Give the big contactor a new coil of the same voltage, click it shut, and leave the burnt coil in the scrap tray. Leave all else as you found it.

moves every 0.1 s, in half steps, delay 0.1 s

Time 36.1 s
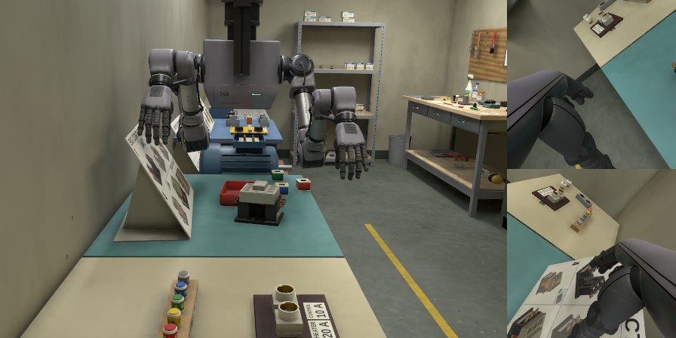C514 R440556562500600500503500400096t515488623i526605624m505606625r484606622l460602603e452570633 L567581575500600500496500600096t515512623i526395624m505394625r484394622l460398603e554588656

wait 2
Rr501490501l500498501
Rr504458494l505476507
Rr505437467l511447495
Rr503451447l512441467
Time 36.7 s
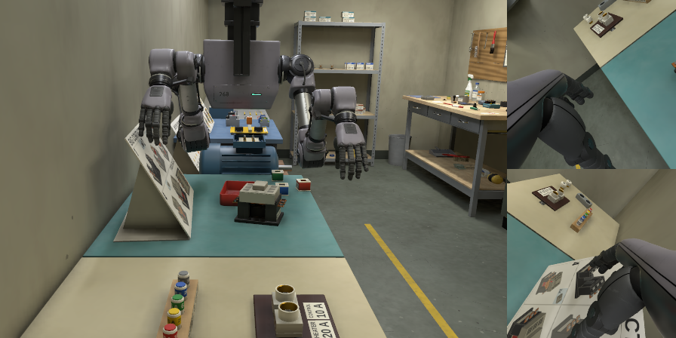C514 R440556562500600500503500400096t515488623i526605624m505606625r487574619l464585609e452570633 L567581575500600500496500600096t515512623i526395624m505394625r484394622l460398603e554588656

Rr501480456l507465454
Rr500498479l501492468
Rr500501493l499502486
Rl500501494
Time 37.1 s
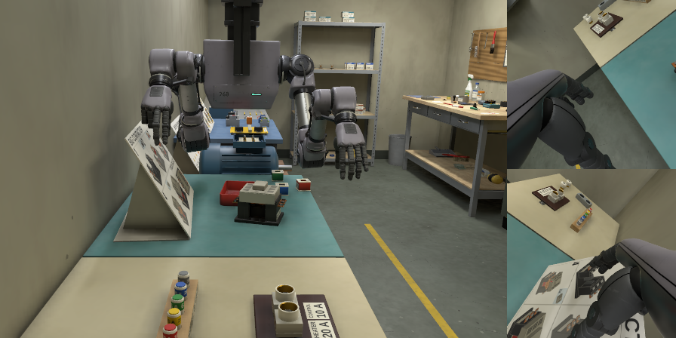C514 R440556562500600500503500400096t515488623i526605624m505606625r489540568l473537564e452570633 L567581575500600500496500600096t515512623i526395624m505394625r484394622l460398603e554588656

R500496500 L500496500
R500484500e500484500 L500484500e500484500
R500466500e500466500 L500466500e500466500
R500452500e500454498 L500452498e500454498
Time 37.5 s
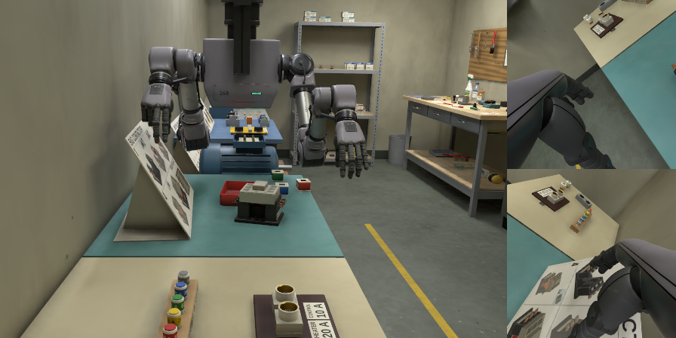C514 R440554562500600500503500400096t515488623i526605624m505606625r489540566l473538560e452568633 L567579575500600500496500600096t515512623i526395624m505394625r484394622l460398603e554587655

R500448500e500452496 L500448500e500454494
R500454500e500456498 L500454500e500456496
R500458500e500458500 L500456500e500458500
R500456500e500456500 L500456500e500456500
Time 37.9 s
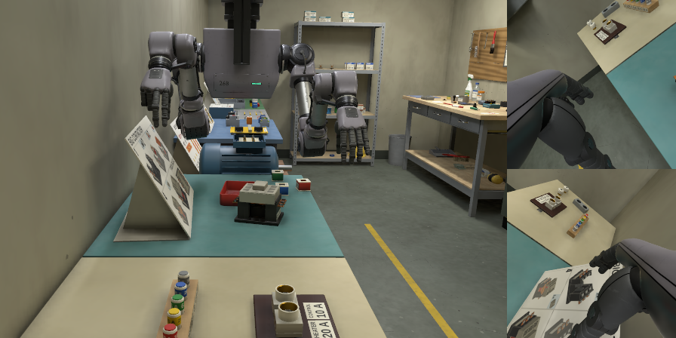C514 R440543562500600500503500400096t515488623i526605624m505606625r489540566l473538560e452559632 L567569575500600500496500600096t515512623i526395624m505394625r484394622l460398603e554577655

R500456500e500456500 L500456500e500456500
R500458500e500458500 L500458500e500458502
R500468500e500464504 L500468500e500462506
R500482500e500476506 L500482500e499474508
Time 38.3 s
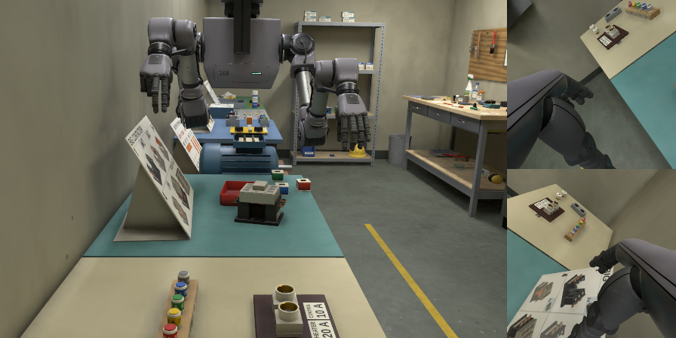C514 R440533562500600500503500400096t515488623i526605624m505606625r489540566l473538560e452547633 L567559575500600500496500600096t515512623i526395624m505394625r484394622l460398603e554566655

hold
hold
hold
hold
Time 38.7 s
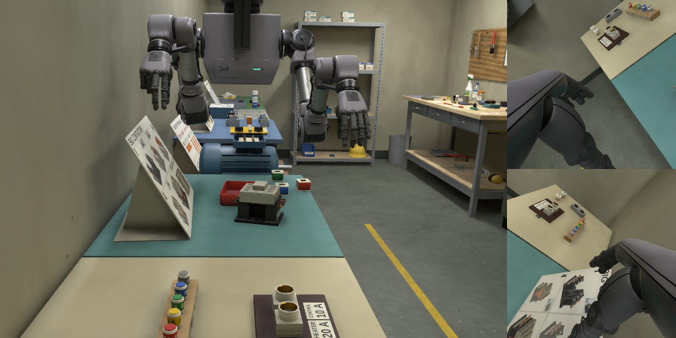C514 R440533562500600500503500400096t515488623i526605624m505606625r489540566l473538560e452546633 L567558575500600500496500600096t515512623i526395624m505394625r484394622l460398603e554565656

hold
B500501499
B501504497
B501509494
B502514491
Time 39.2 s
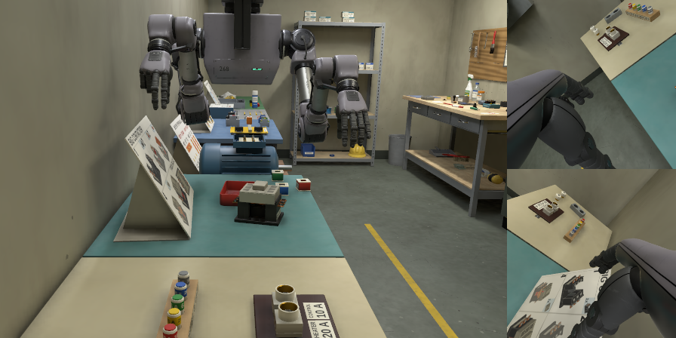C514 R441533562500600500503500400096t515488623i526605624m505606625r489540566l473538560e453546633 L567558574500600500497500600096t515512623i526395624m505394625r484394622l460398603e555565655

B503519488
B504523485
B504527482
B505531479
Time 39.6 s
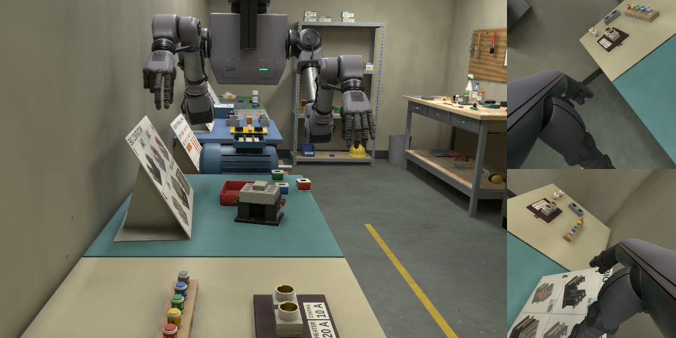C514 R443533562500600500500500400096t515488623i526605624m505606625r489540566l473538560e457546634 L569558571500600500500500600096t515512623i526395624m505394625r484394622l460398603e560565652

B506536476
B506539474
B507543472
B508546470
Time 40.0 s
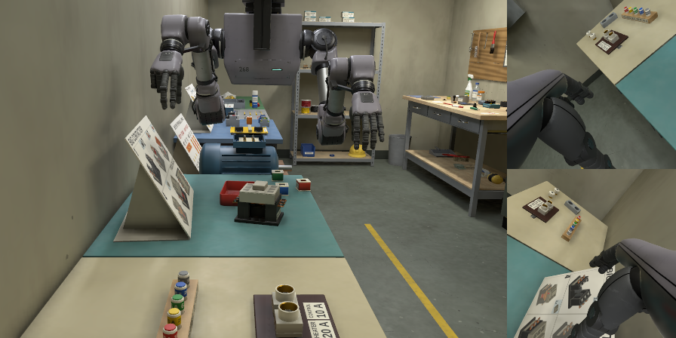C514 R448533564500600500493500400096t515488623i526605624m505606625r489540566l473538560e467546634 L575558564500600500507500600096t515512623i526395624m505394625r484394622l460398603e571565645

B509551466
B509553464
B510557461
B511560460
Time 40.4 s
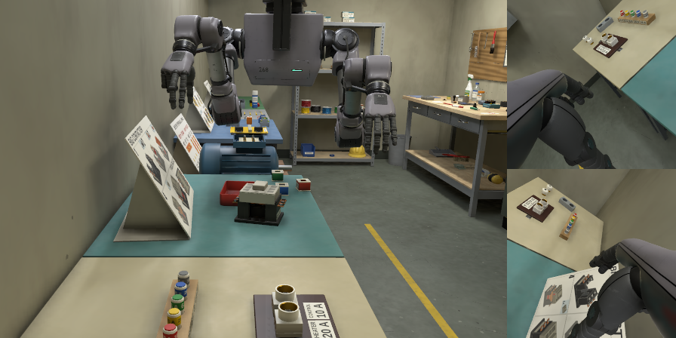C514 R455533566500600500483500401096t515488623i526605624m505606625r489540566l473538560e481546633 L581558553500600500517500599096t515512623i526395624m505394625r484394622l460398603e585565634

B511563458
B512566457
B512567456
B512568454
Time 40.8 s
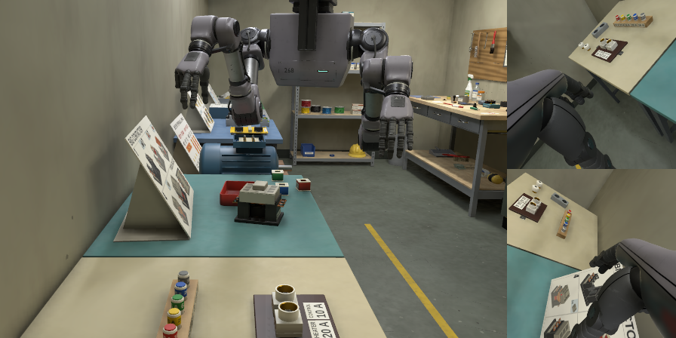C514 R465533566500600500470500405096t515488623i526605624m505606625r489540566l473538560e503546629 L589558536500600500530500595096t515512623i526395624m505394625r484394622l460398603e606565614

B513571452
B513572452
B514574450
B514573451
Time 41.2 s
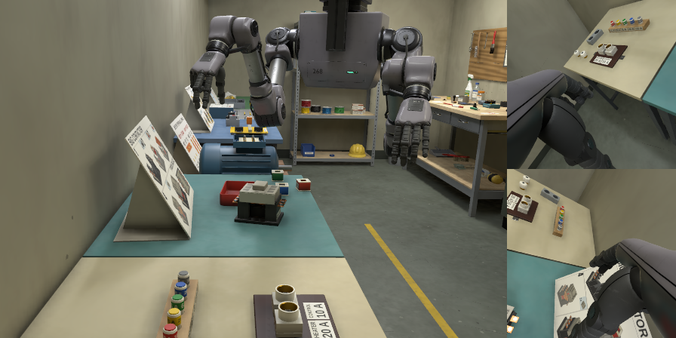C514 R474533566500600500458500409096t515488623i526605624m505606625r489540566l473538560e517546624 L593558521500600500542500591096t515512623i526395624m505394625r484394622l460398603e618565598

B514574451
B514576450
B514577449
B514576449
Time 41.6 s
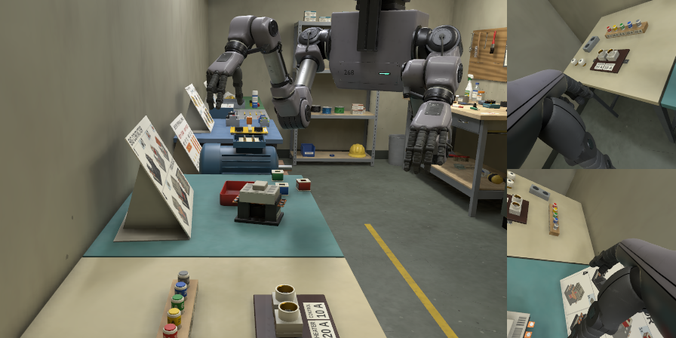C514 R487533563500600500443500418096t515488623i526605624m505606625r489540566l473538560e541546613 L596558499500600500557500582096t515512623i526395624m505394625r484394622l460398603e635565568

B514575450
B514574450
B514572451
B513571452
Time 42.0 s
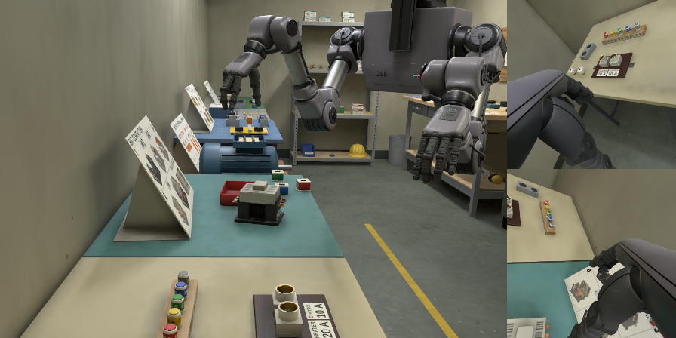C514 R497533560500600500432500427096t515488623i526605624m505606625r489540566l473538560e558546600 L595558480500600500568500573096t515512623i526395624m505394625r484394622l460398603e644565542

B513570453
B513569454
B512567456
B511564458
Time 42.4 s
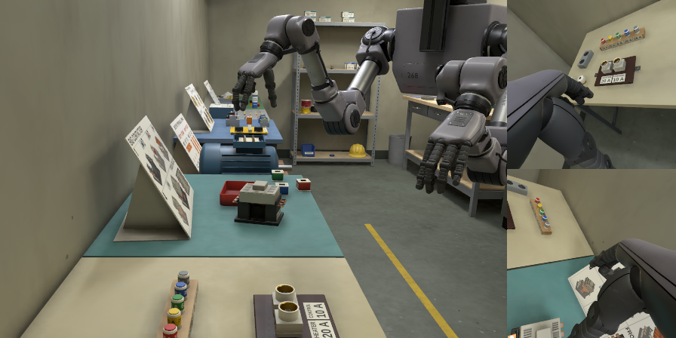C514 R505533555500600500423500436096t515488623i526605624m505606625r489540566l473538560e568546590 L593558464500600500577500564096t515512623i526395624m505394625r484394622l460398603e648565523

B511562459
B511559460
B510556463
B509553464
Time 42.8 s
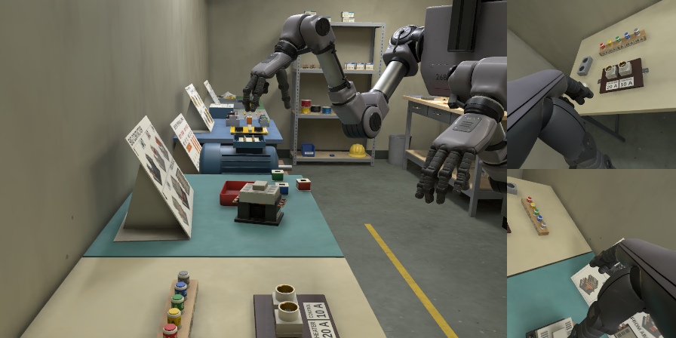C514 R512533550500600500416500446096t515488623i526605624m505606625r489540566l473538560e580546576 L588558448500600500584500554096t515512623i526395624m505394625r484394622l460398603e651565501

B508550466
B507545470
B507543472
B507539474
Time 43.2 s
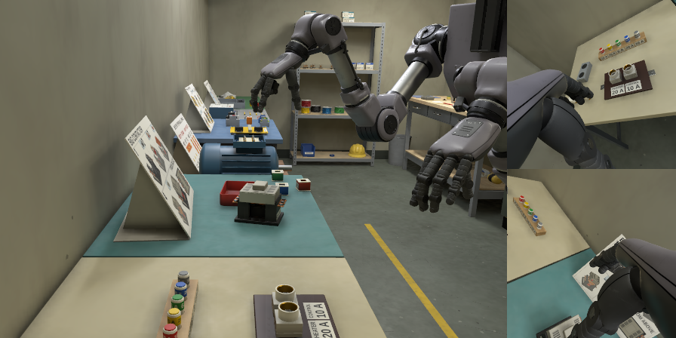C514 R518533545500600500411500455096t515488623i526605624m505606625r489540566l473538560e588546565 L583558437500600500589500545096t515512623i526395624m505394625r484394622l460398603e651565482

B506535476
B505531479
B504526483
B503521486
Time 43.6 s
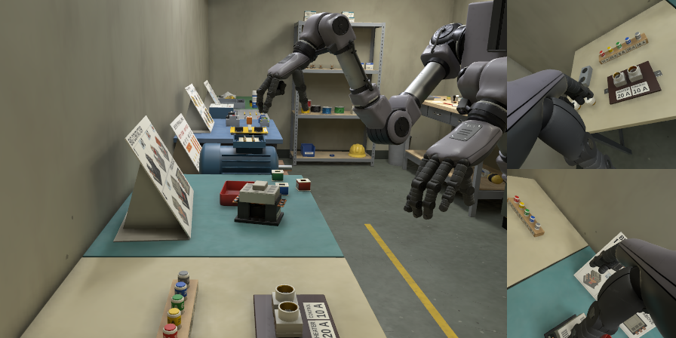C514 R521533541500600500408500461096t515488623i526605624m505606625r489540566l473538560e592546556 L579558428500600500592500539096t515512623i526395624m505394625r484394622l460398603e650565469

B502517489
B502513491
B501509494
hold
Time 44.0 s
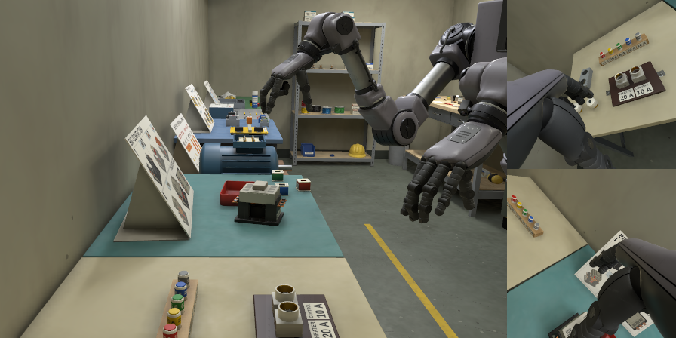C514 R523533539500600500407500465096t515488623i526605624m505606625r489540566l473538560e595546551 L576558424500600500593500536096t515512623i526395624m505394625r484394622l460398603e649565462

hold
hold
hold
R494514508500506500500t500501500i500499500m500499500
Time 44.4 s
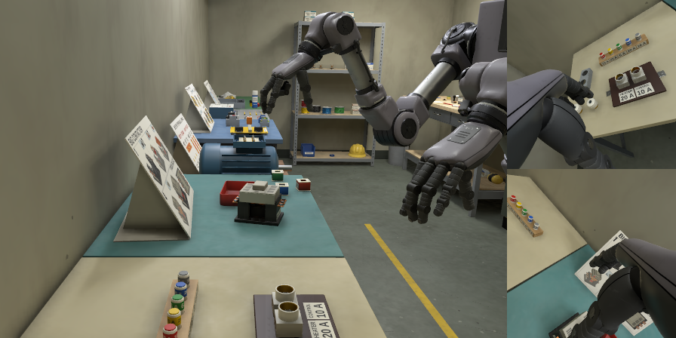C514 R523533539500600500406500465096t515488623i526605624m505606625r489540566l473538560e595546551 L576558424500600500594500535096t515512623i526395624m505394625r484394622l460398603e649565462

R489530521500512500500t500504501i500496501m500495500
R481550535500520500500t500507501i499493501m500492500
R474564546500526500500t500509501i499491501m500490500
R471576553500530500500t500510500i499490500m500490500
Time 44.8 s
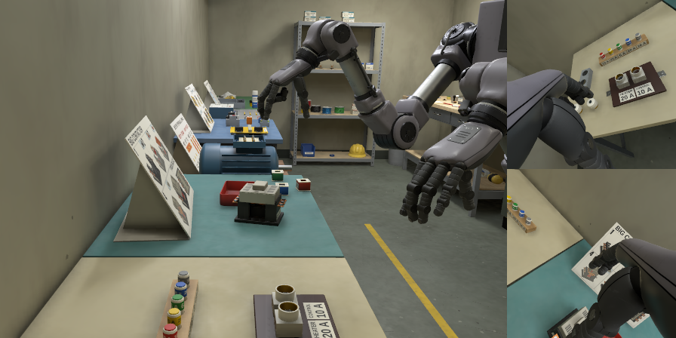C514 R521539543500600500404500473094t515492624i525601625m505601625r489540566l473538560e596550555 L576558424500600500594500535096t515512623i526395624m505394625r484394622l460398603e649565462

R470578555499532502500t500510500i499490500m500490500
R467584558499534502500t500511500i499490500m500490500
R468582554502532501500t500511500i499490500m500489500
R471580553502532501500t500506500i500495500m500493500
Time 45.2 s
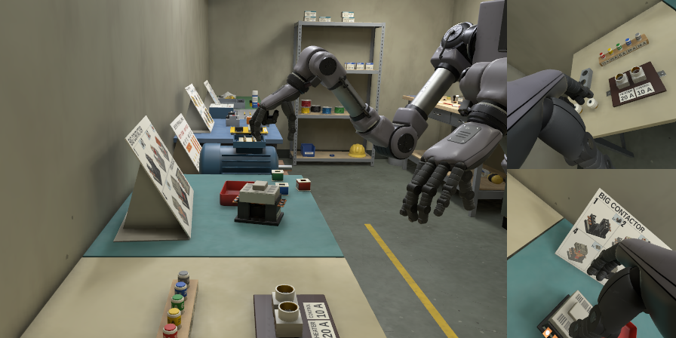C514 R513558556500600499400500499064t515507624i524585626m505586625r489540566l473538560e600559568 L576558424500600500594500535096t515512623i526395624m505394625r484394622l460398603e649565462

R473574547500530500500t500511499i500497499m500495499r500500499l500500499
R478566541500526500500t500499500i500499500m500499500r500499500l500499500
R484552528501518503500t500501500i500496500m500497500r500500501
R492540514501510503500t500506500i500496500m500497500r500501500
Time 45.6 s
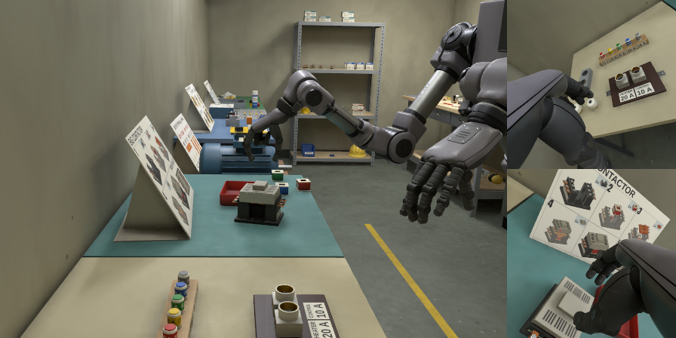C514 R509571565501600500402501518050t515515624i524581625m505580625r489540566l473538559e602562573 L576558424500600500594500535096t515512623i526395624m505394625r484394622l460398603e649565462

R498530506t501524496i499489499m500490498r500501498l500500498
R500514500500502500500t500501500i500499500m500499500r500499500l500501500
Ri500503500m500502501r500499501
hold
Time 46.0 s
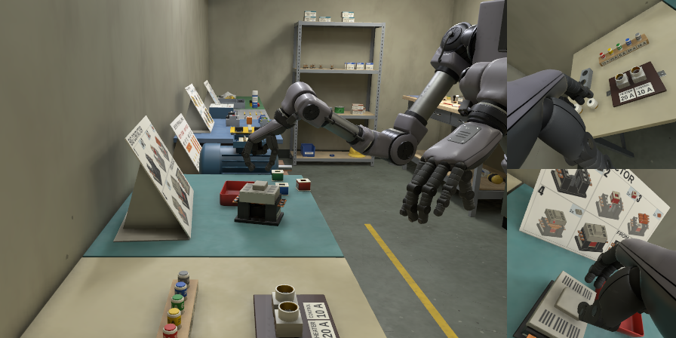C514 R507578567500600500403500523036t515524623i523575625m505575625r489540566l473537559e604563575 L576558424500600500594500535096t515512623i526395624m505394625r484394622l460398603e649565462

R500500500i500502500
R500502500t500498500
R498512499
R498526499
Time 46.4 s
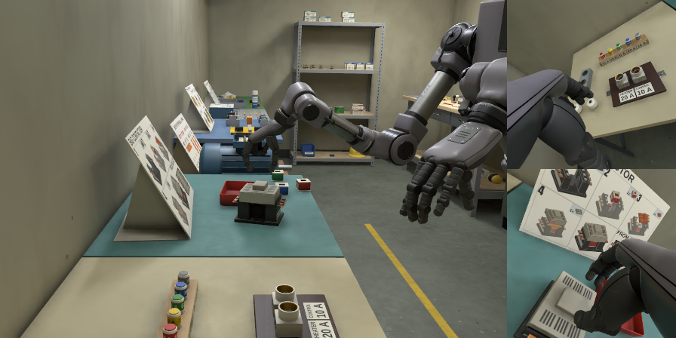C514 R507578567500600500403500522046t515516624i523578625m505577625r489540566l473538560e604564575 L576558424500600500594500535096t515512623i526395624m505394625r484394622l460398603e649565462

R500538500
R500544500t500502500i500499500m500498500
R500538500t500504500
R500530500t500512499i500495500m500494499r500501498l500500498
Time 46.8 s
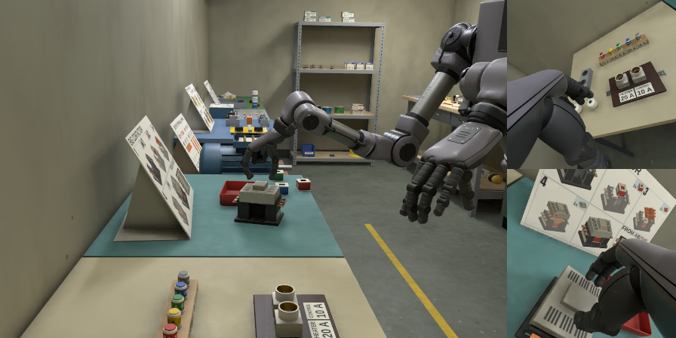C514 R507585567500600500403500522046t515516624i523578625m505577625r489540566l473538560e606565576 L576558424500600500594500535096t515512623i526395624m505394625r484394622l460398603e649565462

R500520500t500502500i500497500m500497500r500501500l500499500
R500512500t500502500i500495500m500495500
Rt500497500i499494500m500494500r500500501l500500501
Ri499491500m500494500
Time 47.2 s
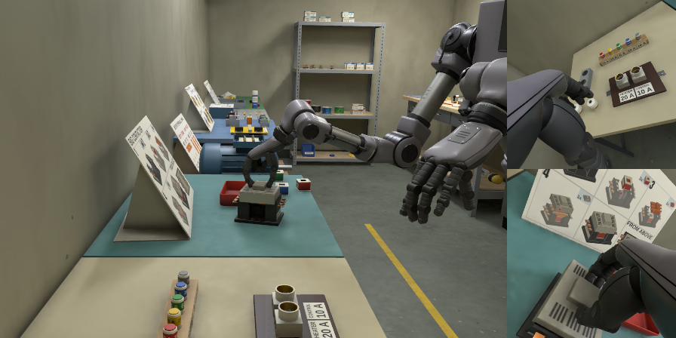C514 R507590567500600500403500522035t515522624i523572625m505572625r489541566l473537559e607566576 L576558424500600500594500535096t515512623i526395624m505394625r484394622l460398603e649565462

Rt500499500i500495500m500499500
Rt501517497i499493498m500492497r500500498l500500499
R503502499t503533490i499485495m500485494r500500497l500500497
Rt504541484i498480493m500480491r500500497
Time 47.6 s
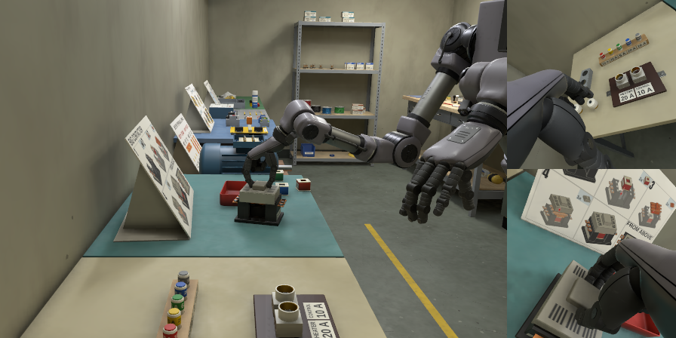C514 R507590567500600500403500522032t515522624i522569626m505570625r489541566l473538559e607566576 L576558424500600500594500535096t515512623i526395624m505394625r484394622l460398603e649565462

Rt505539484i498479493r500500497l500500497
R500498500t505540483i498477492m500478491r500500497
R500494500r500500497l500500498
R500492500r500500497l500500498
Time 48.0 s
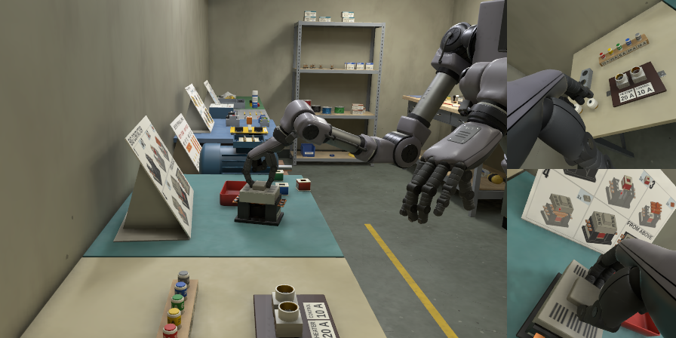C514 R507590567500600500403500523030t515525624i522569625m505569625r489541561l473538556e607566576 L576558424500600500594500535096t515512623i526395624m505394625r484394622l460398603e649565462

R500490500
R498488499r500501497l500501498
R498486499
R497480501
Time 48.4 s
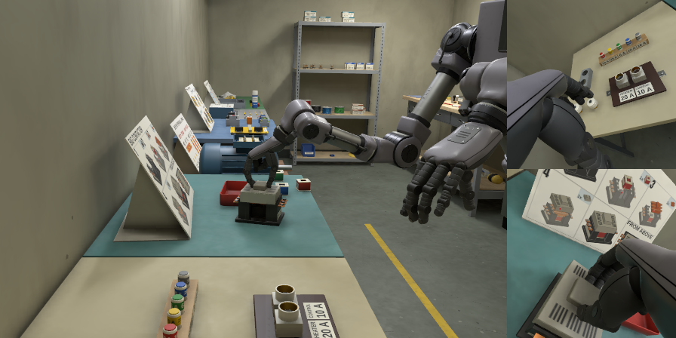C514 R508590567501600500403501523030t514524624i522569625m505569625r488541558l473538553e607566576 L576558424500600500594500535096t515512623i526395624m505394625r484394622l460398603e649565462

R496474500t506541482r500501499l500501498
R497474501
R503478499t505540483i498479493m500479491r500501499l500501499
R502476501t505538484i498480493m500480491l500501500
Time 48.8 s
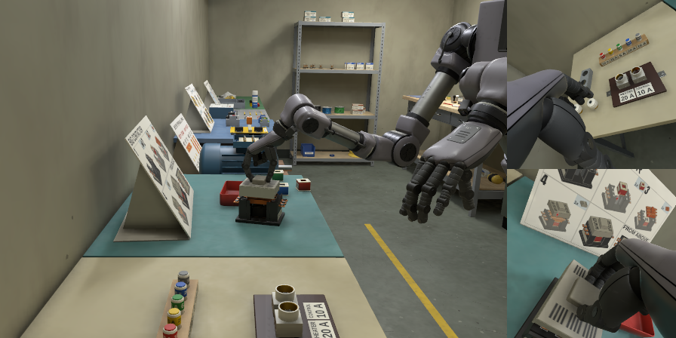C514 R507585567500600500403500523030t515524624i522569625m505569625r488542556l472539551e606565576 L576558424500600500594500535096t515512623i526395624m505394625r484394622l460398603e649565462

R500480500t505536486i498481494m500481492l500501500
R500490500t505535486
Rt505534487m500482493
Ri499482494
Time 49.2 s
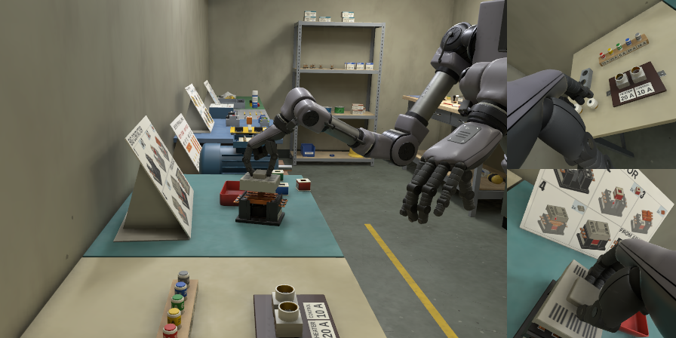C514 R507581567500600500403500522030t515524624i522569625m505569625r488543555l472540551e605564575 L576558424500600500594500535096t515512623i526395624m505394625r484394622l460398603e649565462

hold
R501498503
R510496513t504534487
R519494528
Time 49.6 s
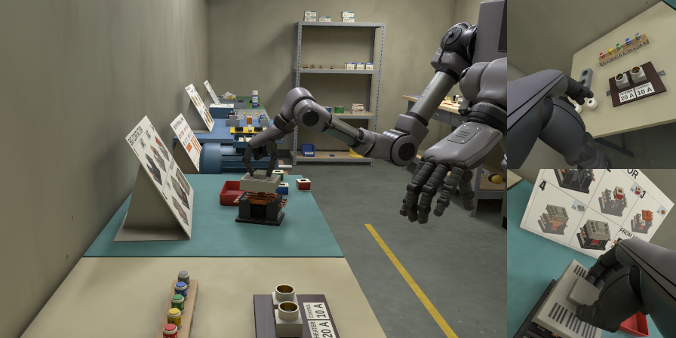C514 R507581567500600500403500522030t515524624i522569625m505569625r488543555l472540551e605564575 L576558424500600500594500535096t515512623i526395624m505394625r484394622l460398603e649565462

R534494547
R546496561
R554500573
R558506579
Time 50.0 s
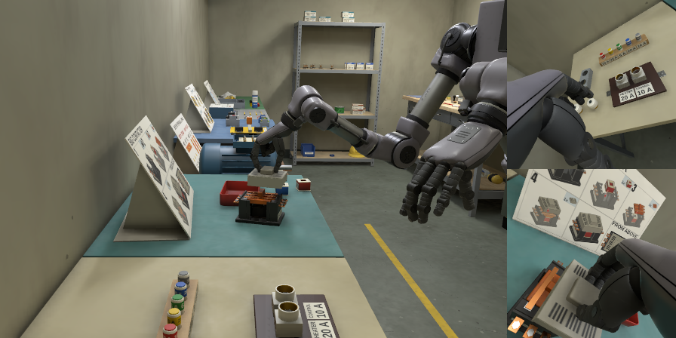C514 R515580578500600500403500523030t515524624i522569625m505569625r488543555l472540551e612569589 L576558424500600500594500535096t515512623i526395624m505394625r484394622l460398603e649565462

R556520578
R552538568
R537562546
R517576522
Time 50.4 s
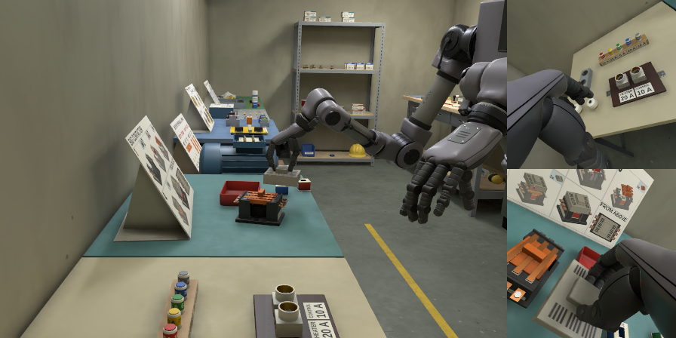C514 R526585592500600500403500522030t515524624i522569625m505569625r488543555l472540551e621572605 L576558424500600500594500535096t515512623i526395624m505394625r484394622l460398603e649565461

R505578509
R501564503
R500546500
R499534497t503527491i499486496m500486495
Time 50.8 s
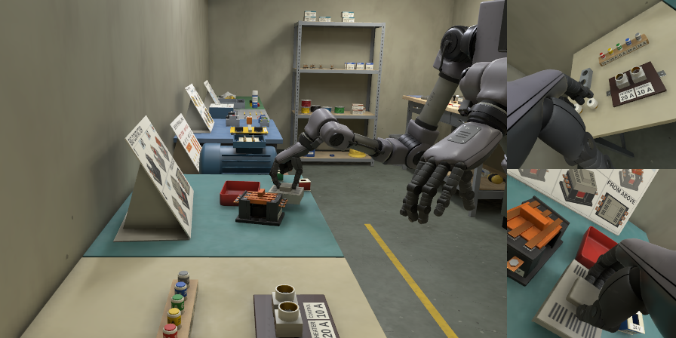C514 R528600595500600500403500522030t515524624i522569625m505569625r488543555l472540551e628573609 L576558424500600500594500535096t515512623i526395624m505394625r484394622l460398603e649565462

R500520500t501509498i500495499m500495499
R500510500t500499500i500501500m500501500
hold
R500502500i500501500m500501500
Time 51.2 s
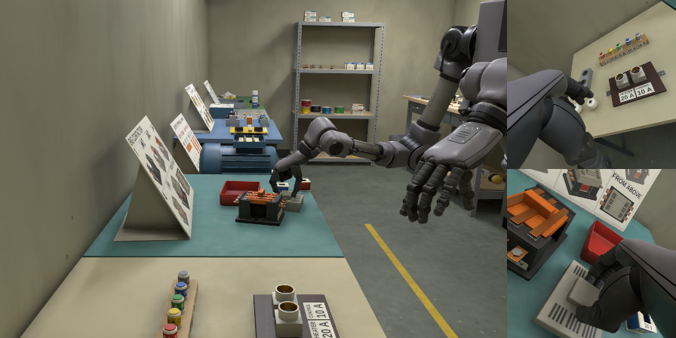C514 R528605595500600500403500522033t515522624i522569625m505569626r488543555l472540551e630574608 L576558424500600500594500535096t515512623i526395624m505394625r484394622l460398603e649565462

Rt500501500i500501500m500501500
Rt500498500i500503500m500503500
Rt500494500i501506500m500506500r500499503l500499502
Rt500492500i501508500m500509500r500499505l500499504
Rt500496500i500505500m500508500r500499506l500499504
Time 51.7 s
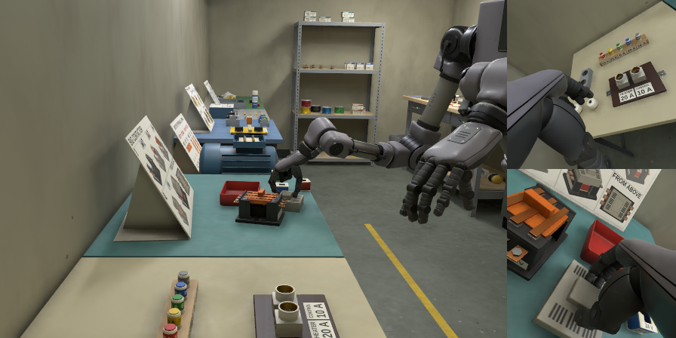C514 R528605595500600500403500522046t515516624i523577625m505576625r488542558l472539553e630574608 L576558424500600500594500535096t515512623i526395624m505394625r484394622l460398603e649565462

Ri500501500m500506500r500499506l500499505
R500492500t500501500r500499505l500499504
R500476500l500499503
R498456499t500504500i500497500m500497500r500499502l500499502
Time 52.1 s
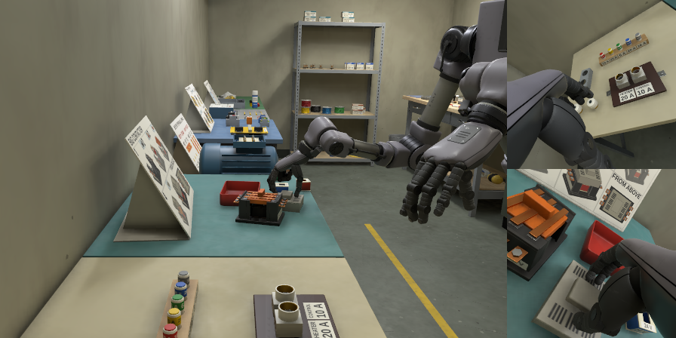C514 R528603595500600500403500522050t515515624i523578625m505582625r489541565l473538558e629574608 L576558424500600500594500535096t515512623i526395624m505394625r484394622l460398603e649565462

R497438497t500508500i499494500m500492500
R490426487t500510500m500489500
R475422468500498500500t500504500i500495500m500489500
R461436449t500503500i499495500m500495500
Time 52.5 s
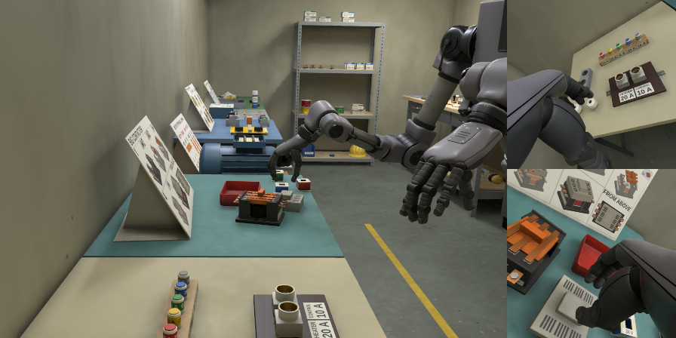C514 R525589592500600500402500522032t515524624i523571625m505570626r489540566l473537559e622572605 L576558424500600500594500535096t515512623i526395624m505394625r484394622l460398603e649565462

R447456430500498500500i500498500
R443480424t501515496i499493498m500494497r500500498l500500499
R443494424500498500500t500501500i500498500m500498500r500501500l500501500
R450502433t500505499i500497499m500497499l500500499
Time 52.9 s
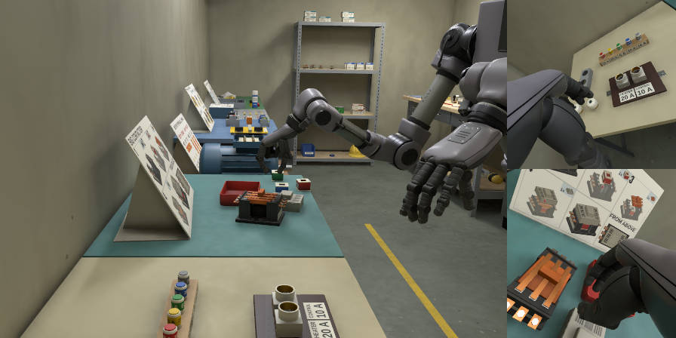C514 R514583576500600500402500521018t516532623i522565625m505565624r489540565l473538559e610569585 L576558424500600500594500535096t515512623i526395624m505394625r484394622l460398603e649565462

R459506443502498501500t501513496i499492498m500493498r500500498l500500498
R470510459t500497501i500501501m500501501r500499501l500500501
R483516478
R493516491
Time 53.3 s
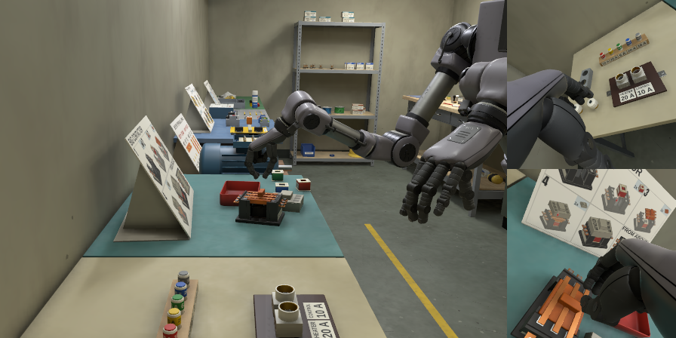C514 R507585567500600500402500520019t516531624i522565625m505565625r489540566l473538559e606565576 L576558424500600500594500535096t515512623i526395624m505394625r484394622l460398603e649565462

R499510497i500502500
hold
hold
R504516502
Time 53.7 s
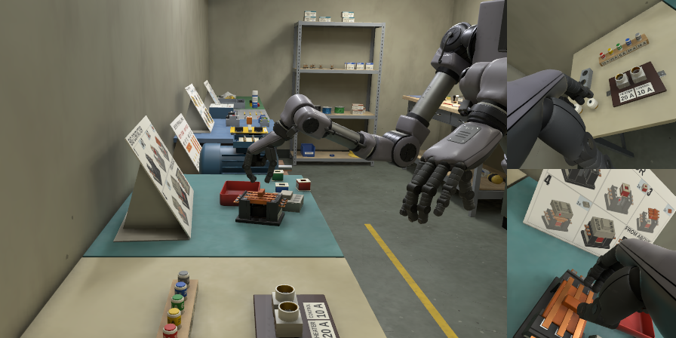C514 R507586567500600500402500520025t515527624i522567625m505566626r489540566l473538560e606565576 L576558424500600500594500535096t515512623i526395624m505394625r484394622l460398603e649565462

R506532501t500502500i500498500m500499500
R506540501498498499500t500505499m500498499r500501499l500500499
R501534498t500502500m500498500
R500526500t500504500i500496500m500495500
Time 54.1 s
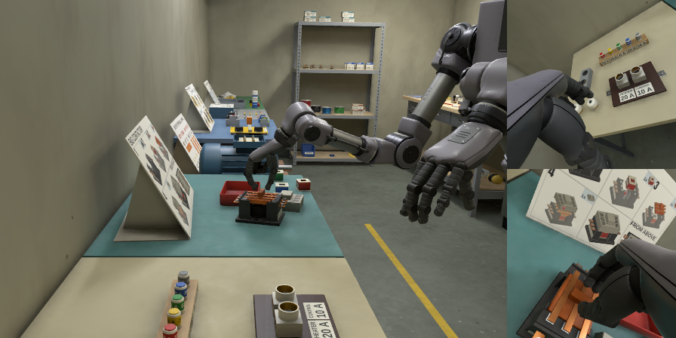C514 R508593567500600500402500519020t515530624i522565625m505565625r489540566l473538559e609567577 L576558424500600500594500535096t515512623i526395624m505394625r484394622l460398603e649565462

R500514500i500495500
Rt500504500i499495500m500495500r500500501
R500500500t500504500i499494500m500495500
R500500500t500499500i499494500m500495500
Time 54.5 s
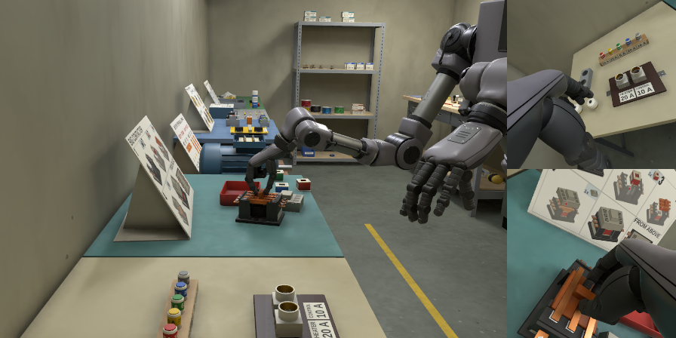C514 R508595567500600500402500519012t515533624i522560626m505560626r489540566l473538559e609567577 L576558424500600500594500535096t515512623i526395624m505394625r484394622l460398603e649565462

Rt500507498i500496498m500496498
Rt502522491i499490495m500490494r500500497l500500498
Rt504535483i499484492m500485491
Rt505537481i498481492m500483490r500500497l500500498
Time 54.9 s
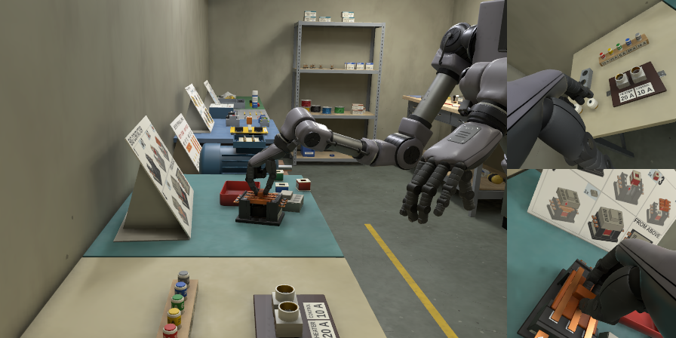C514 R508595567500600500402500519009t515535624i521558625m505558625r489540565l473538558e609567577 L576558424500600500594500535096t515512623i526395624m505394625r484394622l460398603e649565462

Rr500500497l500500498
Rt505535482r500500497l500500498
Rr500500497l500500498
R500490500r500500497l500500498
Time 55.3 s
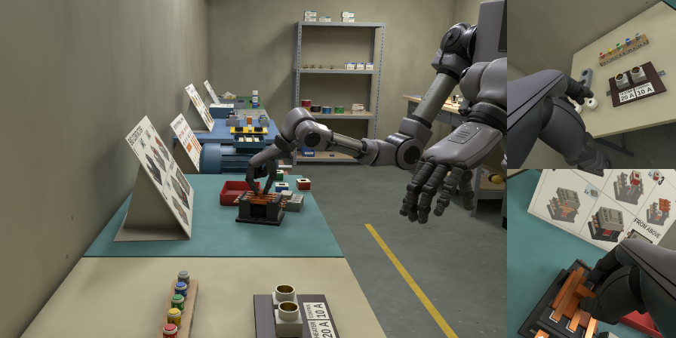C514 R508595567500600500402500519008t515535624i521558625m505558625r489541561l473538555e609567577 L576558424500600500594500535096t515512623i526395624m505394625r484394622l460398603e649565462

R500476500
R498462499r500501497l500501498
R497460497500494500500
R489466485500486500500
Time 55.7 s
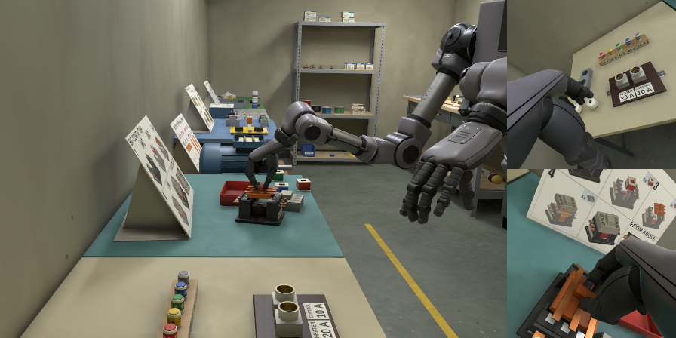C514 R508589566500600499402500517008t515536624i521558625m505558625r488541557l473539553e608566577 L576558424500600500594500535096t515512623i526395624m505394625r484394622l460398603e649565462

R480474470500478500500r500501499l500501498
R471482455500470500500
R467490449500466500500
R467494449500466500500
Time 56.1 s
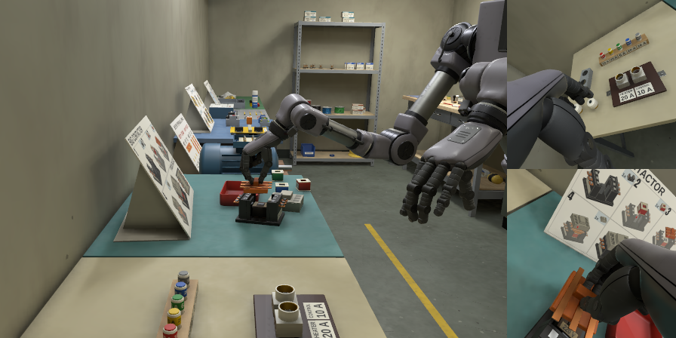C514 R502585558500600500400500497008t515536624i521558625m505558625r488542556l472540551e602562573 L576558424500600500594500535096t515512623i526395624m505394625r484394622l460398603e649565462

R465496448500466500500
R464500446499464502500
R464504446499464502500
R468512452499466502500
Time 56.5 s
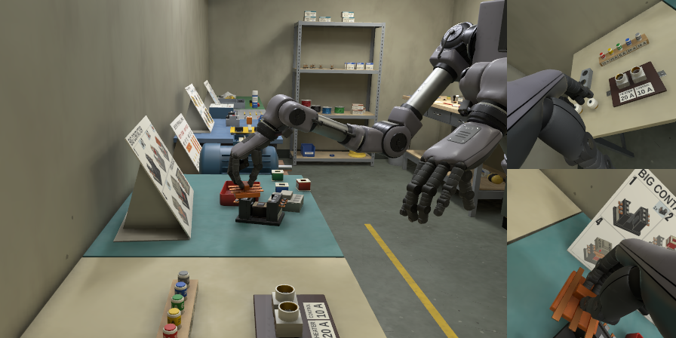C514 R496585548500600500403500474008t515536624i521558625m505558625r488542556l472540551e597557570 L576558424500600500594500535096t515512623i526395624m505394625r484394622l460398603e649565462

R471522455499466502500
R477538462500468500500
R486554477500474500500
R493564491499482502500
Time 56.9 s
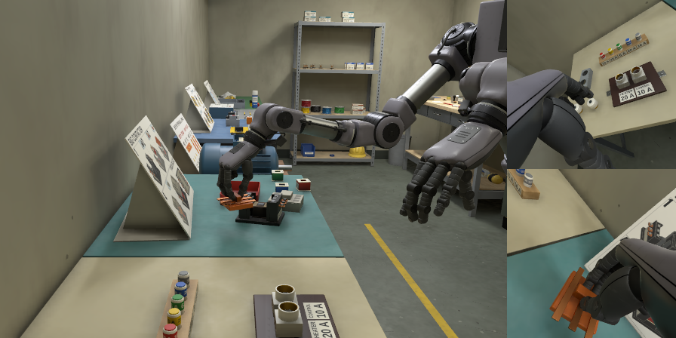C514 R490591539500600500412500452008t515536624i521558625m505558625r488542556l472540551e590550567 L576558424500600500594500535096t515512623i526395624m505394625r484394622l460398603e649565462

R498568499
R500558500500498500500
R500544500
R497528501t503519493i499490496m500491496
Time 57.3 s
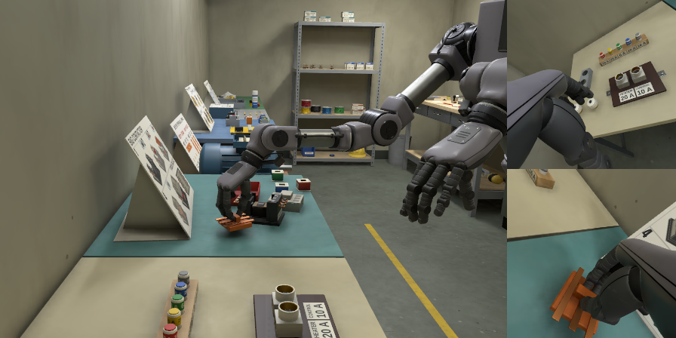C514 R490606538500600500415500447008t515536624i521558625m505558625r488542556l472540551e588548567 L576558424500600500594500535096t515512623i526395624m505394625r484394622l460398603e649565462

R499516502t500499500i500499500m500499500
Ri500501500m500501500
R502504501
Rt500501500i500501500m500501500
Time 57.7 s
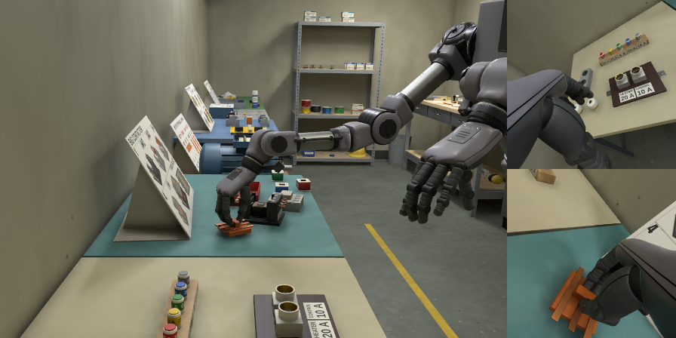C514 R490607538500600500415500447012t515533624i522560626m505559625r488542556l472540551e588547567 L576558424500600500594500535096t515512623i526395624m505394625r484394622l460398603e649565462

Rt500500499i500501500m500501500
Rt500496500i501505500m500505500
Rt500493500i501508500m500507500r500498505l500499504
Ri501509500r500497506l501498505
R500500500t500495501i501507500r500499507l501498506
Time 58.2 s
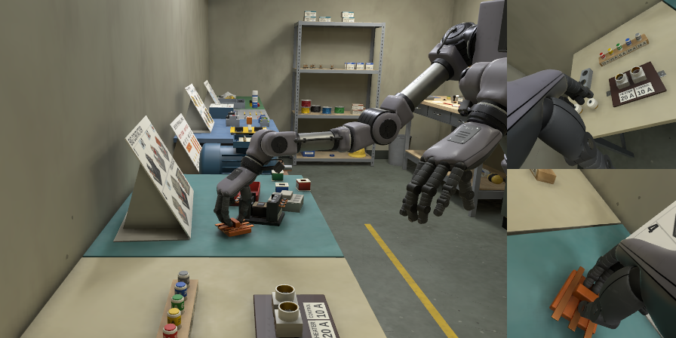C514 R490608538500600500415500447022t515529624i522565625m505566625r488541559l473539553e588548567 L576558424500600500594500535096t515512623i526395624m505394625r484394622l460398603e649565462

R500488500t500496501i500505500r500500505l500499505
R500470500t500495501m500502500
R502456501500492500500t500495500i500503500m500505500r500500502
R503448503500482500500t500494500i500505500m500508500
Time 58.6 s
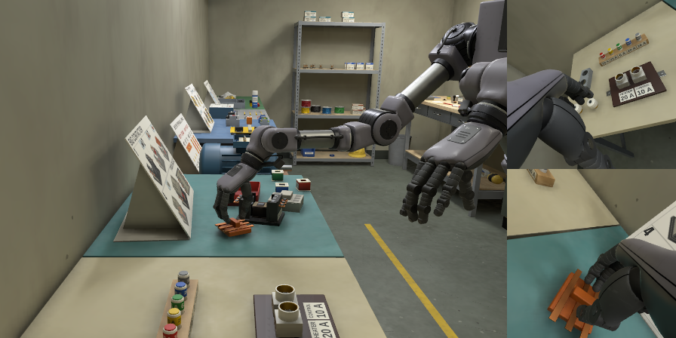C514 R490602538500600500416500445033t515523625i523572625m505569625r489540565l473537559e588548567 L576558424500600500594500535096t515512623i526395624m505394625r484394622l460398603e649565462

R507446514500474500500t500492500i501507500m500510500
R514450523498470499500t500490500i501509500m500511500
R522460535498466499500
R529470545500466500500
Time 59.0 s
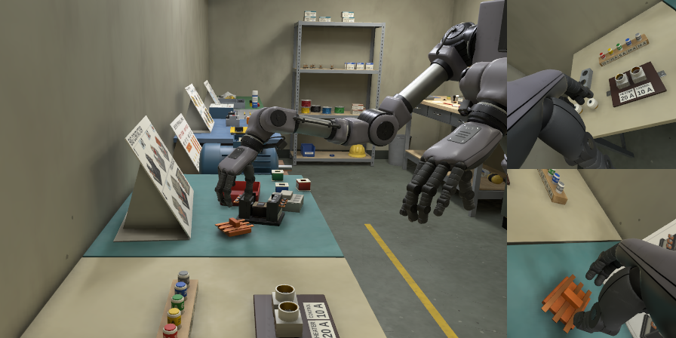C514 R493592543499600500430499429055t515512625i524581625m505582625r489540566l473537559e588550574 L576558424500600500594500535096t515512623i526395624m505394625r484394622l460398603e649565462

R533482551500466500500
R534492553499464497500
R532498553499464497500
R532500553501466498500
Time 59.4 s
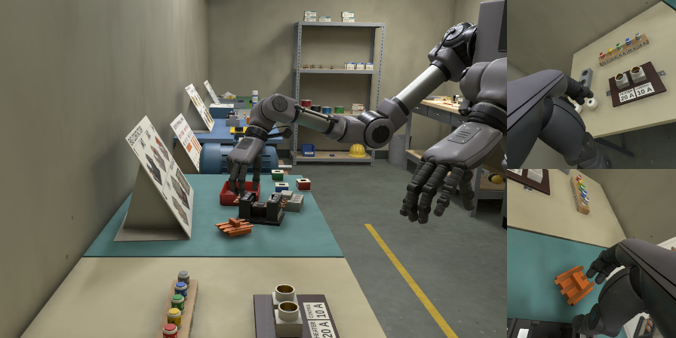C514 R500589554499600500450500413057t515511625i524582625m505583625r489540566l473537559e589553585 L576558424500600500594500535096t515512623i526395624m505394625r484394622l460398603e649565462

R533504551501466498500
R530504547498470499500
R526508541498474499500
R521510533501478498500
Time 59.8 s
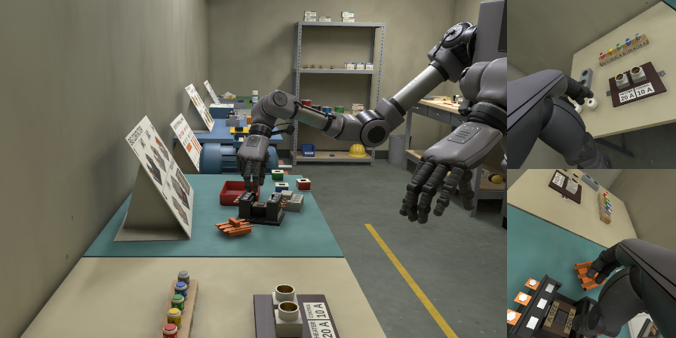C514 R505590563499600500469499405057t515511625i524582625m505583625r489540566l473537559e589553593 L576558424500600500594500535096t515512623i526395624m505394625r484394622l460398603e649565462

R513514521501486498500
R507516509498492499500
R503512503
hold
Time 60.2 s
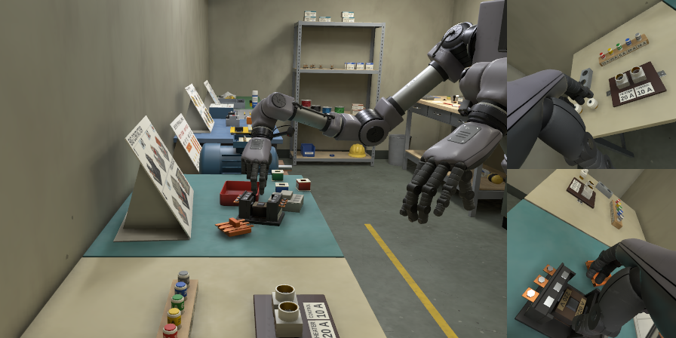C514 R508593567500600499478499402057t515511625i524582625m505583625r489540566l473537559e590553598 L576558424500600500594500535096t515512623i526395624m505394625r484394622l460398603e649565462

hold
hold
R498514499503500499500
R498530499
R501542498
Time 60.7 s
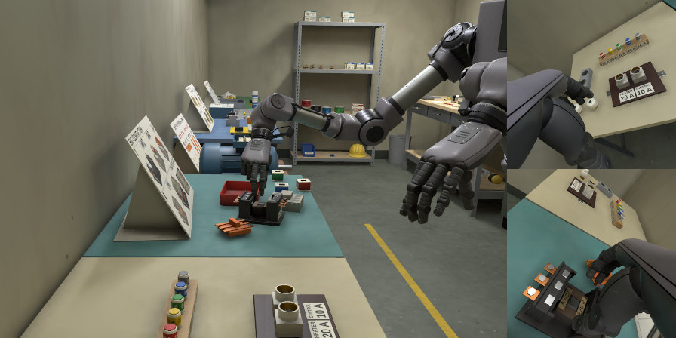C514 R508595567500600500478500402057t515511625i524582625m505583625r489540566l473537559e590553596 L576558424500600500594500535096t515512623i526395624m505394625r484394622l460398603e649565462

R502546501t500502500i500498500m500498500
R500542500
R500532500t500503500
R500520500t500506500i500496500m500496500
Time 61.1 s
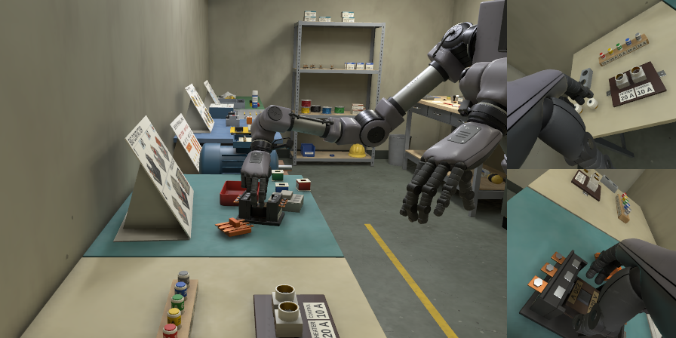C514 R508603567500600500478500402054t515512625i524581625m505582625r489540566l473537559e590554595 L576558424500600500594500535096t515512623i526395624m505394625r484394622l460398603e649565462

R500514500t500509500i499493500m500493500
Rt500510500i499490500m500490500
Rt500499500i500499500m500495500
Rt501508499i500497500m500497499
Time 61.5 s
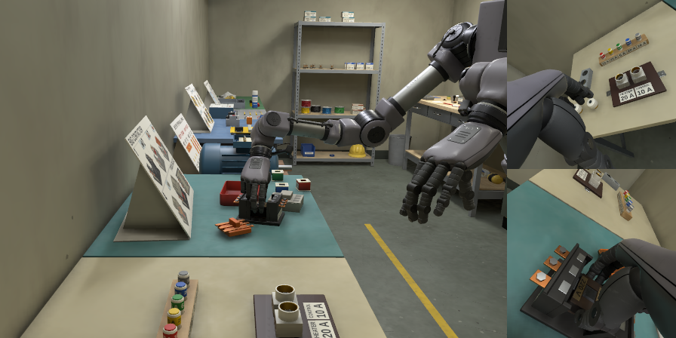C514 R508606567500600500478500402043t515518625i523576625m505576626r489540566l473537559e590554595 L576558424500600500594500535096t515512623i526395624m505394625r484394622l460398603e649565462

Rt502526493i499490498m500490496r500500498l500501498
Rt504541485i499482495m500483493r500500497l500500497
Rt504542483i498479494m500480492r500500497
R500496500t505542483i498477494m500478492r500500497l500500498
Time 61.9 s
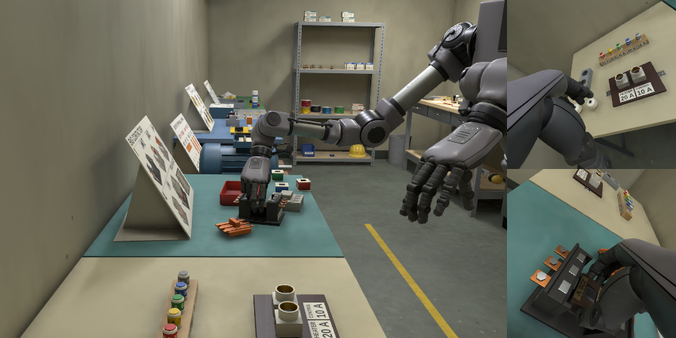C514 R508606567500600500478500402040t514521624i523575625m505575625r489540563l473538556e590554595 L576558424500600500594500535096t515512623i526395624m505394625r484394622l460398603e649565462

R500480500m500477492r500500497l500500498
R500462500r500500497l500500498
R498446499r500501497l500501498
R497438501500502500500t505540484i498478494m500478492r500501497l500501498
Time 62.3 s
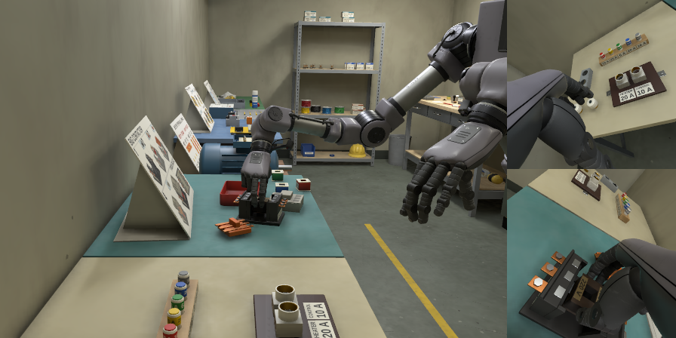C514 R508600567500600500478500402040t514521624i523575625m505575625r489541559l473538554e590554596 L576558424500600500594500535096t515512623i526395624m505394625r484394622l460398603e649565462

R496434509500504500500t505539485i498478495m500479493l500501498
R493442521500508500500t505538486i498479495r500501498l500501498
R483462549498518499500m500480493
R470480581498528499500t505537487i498480495r500501499l500501499
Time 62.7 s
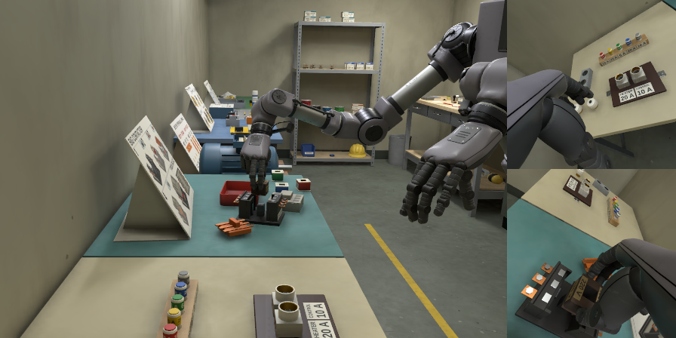C514 R507589570500600500474500404040t514521624i523575625m505575625r488542557l472539552e589553599 L576558424500600500594500535096t515512623i526395624m505394625r484394622l460398603e649565462

R465494598500534500500t505536487r500501499
R464496600500534500500t505535488m500481494
R467500599500534500500
R465502598500534500500
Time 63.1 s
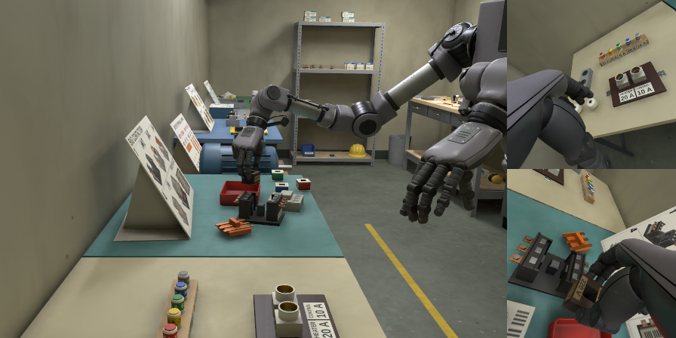C514 R498587593500600500448500414040t515521624i523575625m505575625r488543555l472540551e588547613 L576558424500600500594500535096t515512623i526395624m505394625r484394622l460398603e649565462

R471510583502530501500
R476516566502524501500
R486524544502518501500i498481495
R493526521501510503500
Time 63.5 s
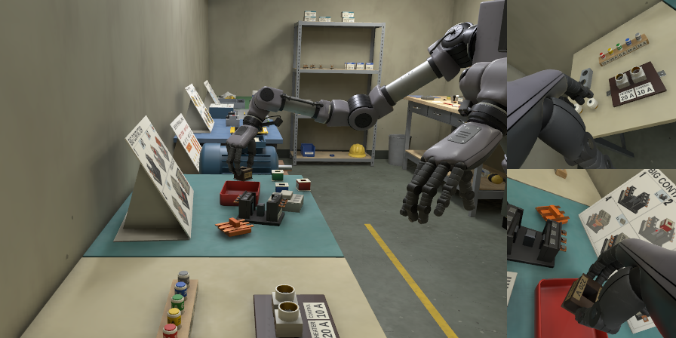C514 R493590607501600500434500425040t515521624i523575625m505575625r488543555l472540551e587544617 L576558424500600500594500535096t515512623i526395624m505394625r484394622l460398603e649565462

R498520506
R498506499500502500500
R498498499
hold
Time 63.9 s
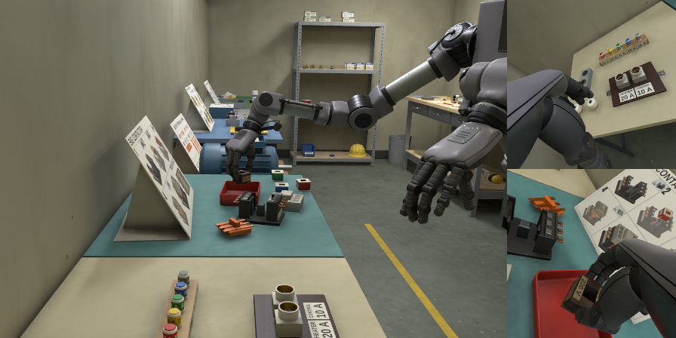C514 R493593608500600500432500427040t515521624i523575625m505575625r488543555l472540551e587544617 L576558424500600500594500535096t515512623i526395624m505394625r484394622l460398603e649565462

R500502500
R498516499
R495532496
R497546497
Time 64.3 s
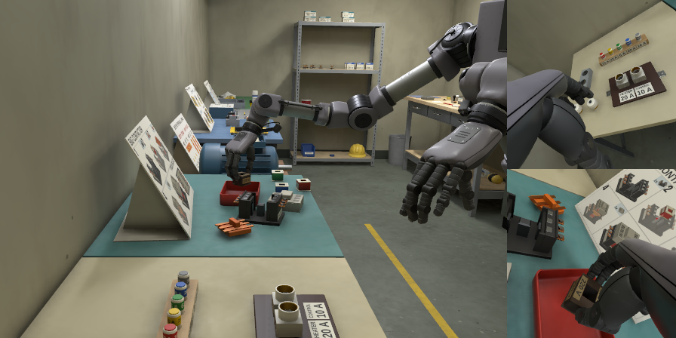C514 R492597608500600500432500427040t515521624i523575625m505575625r488543555l472540551e586544615 L576558424500600500594500535096t515512623i526395624m505394625r484394622l460398603e649565462

R498552499
R500548500
R498536499t503527492i499485497m500486496
R499522502t501509498i500495499m500495499
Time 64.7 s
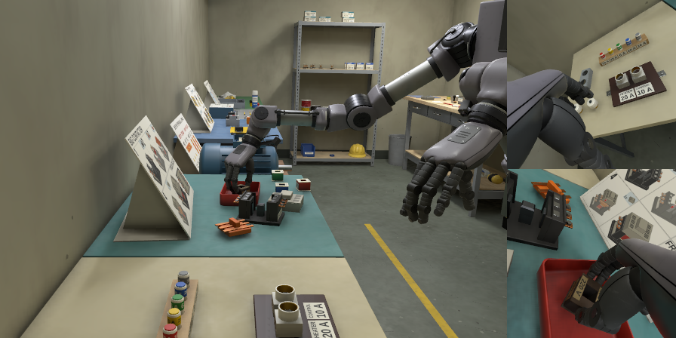C514 R492606607500600500432500427040t515520624i523575625m505575625r488543555l472540551e585544612 L576558424500600500594500535096t515512623i526395624m505394625r484394622l460398603e649565462

R500510500t500499500i500501500m500501500
hold
Ri500501500m500501500
Rt500501500i500501500m500501500
R500502500t500498500i500503500m500503500
Rt500493500i501506500m500506500r500499503l500499502
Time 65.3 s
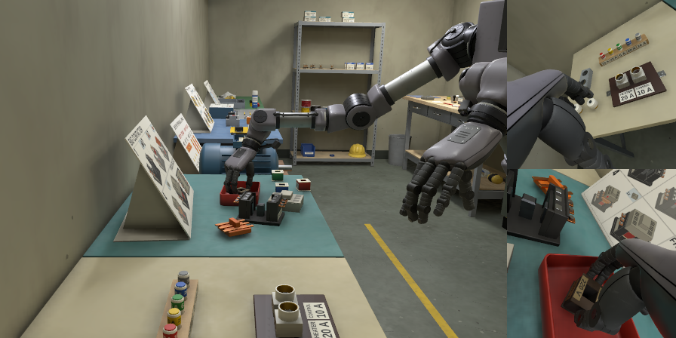C514 R492608608500600500432500427045t515518624i523577625m505577625r488543555l472540551e584543611 L576558424500600500594500535096t515512623i526395624m505394625r484394622l460398603e649565462

Rt500490500i501508500m500508500r500499505l500498505
Rt500494500i500505500m500505500r500499506l501498505
Rt500499500i500501500m500501500r500499506l500499505
R500492500i500498500m500498500r500499505l500500504
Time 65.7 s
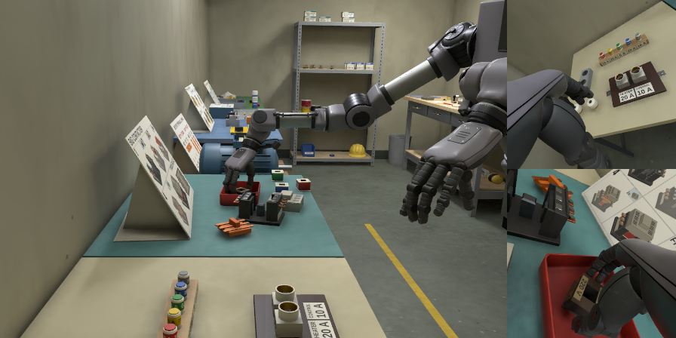C514 R492608608500600500432500427061t515509624i524585625m505585625r488542560l473538555e584543611 L576558424500600500594500535096t515512623i526395624m505394625r484394622l460398603e649565462

R500476500r500499504
R505458504500496500500l500500501
R515448511500486500500
R532450522500478500500
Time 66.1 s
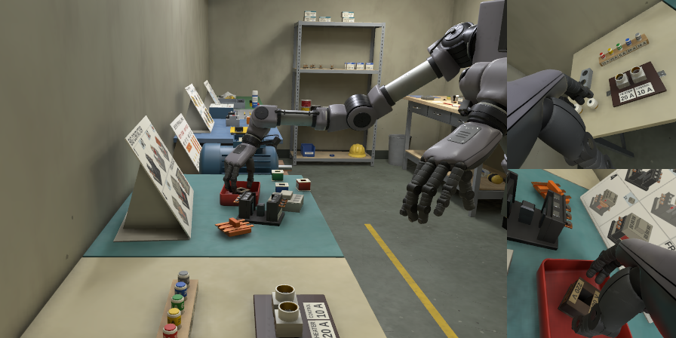C514 R492603608500600500432500426058t515510624i524583625m505583625r489540566l473538559e585544613 L576558424500600500594500535096t515512623i526395624m505394625r484394622l460398603e649565462

R553464533500470500500
R569482542498466499500
R576494547498464499500
R577498550499464497500
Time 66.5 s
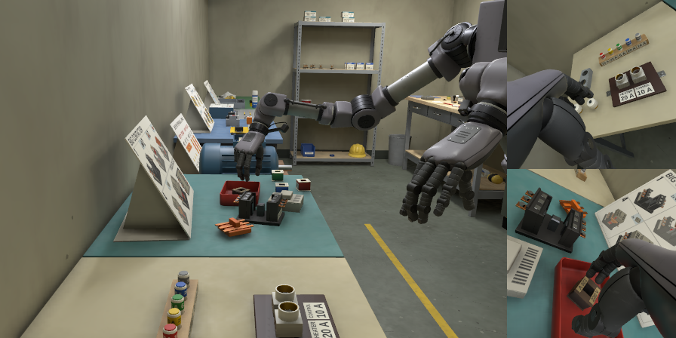C514 R502595614499600501448500414058t515510624i524583625m505583625r489540566l473538559e593545626 L576558424500600500594500535096t515512623i526395624m505394625r484394622l460398603e649565462

R575500549499464497500
R575500549498464499500
R575500549498464499500
R575500549499464497500
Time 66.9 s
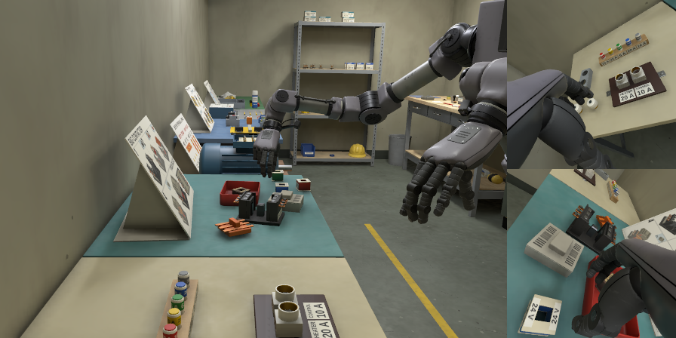C514 R518595624499600500473500404058t515510624i524583625m505583625r489540566l473538559e602542640 L576558424500600500594500535096t515512623i526395624m505394625r484394622l460398603e649565461

R575500549499466497500
R575502549500466500500
R569502547500468500500
R561504541499470497500
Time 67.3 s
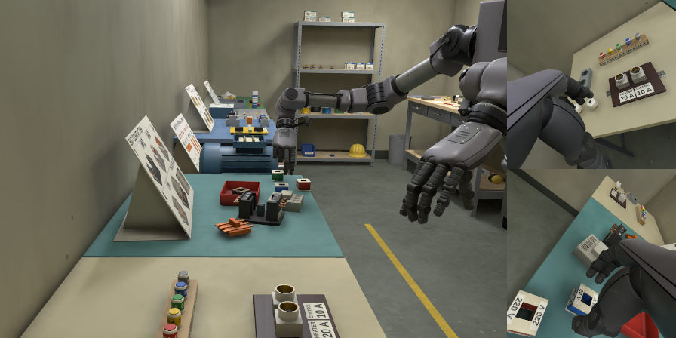C514 R536595636499600501501501400058t515510624i524583625m505583625r489540566l473538559e612533655 L576558424500600500594500535096t515512623i526395624m505394625r484394622l460398603e649565462

R552506535499474497500
R537512525498482499500
R521516513500490500500
R508516506
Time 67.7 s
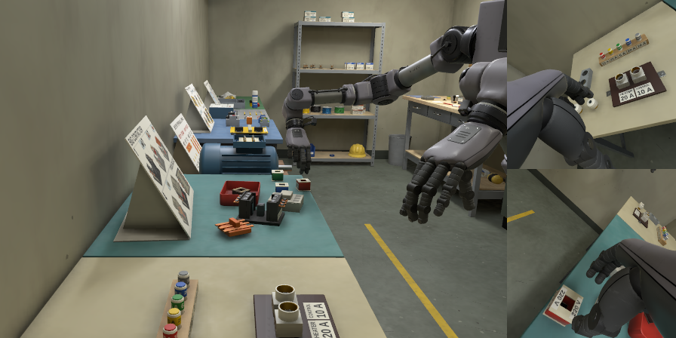C514 R546597642500600500517500402058t515510624i524583625m505583625r489540566l473538559e615529659 L576558424500600500594500535096t515512623i526395624m505394625r484394622l460398603e649565462

R504508502500498500500
hold
hold
hold
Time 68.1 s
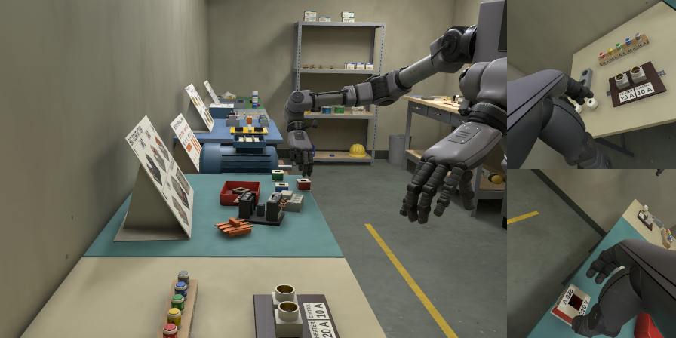C514 R546599643499600500519500402058t515510624i524583625m505583625r489540566l473538559e615530659 L576558424500600500594500535096t515512623i526395624m505394625r484394622l460398603e649565462

R501518503501504498500
R500538504501508498500t500501500i500498500m500498500
R502544501t500503500
R500536500500502500500t501513499i500494500m500494499r500500498l500500499
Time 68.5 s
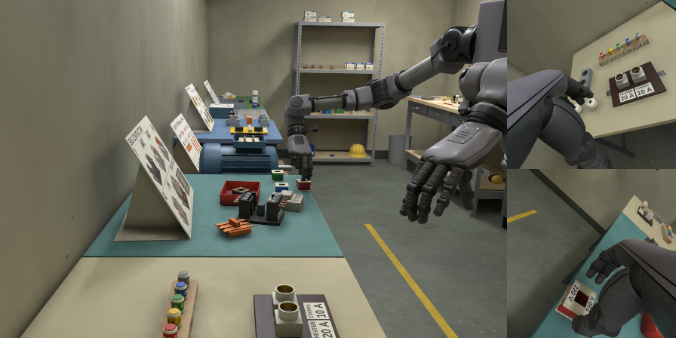C514 R546605643501600500515500401055t515511624i524582625m505582625r489540566l473538559e615534656 L576558424500600500594500535096t515512623i526395624m505394625r484394622l460398603e649565462

R500526500t500502500i500498500m500497500r500499500l500500501
R500516500t500502500i500496500m500495500l500500501
Rt500498500i500495500m500495500r500500501
Rt500499500m500498500
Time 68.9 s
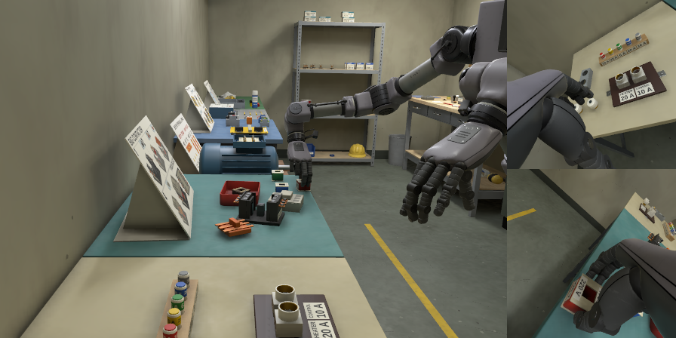C514 R546608643501600500515500401046t515516624i523577625m505577625r489539566l473538560e614537654 L576558424500600500594500535096t515512623i526395624m505394625r484394622l460398603e649565462

Ri500495500m500501500
Rt500508499m500496499l500500499
Rt502526495i499489498m500488497r500500497l500500497
Rt503540488i499481495m500481494
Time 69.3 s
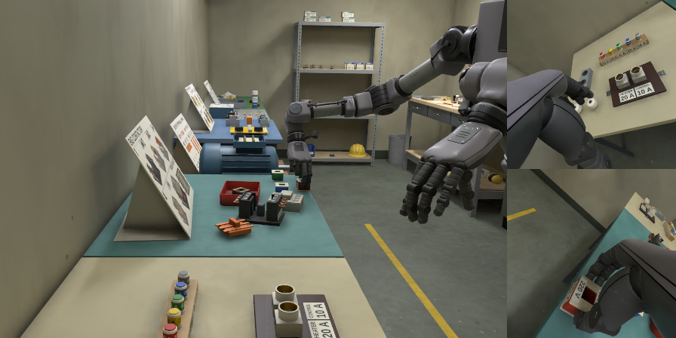C514 R546608643500600500515500401043t515517624i523574626m505574625r489540566l473538559e615537654 L576558424500600500594500535096t515512623i526395624m505394625r484394622l460398603e649565462

R500498500t504542485i498478494m500480493r500500497l500500497
R500480500t505543484i498476493m500478492r500500497
R500460500r500500497l500500498
R499440502r500500497l500500498
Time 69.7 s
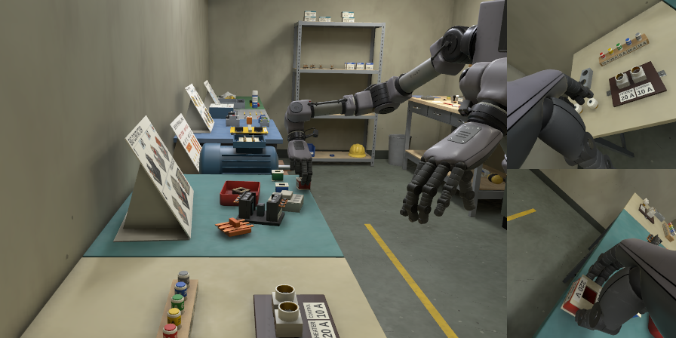C514 R547606643501600500515500401040t514519624i523573625m505573625r489540562l473538556e615536655 L576558424500600500594500535096t515512623i526395624m505394625r484394622l460398603e649565462

R497428497500502500500t505542484i498477493r500501497l500500498
R486422477500506500500t505539486i498479494m500480493l500501498
R475426452497510501500t505536488i498480495m500482494r500501498l500501498
R463450428497512501500t505534489i498481495m500483494r500501498l500501498
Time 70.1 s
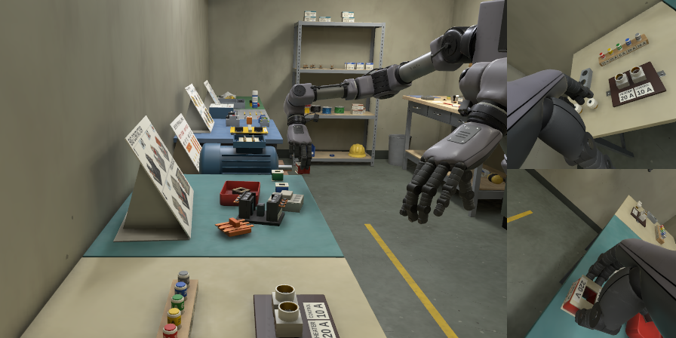C514 R544589638500600501511501401040t514519624i523573625m505573625r488541558l473539553e616522662 L576558424500600500594500535096t515512623i526395624m505394625r484394622l460398603e649565462

R453474411498514499500t505533490i499482496m500483495
R449492400498514499500t504532491m500484495r500501499l500501499
R448496397500514500500t503531491i499483496r500501499
R447498399502512501500t503530491m500485495l500501499
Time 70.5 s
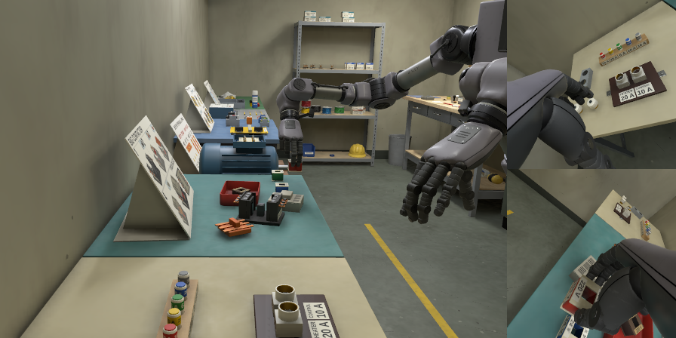C514 R535586621501600500502500400040t515518625i523573626m505573625r488542556l472540551e612532655 L576558424500600500594500535096t515512623i526395624m505394625r484394622l460398603e649565462

R447500399499512502500t503529492i499484496
R447500399499514502500
R448500402500514500500t503531491i499482496m500484495
R449498400500512500500t503532490i499482495
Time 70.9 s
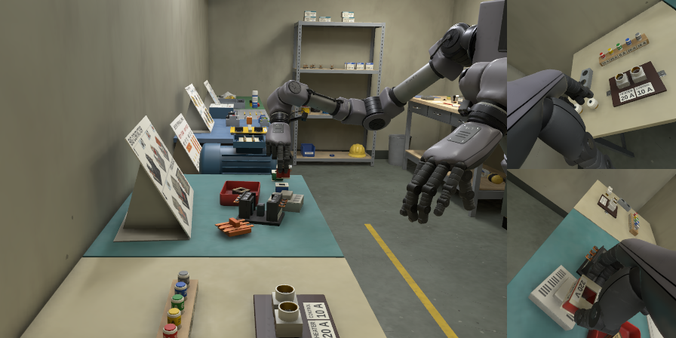C514 R524586599501600500492500400040t515518624i523573626m505573625r488543556l472540550e603547636 L576558424500600500594500535096t515512623i526395624m505394625r484394622l460398603e649565462

R451498401502512501500
R450500403501512503500
R454502409501512503500t504535489i499482495m500483494
R460506424500510500500i498481495
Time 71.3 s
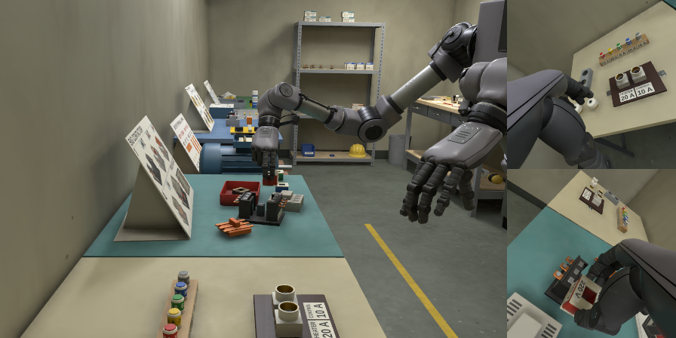C514 R514586578501600500483500401040t515518624i523573625m505573625r488543556l472540550e594553612 L576558424500600500594500535096t515512623i526395624m505394625r484394622l460398603e649565462

R469510441500508500500t504536489
R481514464
R492518483501502503500
R497514497
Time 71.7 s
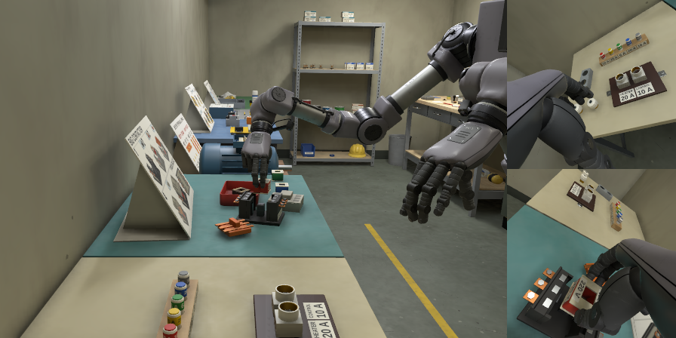C514 R508589567501600500479500402040t515518624i523573625m505573625r488543556l472540550e589552598 L576558424500600500594500535096t515512623i526395624m505394625r484394622l460398603e649565462

hold
R500500500t504535489i499482495
hold
hold
R499506497
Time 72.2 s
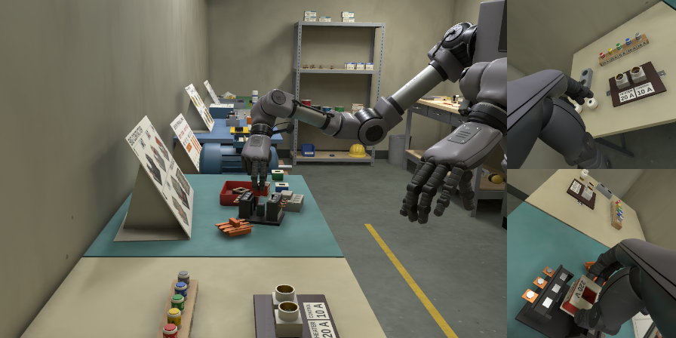C514 R508590567500600500478500402040t515518624i523573625m505573625r488543556l472540550e589553597 L576558424500600500594500535096t515512623i526395624m505394625r484394622l460398603e649565462

R497516497500498500500
R497522497
R498522499
R500518500
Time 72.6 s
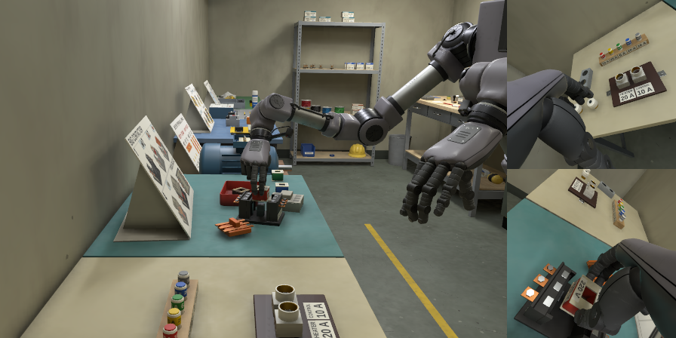C514 R507594566500600500479500402040t515518624i523573625m505573625r488543556l472540550e589553596 L576558424500600500594500535096t515512623i526395624m505394625r484394622l460398603e649565462

R500514500
R500512500
R500512500
R500512500
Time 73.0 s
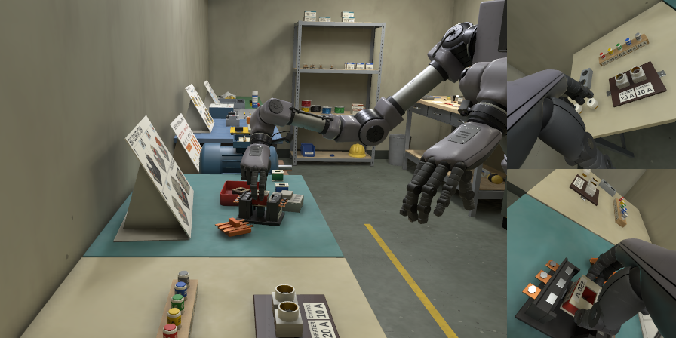C514 R508598566500600500479500402040t515518624i523573625m505573625r488543556l472540550e589553596 L576558424500600500594500535096t515512623i526395624m505394625r484394622l460398603e649565462

R500514500
R500518500
R500524500
R500524500
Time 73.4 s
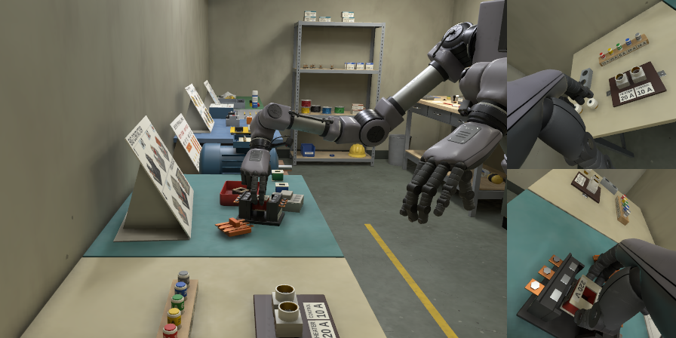C514 R508601566500600500479500402040t515518624i523573625m505573625r488543556l472540550e589553595 L576558424500600500594500535096t515512623i526395624m505394625r484394622l460398603e649565462

R500522500
R500516500
R500510500
R498504499
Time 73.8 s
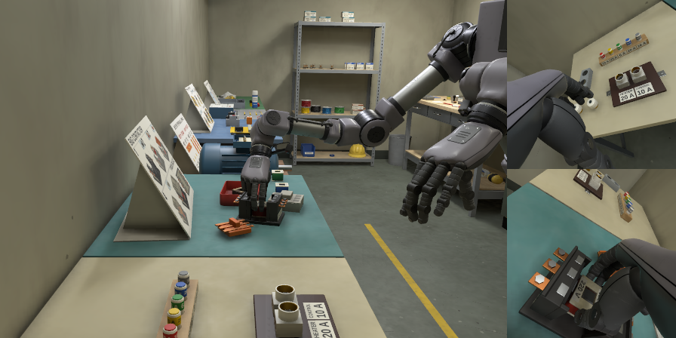C514 R508606566500600500479500402040t515518624i523573625m505573625r488543556l472540550e590553594 L576558424500600500594500535096t515512623i526395624m505394625r484394622l460398603e649565462

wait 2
R500502500t502527493i499486497m500487496
R500504500t501509499i500495499m500495499
Rt500499500i500501500m500501500
hold
Ri500501500m500501500
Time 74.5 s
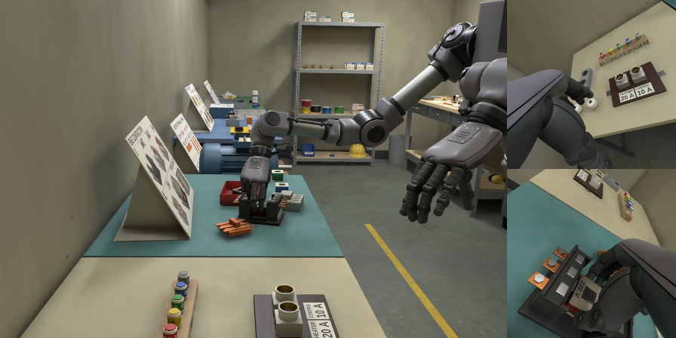C514 R507606566500600500479500402043t515516625i523574625m505574625r488543556l472540550e589553594 L576558424500600500594500535096t515512623i526395624m505394625r484394622l460398603e649565462

Rt500500499i500501500m500501500
Rt500498500i500503500m500503500
Rt500494500i501506500m500507500r500499503l500499502
Rt500493500i501508500m500508500r500499505l500499504
Rt500497500i500505500m500505500r500499505l500499505
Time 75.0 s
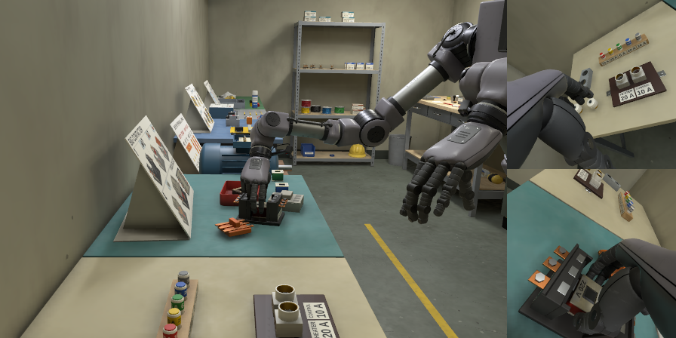C514 R508606566500600500479500402053t515512624i523579625m505580625r488542557l472540552e589553594 L576558424500600500594500535096t515512623i526395624m505394625r484394622l460398603e649565462

Rr500499506l500499505
R500484500t500501500r500499505l500499504
R500464500t500503500i500499500m500499500r500499504l500499504
R498448499500502500500t500506500i500496500m500495500
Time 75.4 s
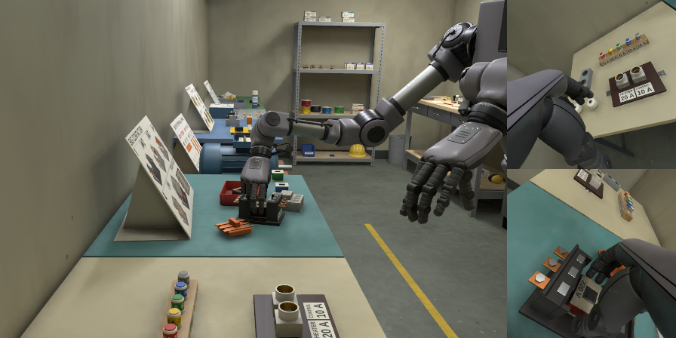C514 R508605566500600500479500402058t515510624i524583625m505583625r489541564l473538557e589553594 L576558424500600500594500535096t515512623i526395624m505394625r484394622l460398603e649565462

R497442497500508500500t500509500i499492500m500492500
R491448485498518499500t500510500i499490500m500490500
R482462471498530499500t500511500i499490500m500490500
R474476459500536500500t500502500i500498500m500498500
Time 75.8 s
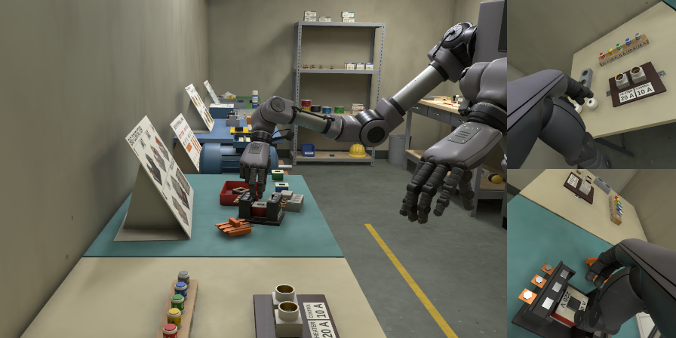C514 R507594565500600500472500404041t515519624i523575626m505575625r489540566l473538560e590554595 L576558424500600500594500535096t515512623i526395624m505394625r484394622l460398603e649565462

R469486450500538500500t501514497i499492498m500493498r500500498l500500498
R467492449500538500500t500499500i500497500m500497500r500500501l500500499
R467496449500538500500t500501500i500497500r500500501
R467500449502538501500t500509498i500496499m500495499r500500499
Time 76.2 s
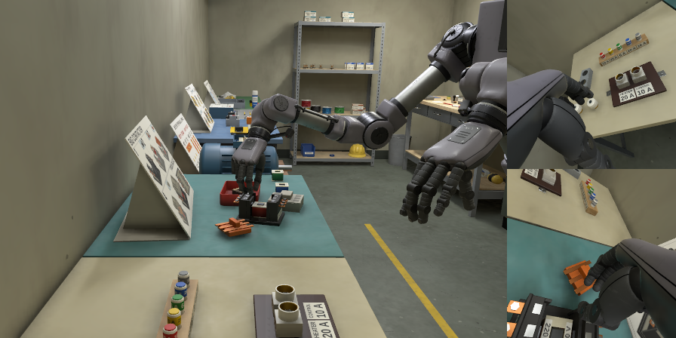C514 R500590554501600499445500417025t515527624i522567625m505567625r489540566l473538559e589553583 L576558424500600500594500535096t515512623i526395624m505394625r484394622l460398603e649565462

R468504447502538501500t500498500i500500501m500499500r500499500l500500501
R469508450501536503500t500498500i500501500r500500501
R472514453501536503500t500495502i500502501r500500501
R477518462502532501500
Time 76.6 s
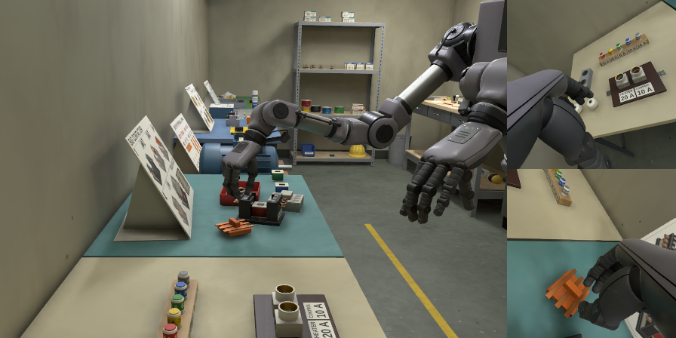C514 R493591543500600500424500435024t515527623i522566625m505566625r489540566l473538560e589550572 L576558424500600500594500535096t515512623i526395624m505394625r484394622l460398603e649565462

R484524471500526500500m500501500
R491524485499516502500
R498524495501510503500
R500514500
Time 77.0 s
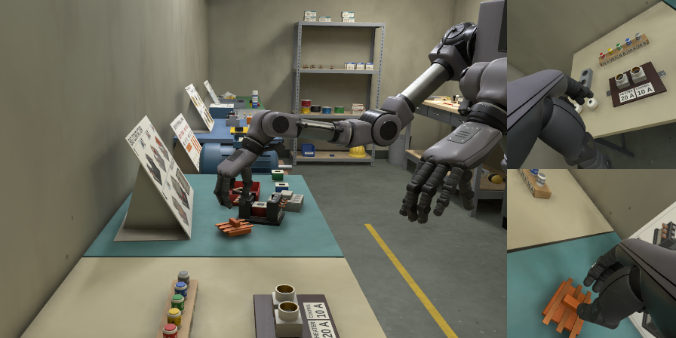C514 R490596538500600499414500448025t515527625i522567626m505567625r489540566l473538560e589549567 L576558424500600500594500535096t515512623i526395624m505394625r484394622l460398603e649565462

R500506500
hold
hold
R499518502
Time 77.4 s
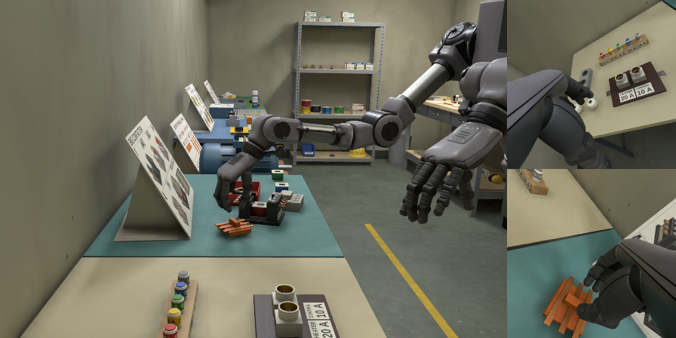C514 R490597538500600500414500449025t515527625i522567626m505567625r489540566l473538560e589549567 L576558424500600500594500535096t515512623i526395624m505394625r484394622l460398603e649565462

R497538501500498500500t500502500i500498500m500499501
R499544502t500504499i500497499m500499500
R499538502500498500500t500511497i500494498m500496498r500500498l500500498
R499526502t500503500i500496500m500497500r500501500l500499500
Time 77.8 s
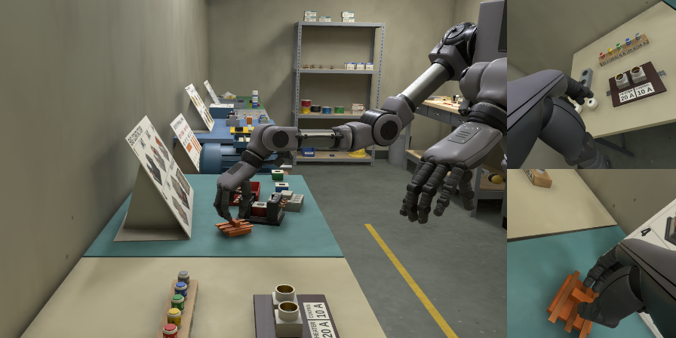C514 R490605538500600500414500448018t515532624i522563625m505565625r489540566l473538559e588548567 L576558424500600500594500535096t515512623i526395624m505394625r484394622l460398603e649565462

R498514499t500501501i500497501m500496501r500500501
R498506499t500495501i500497501m500497501r500500501l500500501
Ri499495500m500495500
Ri499494500m500494500
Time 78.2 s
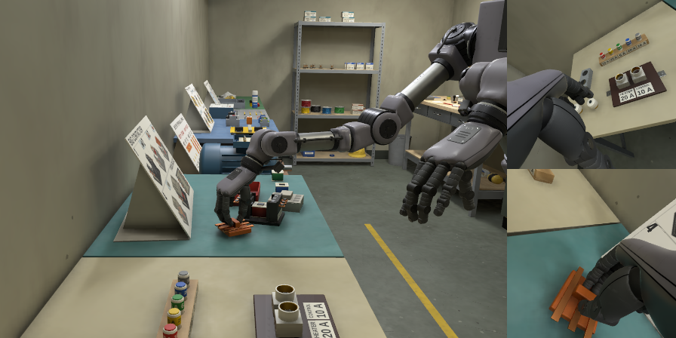C514 R490607538500600500414500448015t515530624i522559626m505560626r489540566l473537560e588548567 L576558424500600500594500535096t515512623i526395624m505394625r484394622l460398603e649565462

Ri500499499m500494499
Rm500494499
Rt500502500i500499500m500499500
Rt501516496i499490498m500493497r500500498l500500499
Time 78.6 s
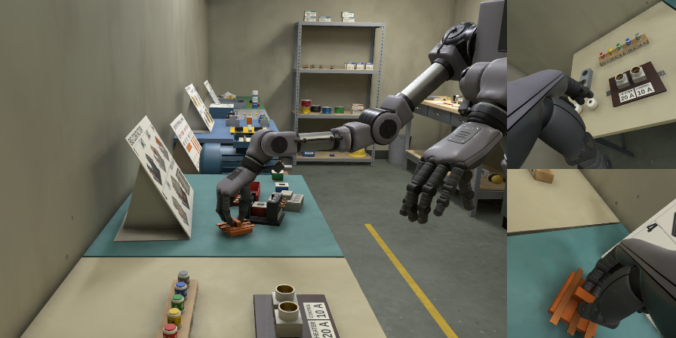C514 R490607538500600500414500448013t515528624i521558625m505555625r489540566l473537560e588548567 L576558424500600500594500535096t515512623i526395624m505394625r484394622l460398603e649565462

Rt503530489i499483494m500487493r500500497l500500497
R500498500t505537482i498480491m500482489r500500497
R500482500r500500497l500500497
R500462500t505537482i498479490m500481489r500500497
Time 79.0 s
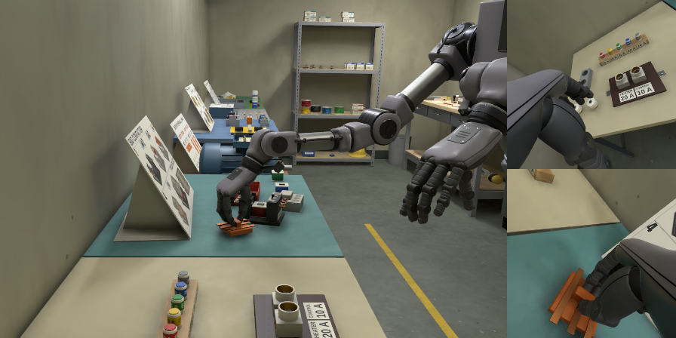C514 R490606538500600500414500448008t515532624i521555625m505554625r489540563l473537556e588548567 L576558424500600500594500535096t515512623i526395624m505394625r484394622l460398603e649565462

R498442499r500500497l500500498
R500432500500502500500r500500497l500500498
R502434505500512500500
R507442514501524498500r500501497l500501498
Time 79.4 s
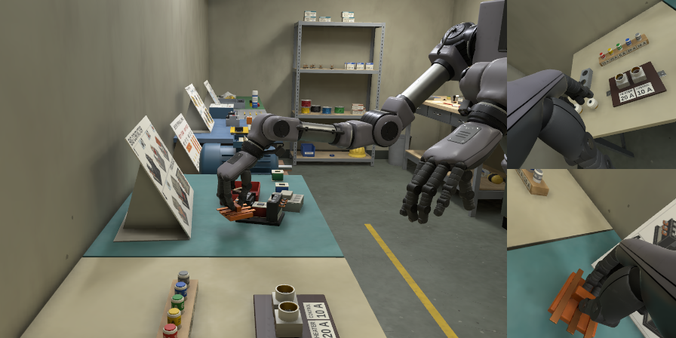C514 R490593539500600500413500451008t515532624i521555625m505554625r489540559l473537554e590550567 L576558424500600500594500535096t515512623i526395624m505394625r484394622l460398603e649565462

R519452528501532498500
R526460541500534500500
R533476551500534500500r500501499l500501499
R535486556500536500500
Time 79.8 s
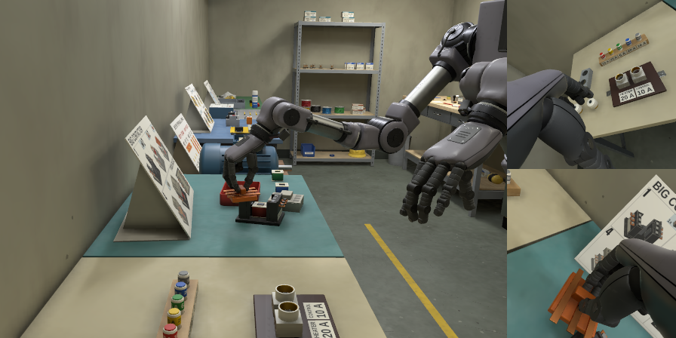C514 R495585547500600500403500474008t515532624i521555625m505554625r488541557l473539552e595556569 L576558424500600500594500535096t515512623i526395624m505394625r484394622l460398603e649565462

R537494557501536498500
R537500557501536498500r500501499l500501499
R535502556501534498500
R532504553501530498500
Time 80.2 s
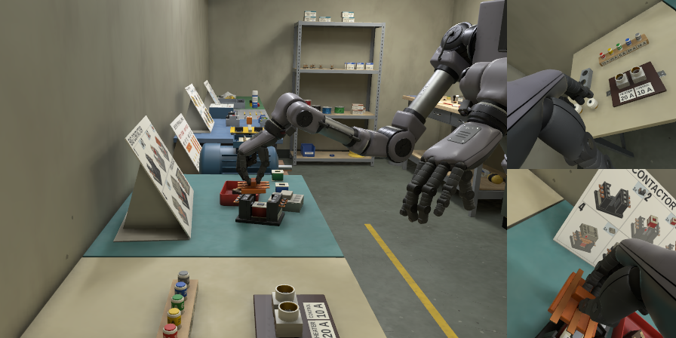C514 R503585559500600500400500500008t515532624i521555625m505554625r488543555l472540551e603562574 L576558424500600500594500535096t515512623i526395624m505394625r484394622l460398603e649565462

R527508544500526500500
R521510533500522500500
R513514521501514498500
R503516508501506498500
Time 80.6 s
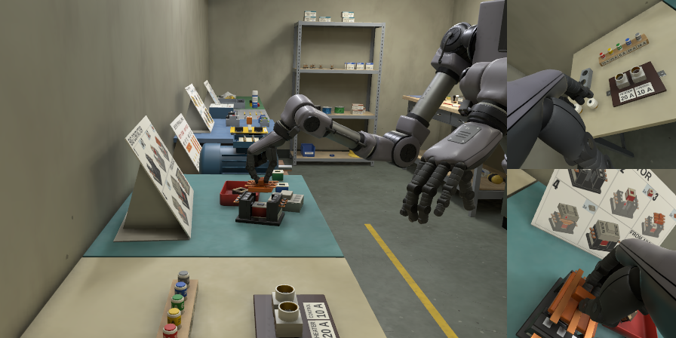C514 R508587566500600499401500516008t515532624i521555625m505554625r488543555l472540551e607566577 L576558424500600500594500535096t515512623i526395624m505394625r484394622l460398603e649565462

R499512502
R500504500
hold
hold
R496502498
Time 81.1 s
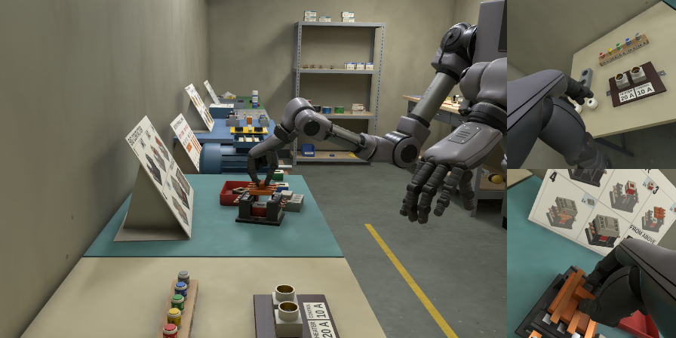C514 R508588567501600500401501517008t515532624i521555625m505554625r488543555l472540551e607566577 L576558424500600500594500535096t515512623i526395624m505394625r484394622l460398603e649565462

R494506499
R496508500501500503500
R497508501
R500512500
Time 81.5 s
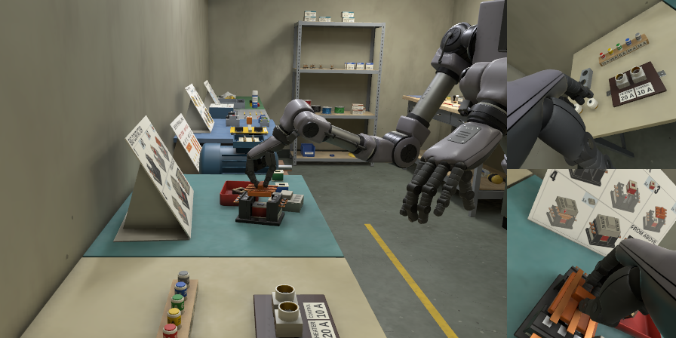C514 R507590567500600500401500517008t515532624i521555625m505554625r488543555l472540551e607566577 L576558424500600500594500535096t515512623i526395624m505394625r484394622l460398603e649565462

R500512500
R500514500
R500516500
R500512500
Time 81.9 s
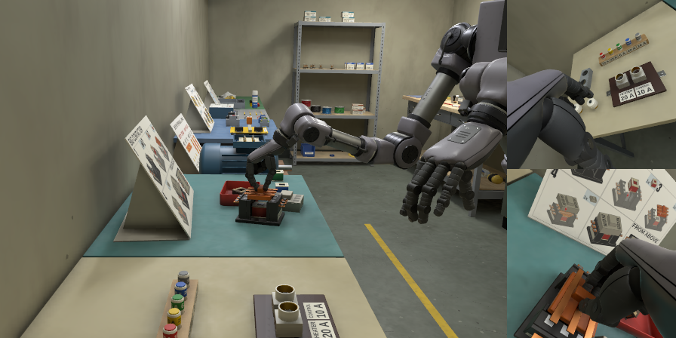C514 R507593567500600500401500517008t515532624i521555625m505554625r488543555l472540551e608567577 L576558424500600500594500535096t515512623i526395624m505394625r484394622l460398603e649565462

R500508500
hold
hold
hold
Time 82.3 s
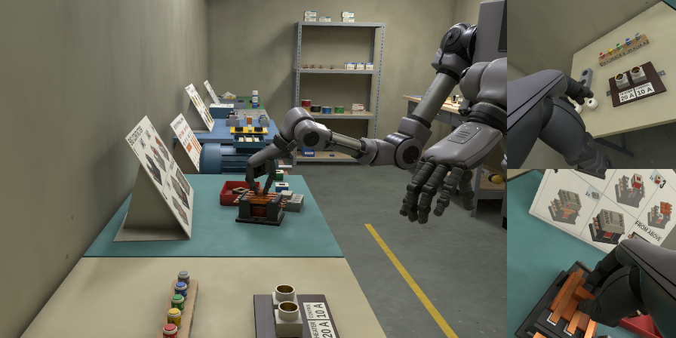C514 R507595567500600500401500517008t515532624i521555625m505554625r488543555l472540551e609567578 L576558424500600500594500535096t515512623i526395624m505394625r484394622l460398603e649565462

R500502500t502519494i499489496m500490495
R500504500t501500500i500499500m500499500
Rt500499500i500501500m500501500
hold
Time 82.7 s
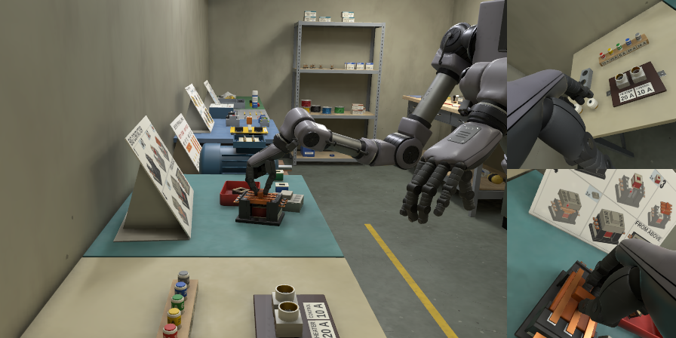C514 R507595567499600500401499517010t515531624i521555626m505555626r488543555l472540551e609567578 L576558424500600500594500535096t515512623i526395624m505394625r484394622l460398603e649565462

Rt500501499i500501499m500501499
Rt500500499i500501500m500501500
Rt500496500i501505500m500505500r500500501
Rt500493500i501512500m500511500r500498505l500499504
Rt500495501i501514500m500509500r500497506
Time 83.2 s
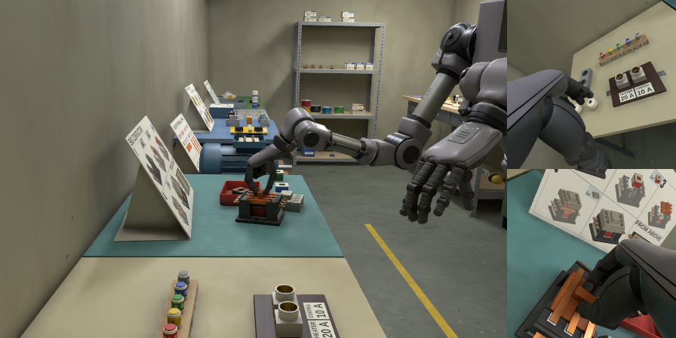C514 R507595567499600500401499517015t515528624i521558625m505558625r488543556l472540551e609567578 L576558424500600500594500535096t515512623i526395624m505394625r484394622l460398603e649565462

Ri501511499r500498507l500499505
R500498500t500497500m500503500r500499505l500499504
R500484500t500493500i500503500m500505500r500500504l500499504
R505468504500502500500t500490500i500504501m500508500
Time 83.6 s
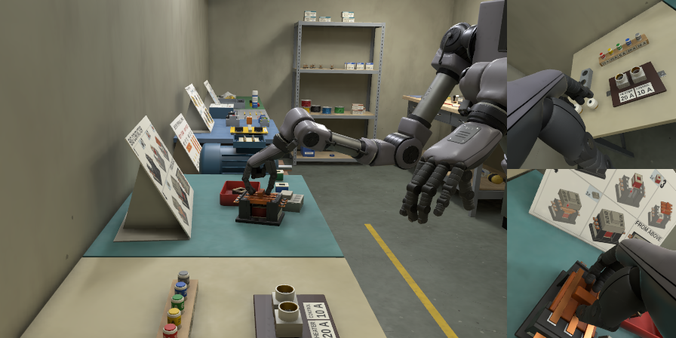C514 R507595567500600500401500517031t515524624i523572624m505567625r489540564l473538557e609567578 L576558424500600500594500535096t515512623i526395624m505394625r484394622l460398603e649565462

R521464526i500505501m500509500
R540472554501504498500t500497500
R554484573501504498500
R559494577500504500500t500501500
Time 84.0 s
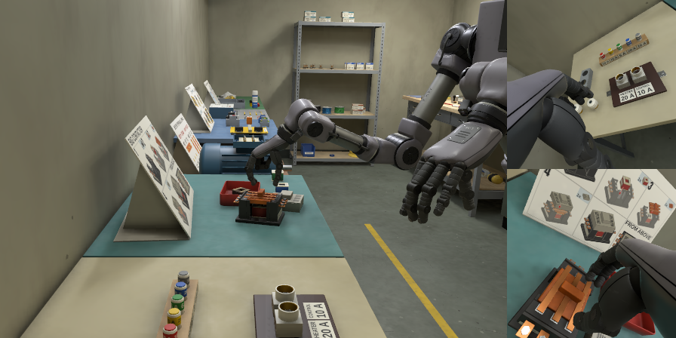C514 R511589572500600500402500518048t515514624i523577626m505577625r489540566l473538559e611568582 L576558424500600500594500535096t515512623i526395624m505394625r484394622l460398603e649565462

R562504579500506500500t500501500
R556510572
R543518557499504497500
R532526542
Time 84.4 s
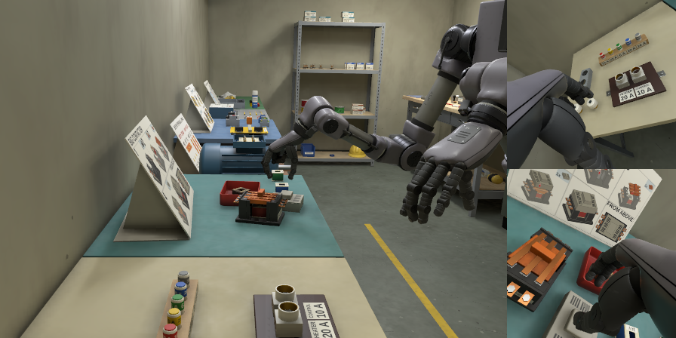C514 R525589590499600500402499522047t515515624i523577626m505578625r489540566l473538559e623573605 L576558424500600500594500535096t515512623i526395624m505394625r484394622l460398603e649565461

R517528522500502500500
R507526509
hold
R500506500
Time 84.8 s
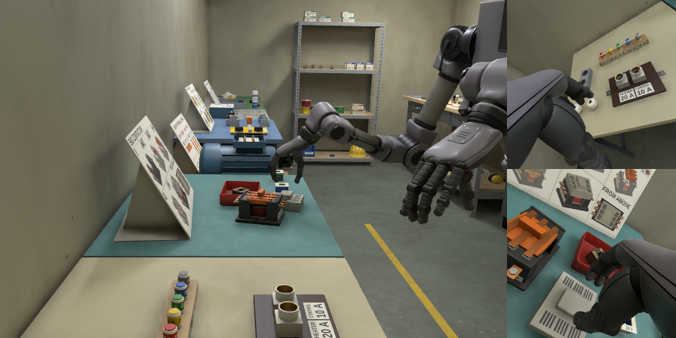C514 R528595595500600500403500523047t515515624i523577626m505578625r489540566l473538559e627573609 L576558424500600500594500535096t515512623i526395624m505394625r484394622l460398603e649565462

hold
hold
R500510500
R500522500
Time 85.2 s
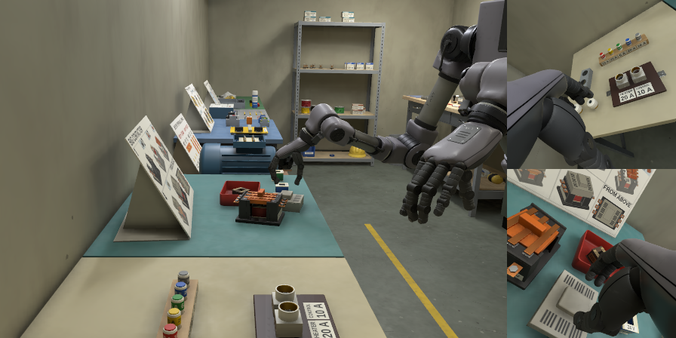C514 R528595595500600500403500523047t515515624i523577626m505578625r489540566l473538559e627573609 L576558424500600500594500535096t515512623i526395624m505394625r484394622l460398603e649565462

R503532499
R501536498500502500500t500502500i500498500m500498500
R500532500t500504500
R500526500t500512499i500494499m500494499r500500498l500500499
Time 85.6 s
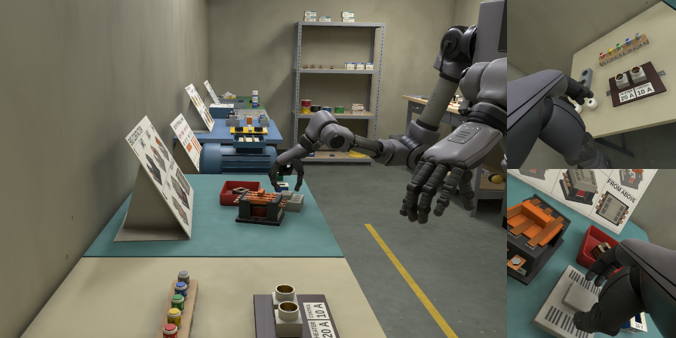C514 R528601594500600500403500524046t515516624i523577626m505577625r489540566l473538559e629574607 L576558424500600500594500535096t515512623i526395624m505394625r484394622l460398603e649565462

R502518501t500502500i500497500m500498500r500500501l500499500
R500512500t500502500i500495500m500496500r500500501
Rt500497500m500496500l500500501
Ri500499500m500495500
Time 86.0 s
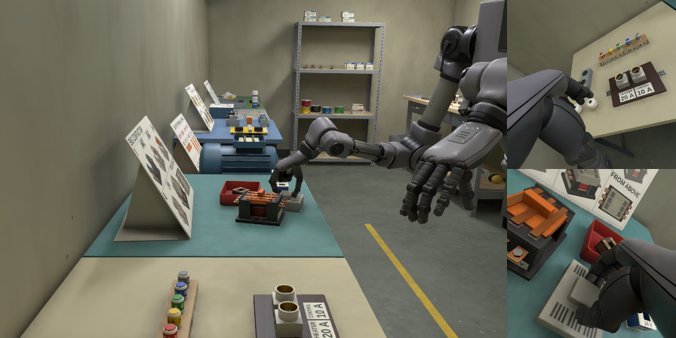C514 R528605594500600500403500524035t515522624i523572625m505572625r489540566l473537559e630574607 L576558424500600500594500535096t515512623i526395624m505394625r484394622l460398603e649565462

Ri500501500m500495500
Rt500506499i500497499m500498499
Rt502523494i499488497m500491496r500500498l500500498
Rt504538487i498481495m500484493r500500497
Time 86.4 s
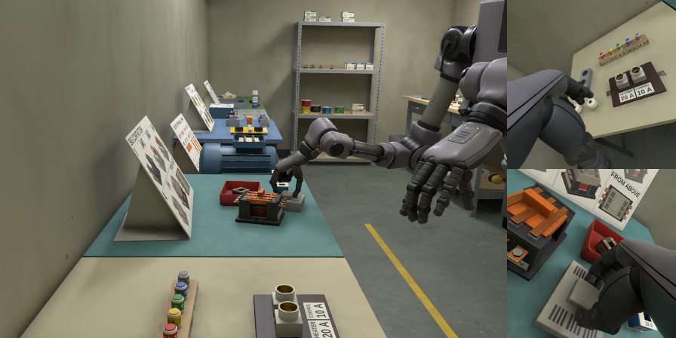C514 R528605594500600500403500524033t515521624i522569625m505569625r489540566l473538560e630574607 L576558424500600500594500535096t515512623i526395624m505394625r484394622l460398603e649565462

R500496500t504540484i498480494m500481492r500500497l500500497
R500482500t504540484i498479493m500479491r500500497
R500466500i498478492r500500497l500500498
R499450502i498478493r500500497l500500498
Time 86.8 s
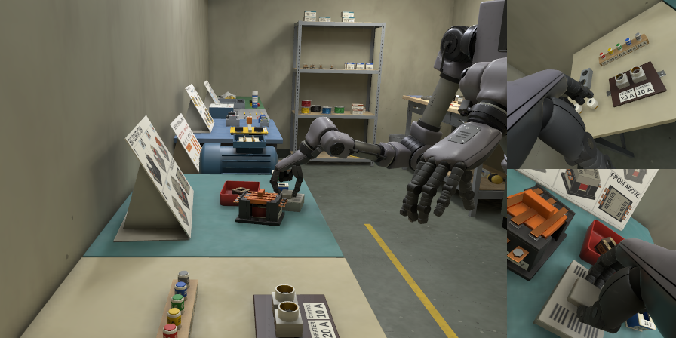C514 R528604594500600500403500524030t514524624i522568625m505569625r489540563l473538557e630574607 L576558424500600500594500535096t515512623i526395624m505394625r484394622l460398603e649565462

R500438500t506540483r500500497l500500498
R496430498
R491428492m500480492r500501497l500501498
R478430471500498500500
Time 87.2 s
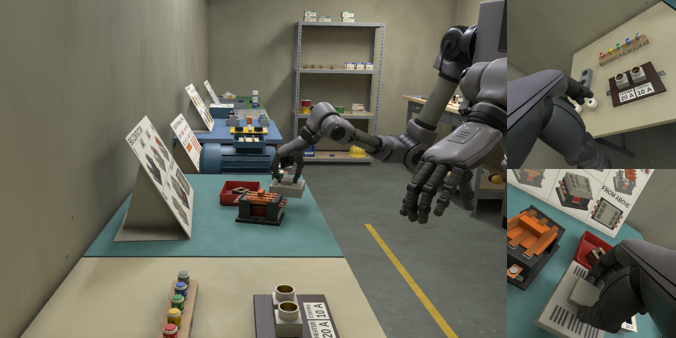C514 R528590594500600500403500524030t514523624i522568625m505568625r489540559l473538554e624572608 L576558424500600500594500535096t515512623i526395624m505394625r484394622l460398603e649565462

R465440450
R450460433r500501499l500501498
R443480424
R446494423500498500500
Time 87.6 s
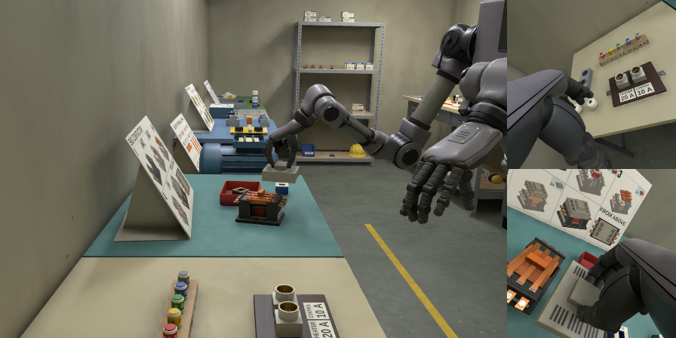C514 R521579585500600500403500523030t514523624i522568625m505568625r488541556l473539552e615571595 L576558424500600500594500535096t515512623i526395624m505394625r484394622l460398603e649565462

R451500431500498500500
R459506443
R466510453
R480516474
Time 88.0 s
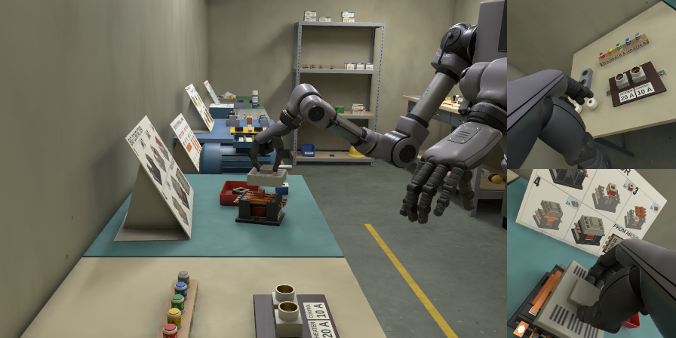C514 R511579570500600500403500523030t514523624i522568625m505568625r488542556l472539551e606566578 L576558424500600500594500535096t515512623i526395624m505394625r484394622l460398603e649565462

R493518491
R499514497
Rt507539484i498480493m500481492r500501500l500501500
hold
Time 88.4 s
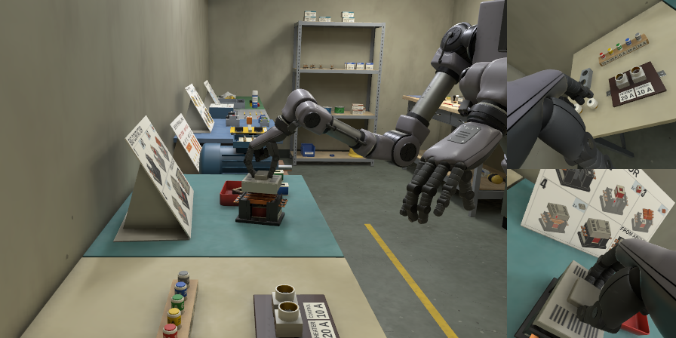C514 R508583566500600500403500523030t514523624i522568625m505568625r488542556l472539551e606565575 L576558424500600500594500535096t515512623i526395624m505394625r484394622l460398603e649565462

hold
R498504499
R496508498
R496514498
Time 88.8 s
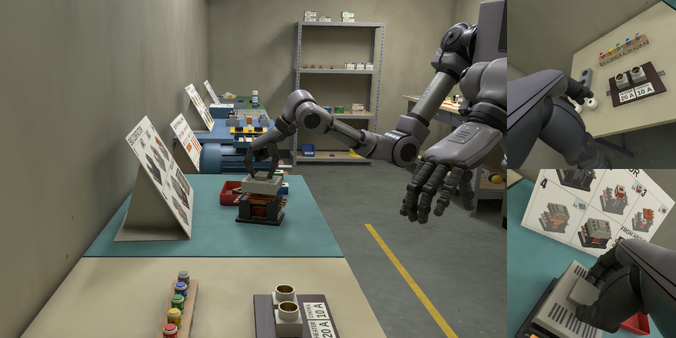C514 R508583566500600500403500523030t516523624i522568625m505568625r488543556l472540551e606565575 L576558424500600500594500535096t515512623i526395624m505394625r484394622l460398603e649565462

R498518499
R500518500
R500516500t504540483i498479493
R500512500
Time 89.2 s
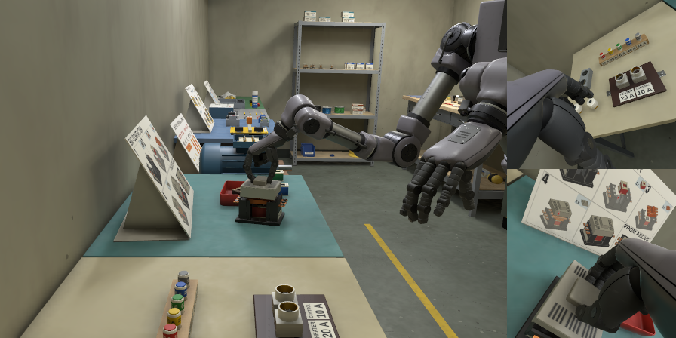C514 R508587566500600500403500523030t516523624i522568625m505568625r488543556l472540551e607565575 L576558424500600500594500535096t515512623i526395624m505394625r484394622l460398603e649565462

R500510500
R500510500
R500510500
R500512500
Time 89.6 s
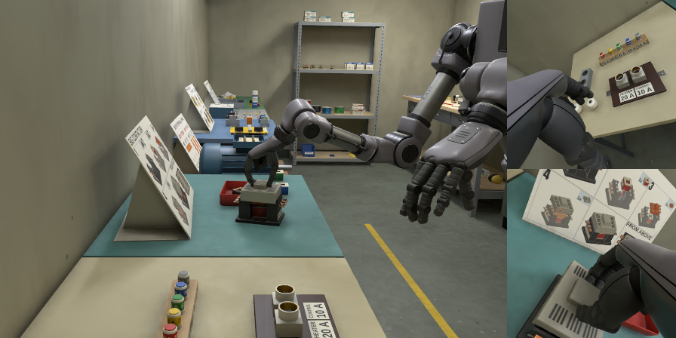C514 R508590566500600500403500523030t515523624i522568625m505568625r488543556l472540551e608566576 L576558424500600500594500535096t515512623i526395624m505394625r484394622l460398603e649565462

R500514500
R500518500
R502522501
R503526499
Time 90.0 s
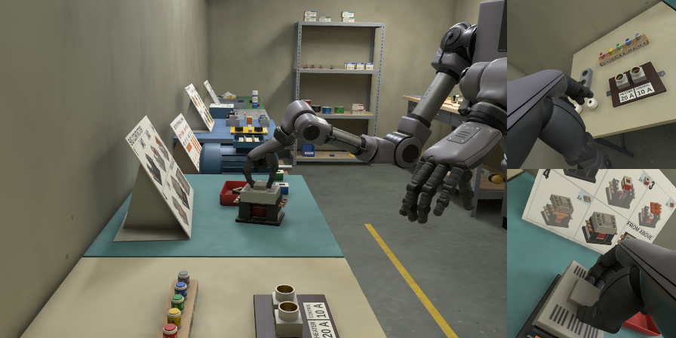C514 R507590566499600500403499523030t514523624i522567625m505567625r488543556l472540551e608566576 L576558424500600500594500535096t515512623i526395624m505394625r484394622l460398603e649565462

R504528500
hold
R504524500t505542482m500482492
R505516498
R505508498
R503500499
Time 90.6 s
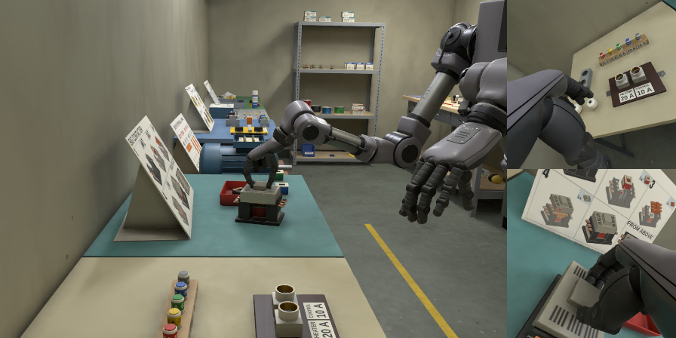C514 R507590566500600500403500523030t514522624i522567625m505567625r488543556l472540551e608566576 L576558424500600500594500535096t515512623i526395624m505394625r484394622l460398603e649565462

R503494499
R503492499
Rt505540483
hold
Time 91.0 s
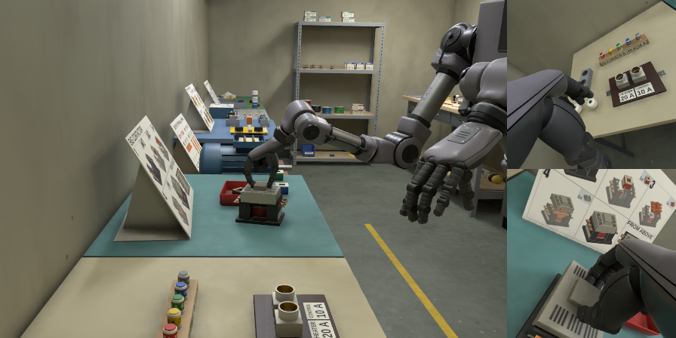C514 R508590566500600500403500523030t514523624i522567625m505568625r488543556l472540551e608566576 L576558424500600500594500535096t515512623i526395624m505394625r484394622l460398603e649565462

Rt505539485i498480493
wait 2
R498496499t504529491i499486495m500486494
R497498501t501510498i500495499m500495498
Rt500500499i500501500m500501500
R500496500
R500484500t500501500i500501500m500501500
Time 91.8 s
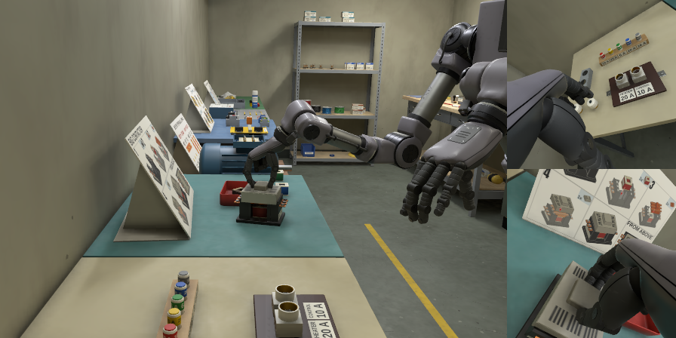C514 R507590566500600500403500523034t514520624i522568625m505569625r488543556l472540551e608566576 L576558424500600500594500535096t515512623i526395624m505394625r484394622l460398603e649565462

R502468501t500499500i500502500m500502500
R508452508t500496500i500505500m500504500
R519444517t501494500i501508500m500508500r500498504l500498504
R528436525t501493500i501509500m500510500r500499505l501498505
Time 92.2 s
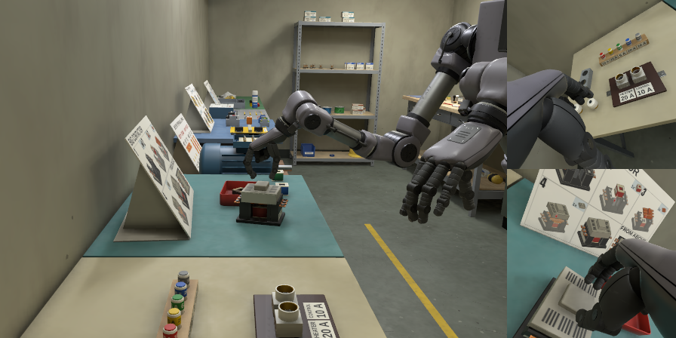C514 R509582567499600500403499523040t514518624i523573625m505573625r488543556l472540551e606565576 L576558424500600500594500535096t515512623i526395624m505394625r484394622l460398603e649565462

R531434529t501493501i501510500m500511500r500499505l501498506
R529440528t500492501i501510500m500510500r500499505l500499504
R525450524t500491500i501511500m500510500r500499505l500500503
R520462519t500490500i501511500m500510500
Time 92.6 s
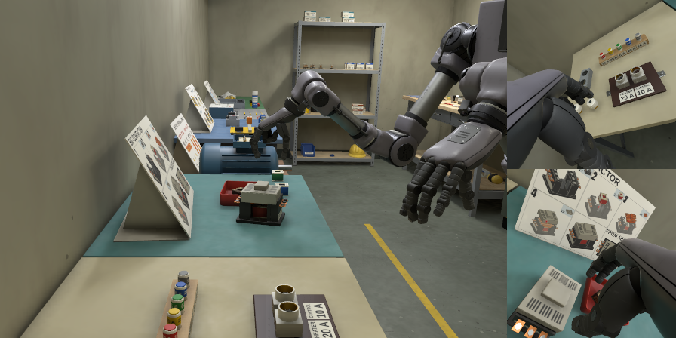C514 R515569573499600500403499523063t515508625i524586626m505586625r489541563l473538558e606565579 L576558424500600500594500535096t515512623i526395624m505394625r484394622l460398603e649565462

R514472513i501507500l500500501
R508486506
hold
R499500502
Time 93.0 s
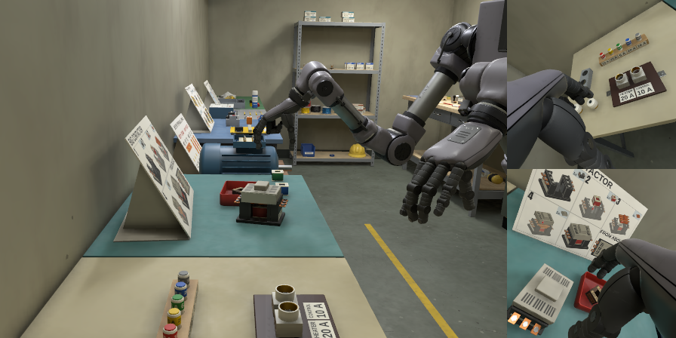C514 R518564575500600500403500523080t515500624i525594626m505594625r489540566l473538559e604565582 L576558424500600500594500535096t515512623i526395624m505394625r484394622l460398603e649565462

hold
hold
hold
hold
hold
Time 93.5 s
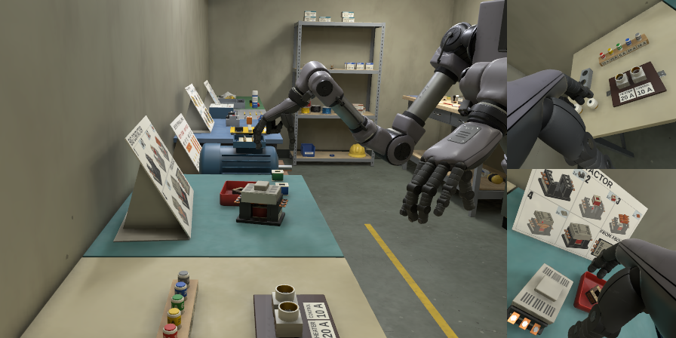C514 R517564575500600500403500523080t515500624i525594626m505594625r489540566l473538559e604565582 L576558424500600500594500535096t515512623i526395624m505394625r484394622l460398603e649565462

hold
hold
hold
hold
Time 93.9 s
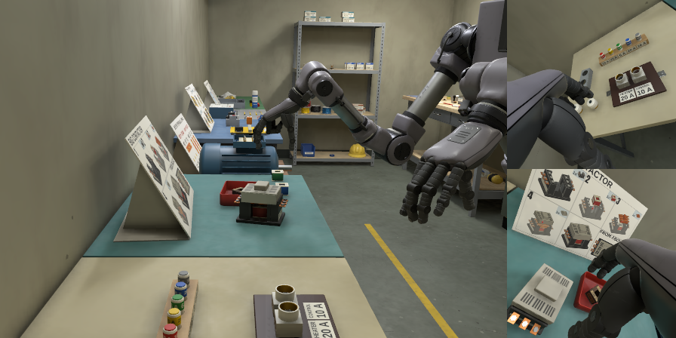C514 R517564576500600500403500523080t515500624i525594626m505594625r489540566l473538559e604565582 L576558424500600500594500535096t515512623i526395624m505394625r484394622l460398603e649565462

done
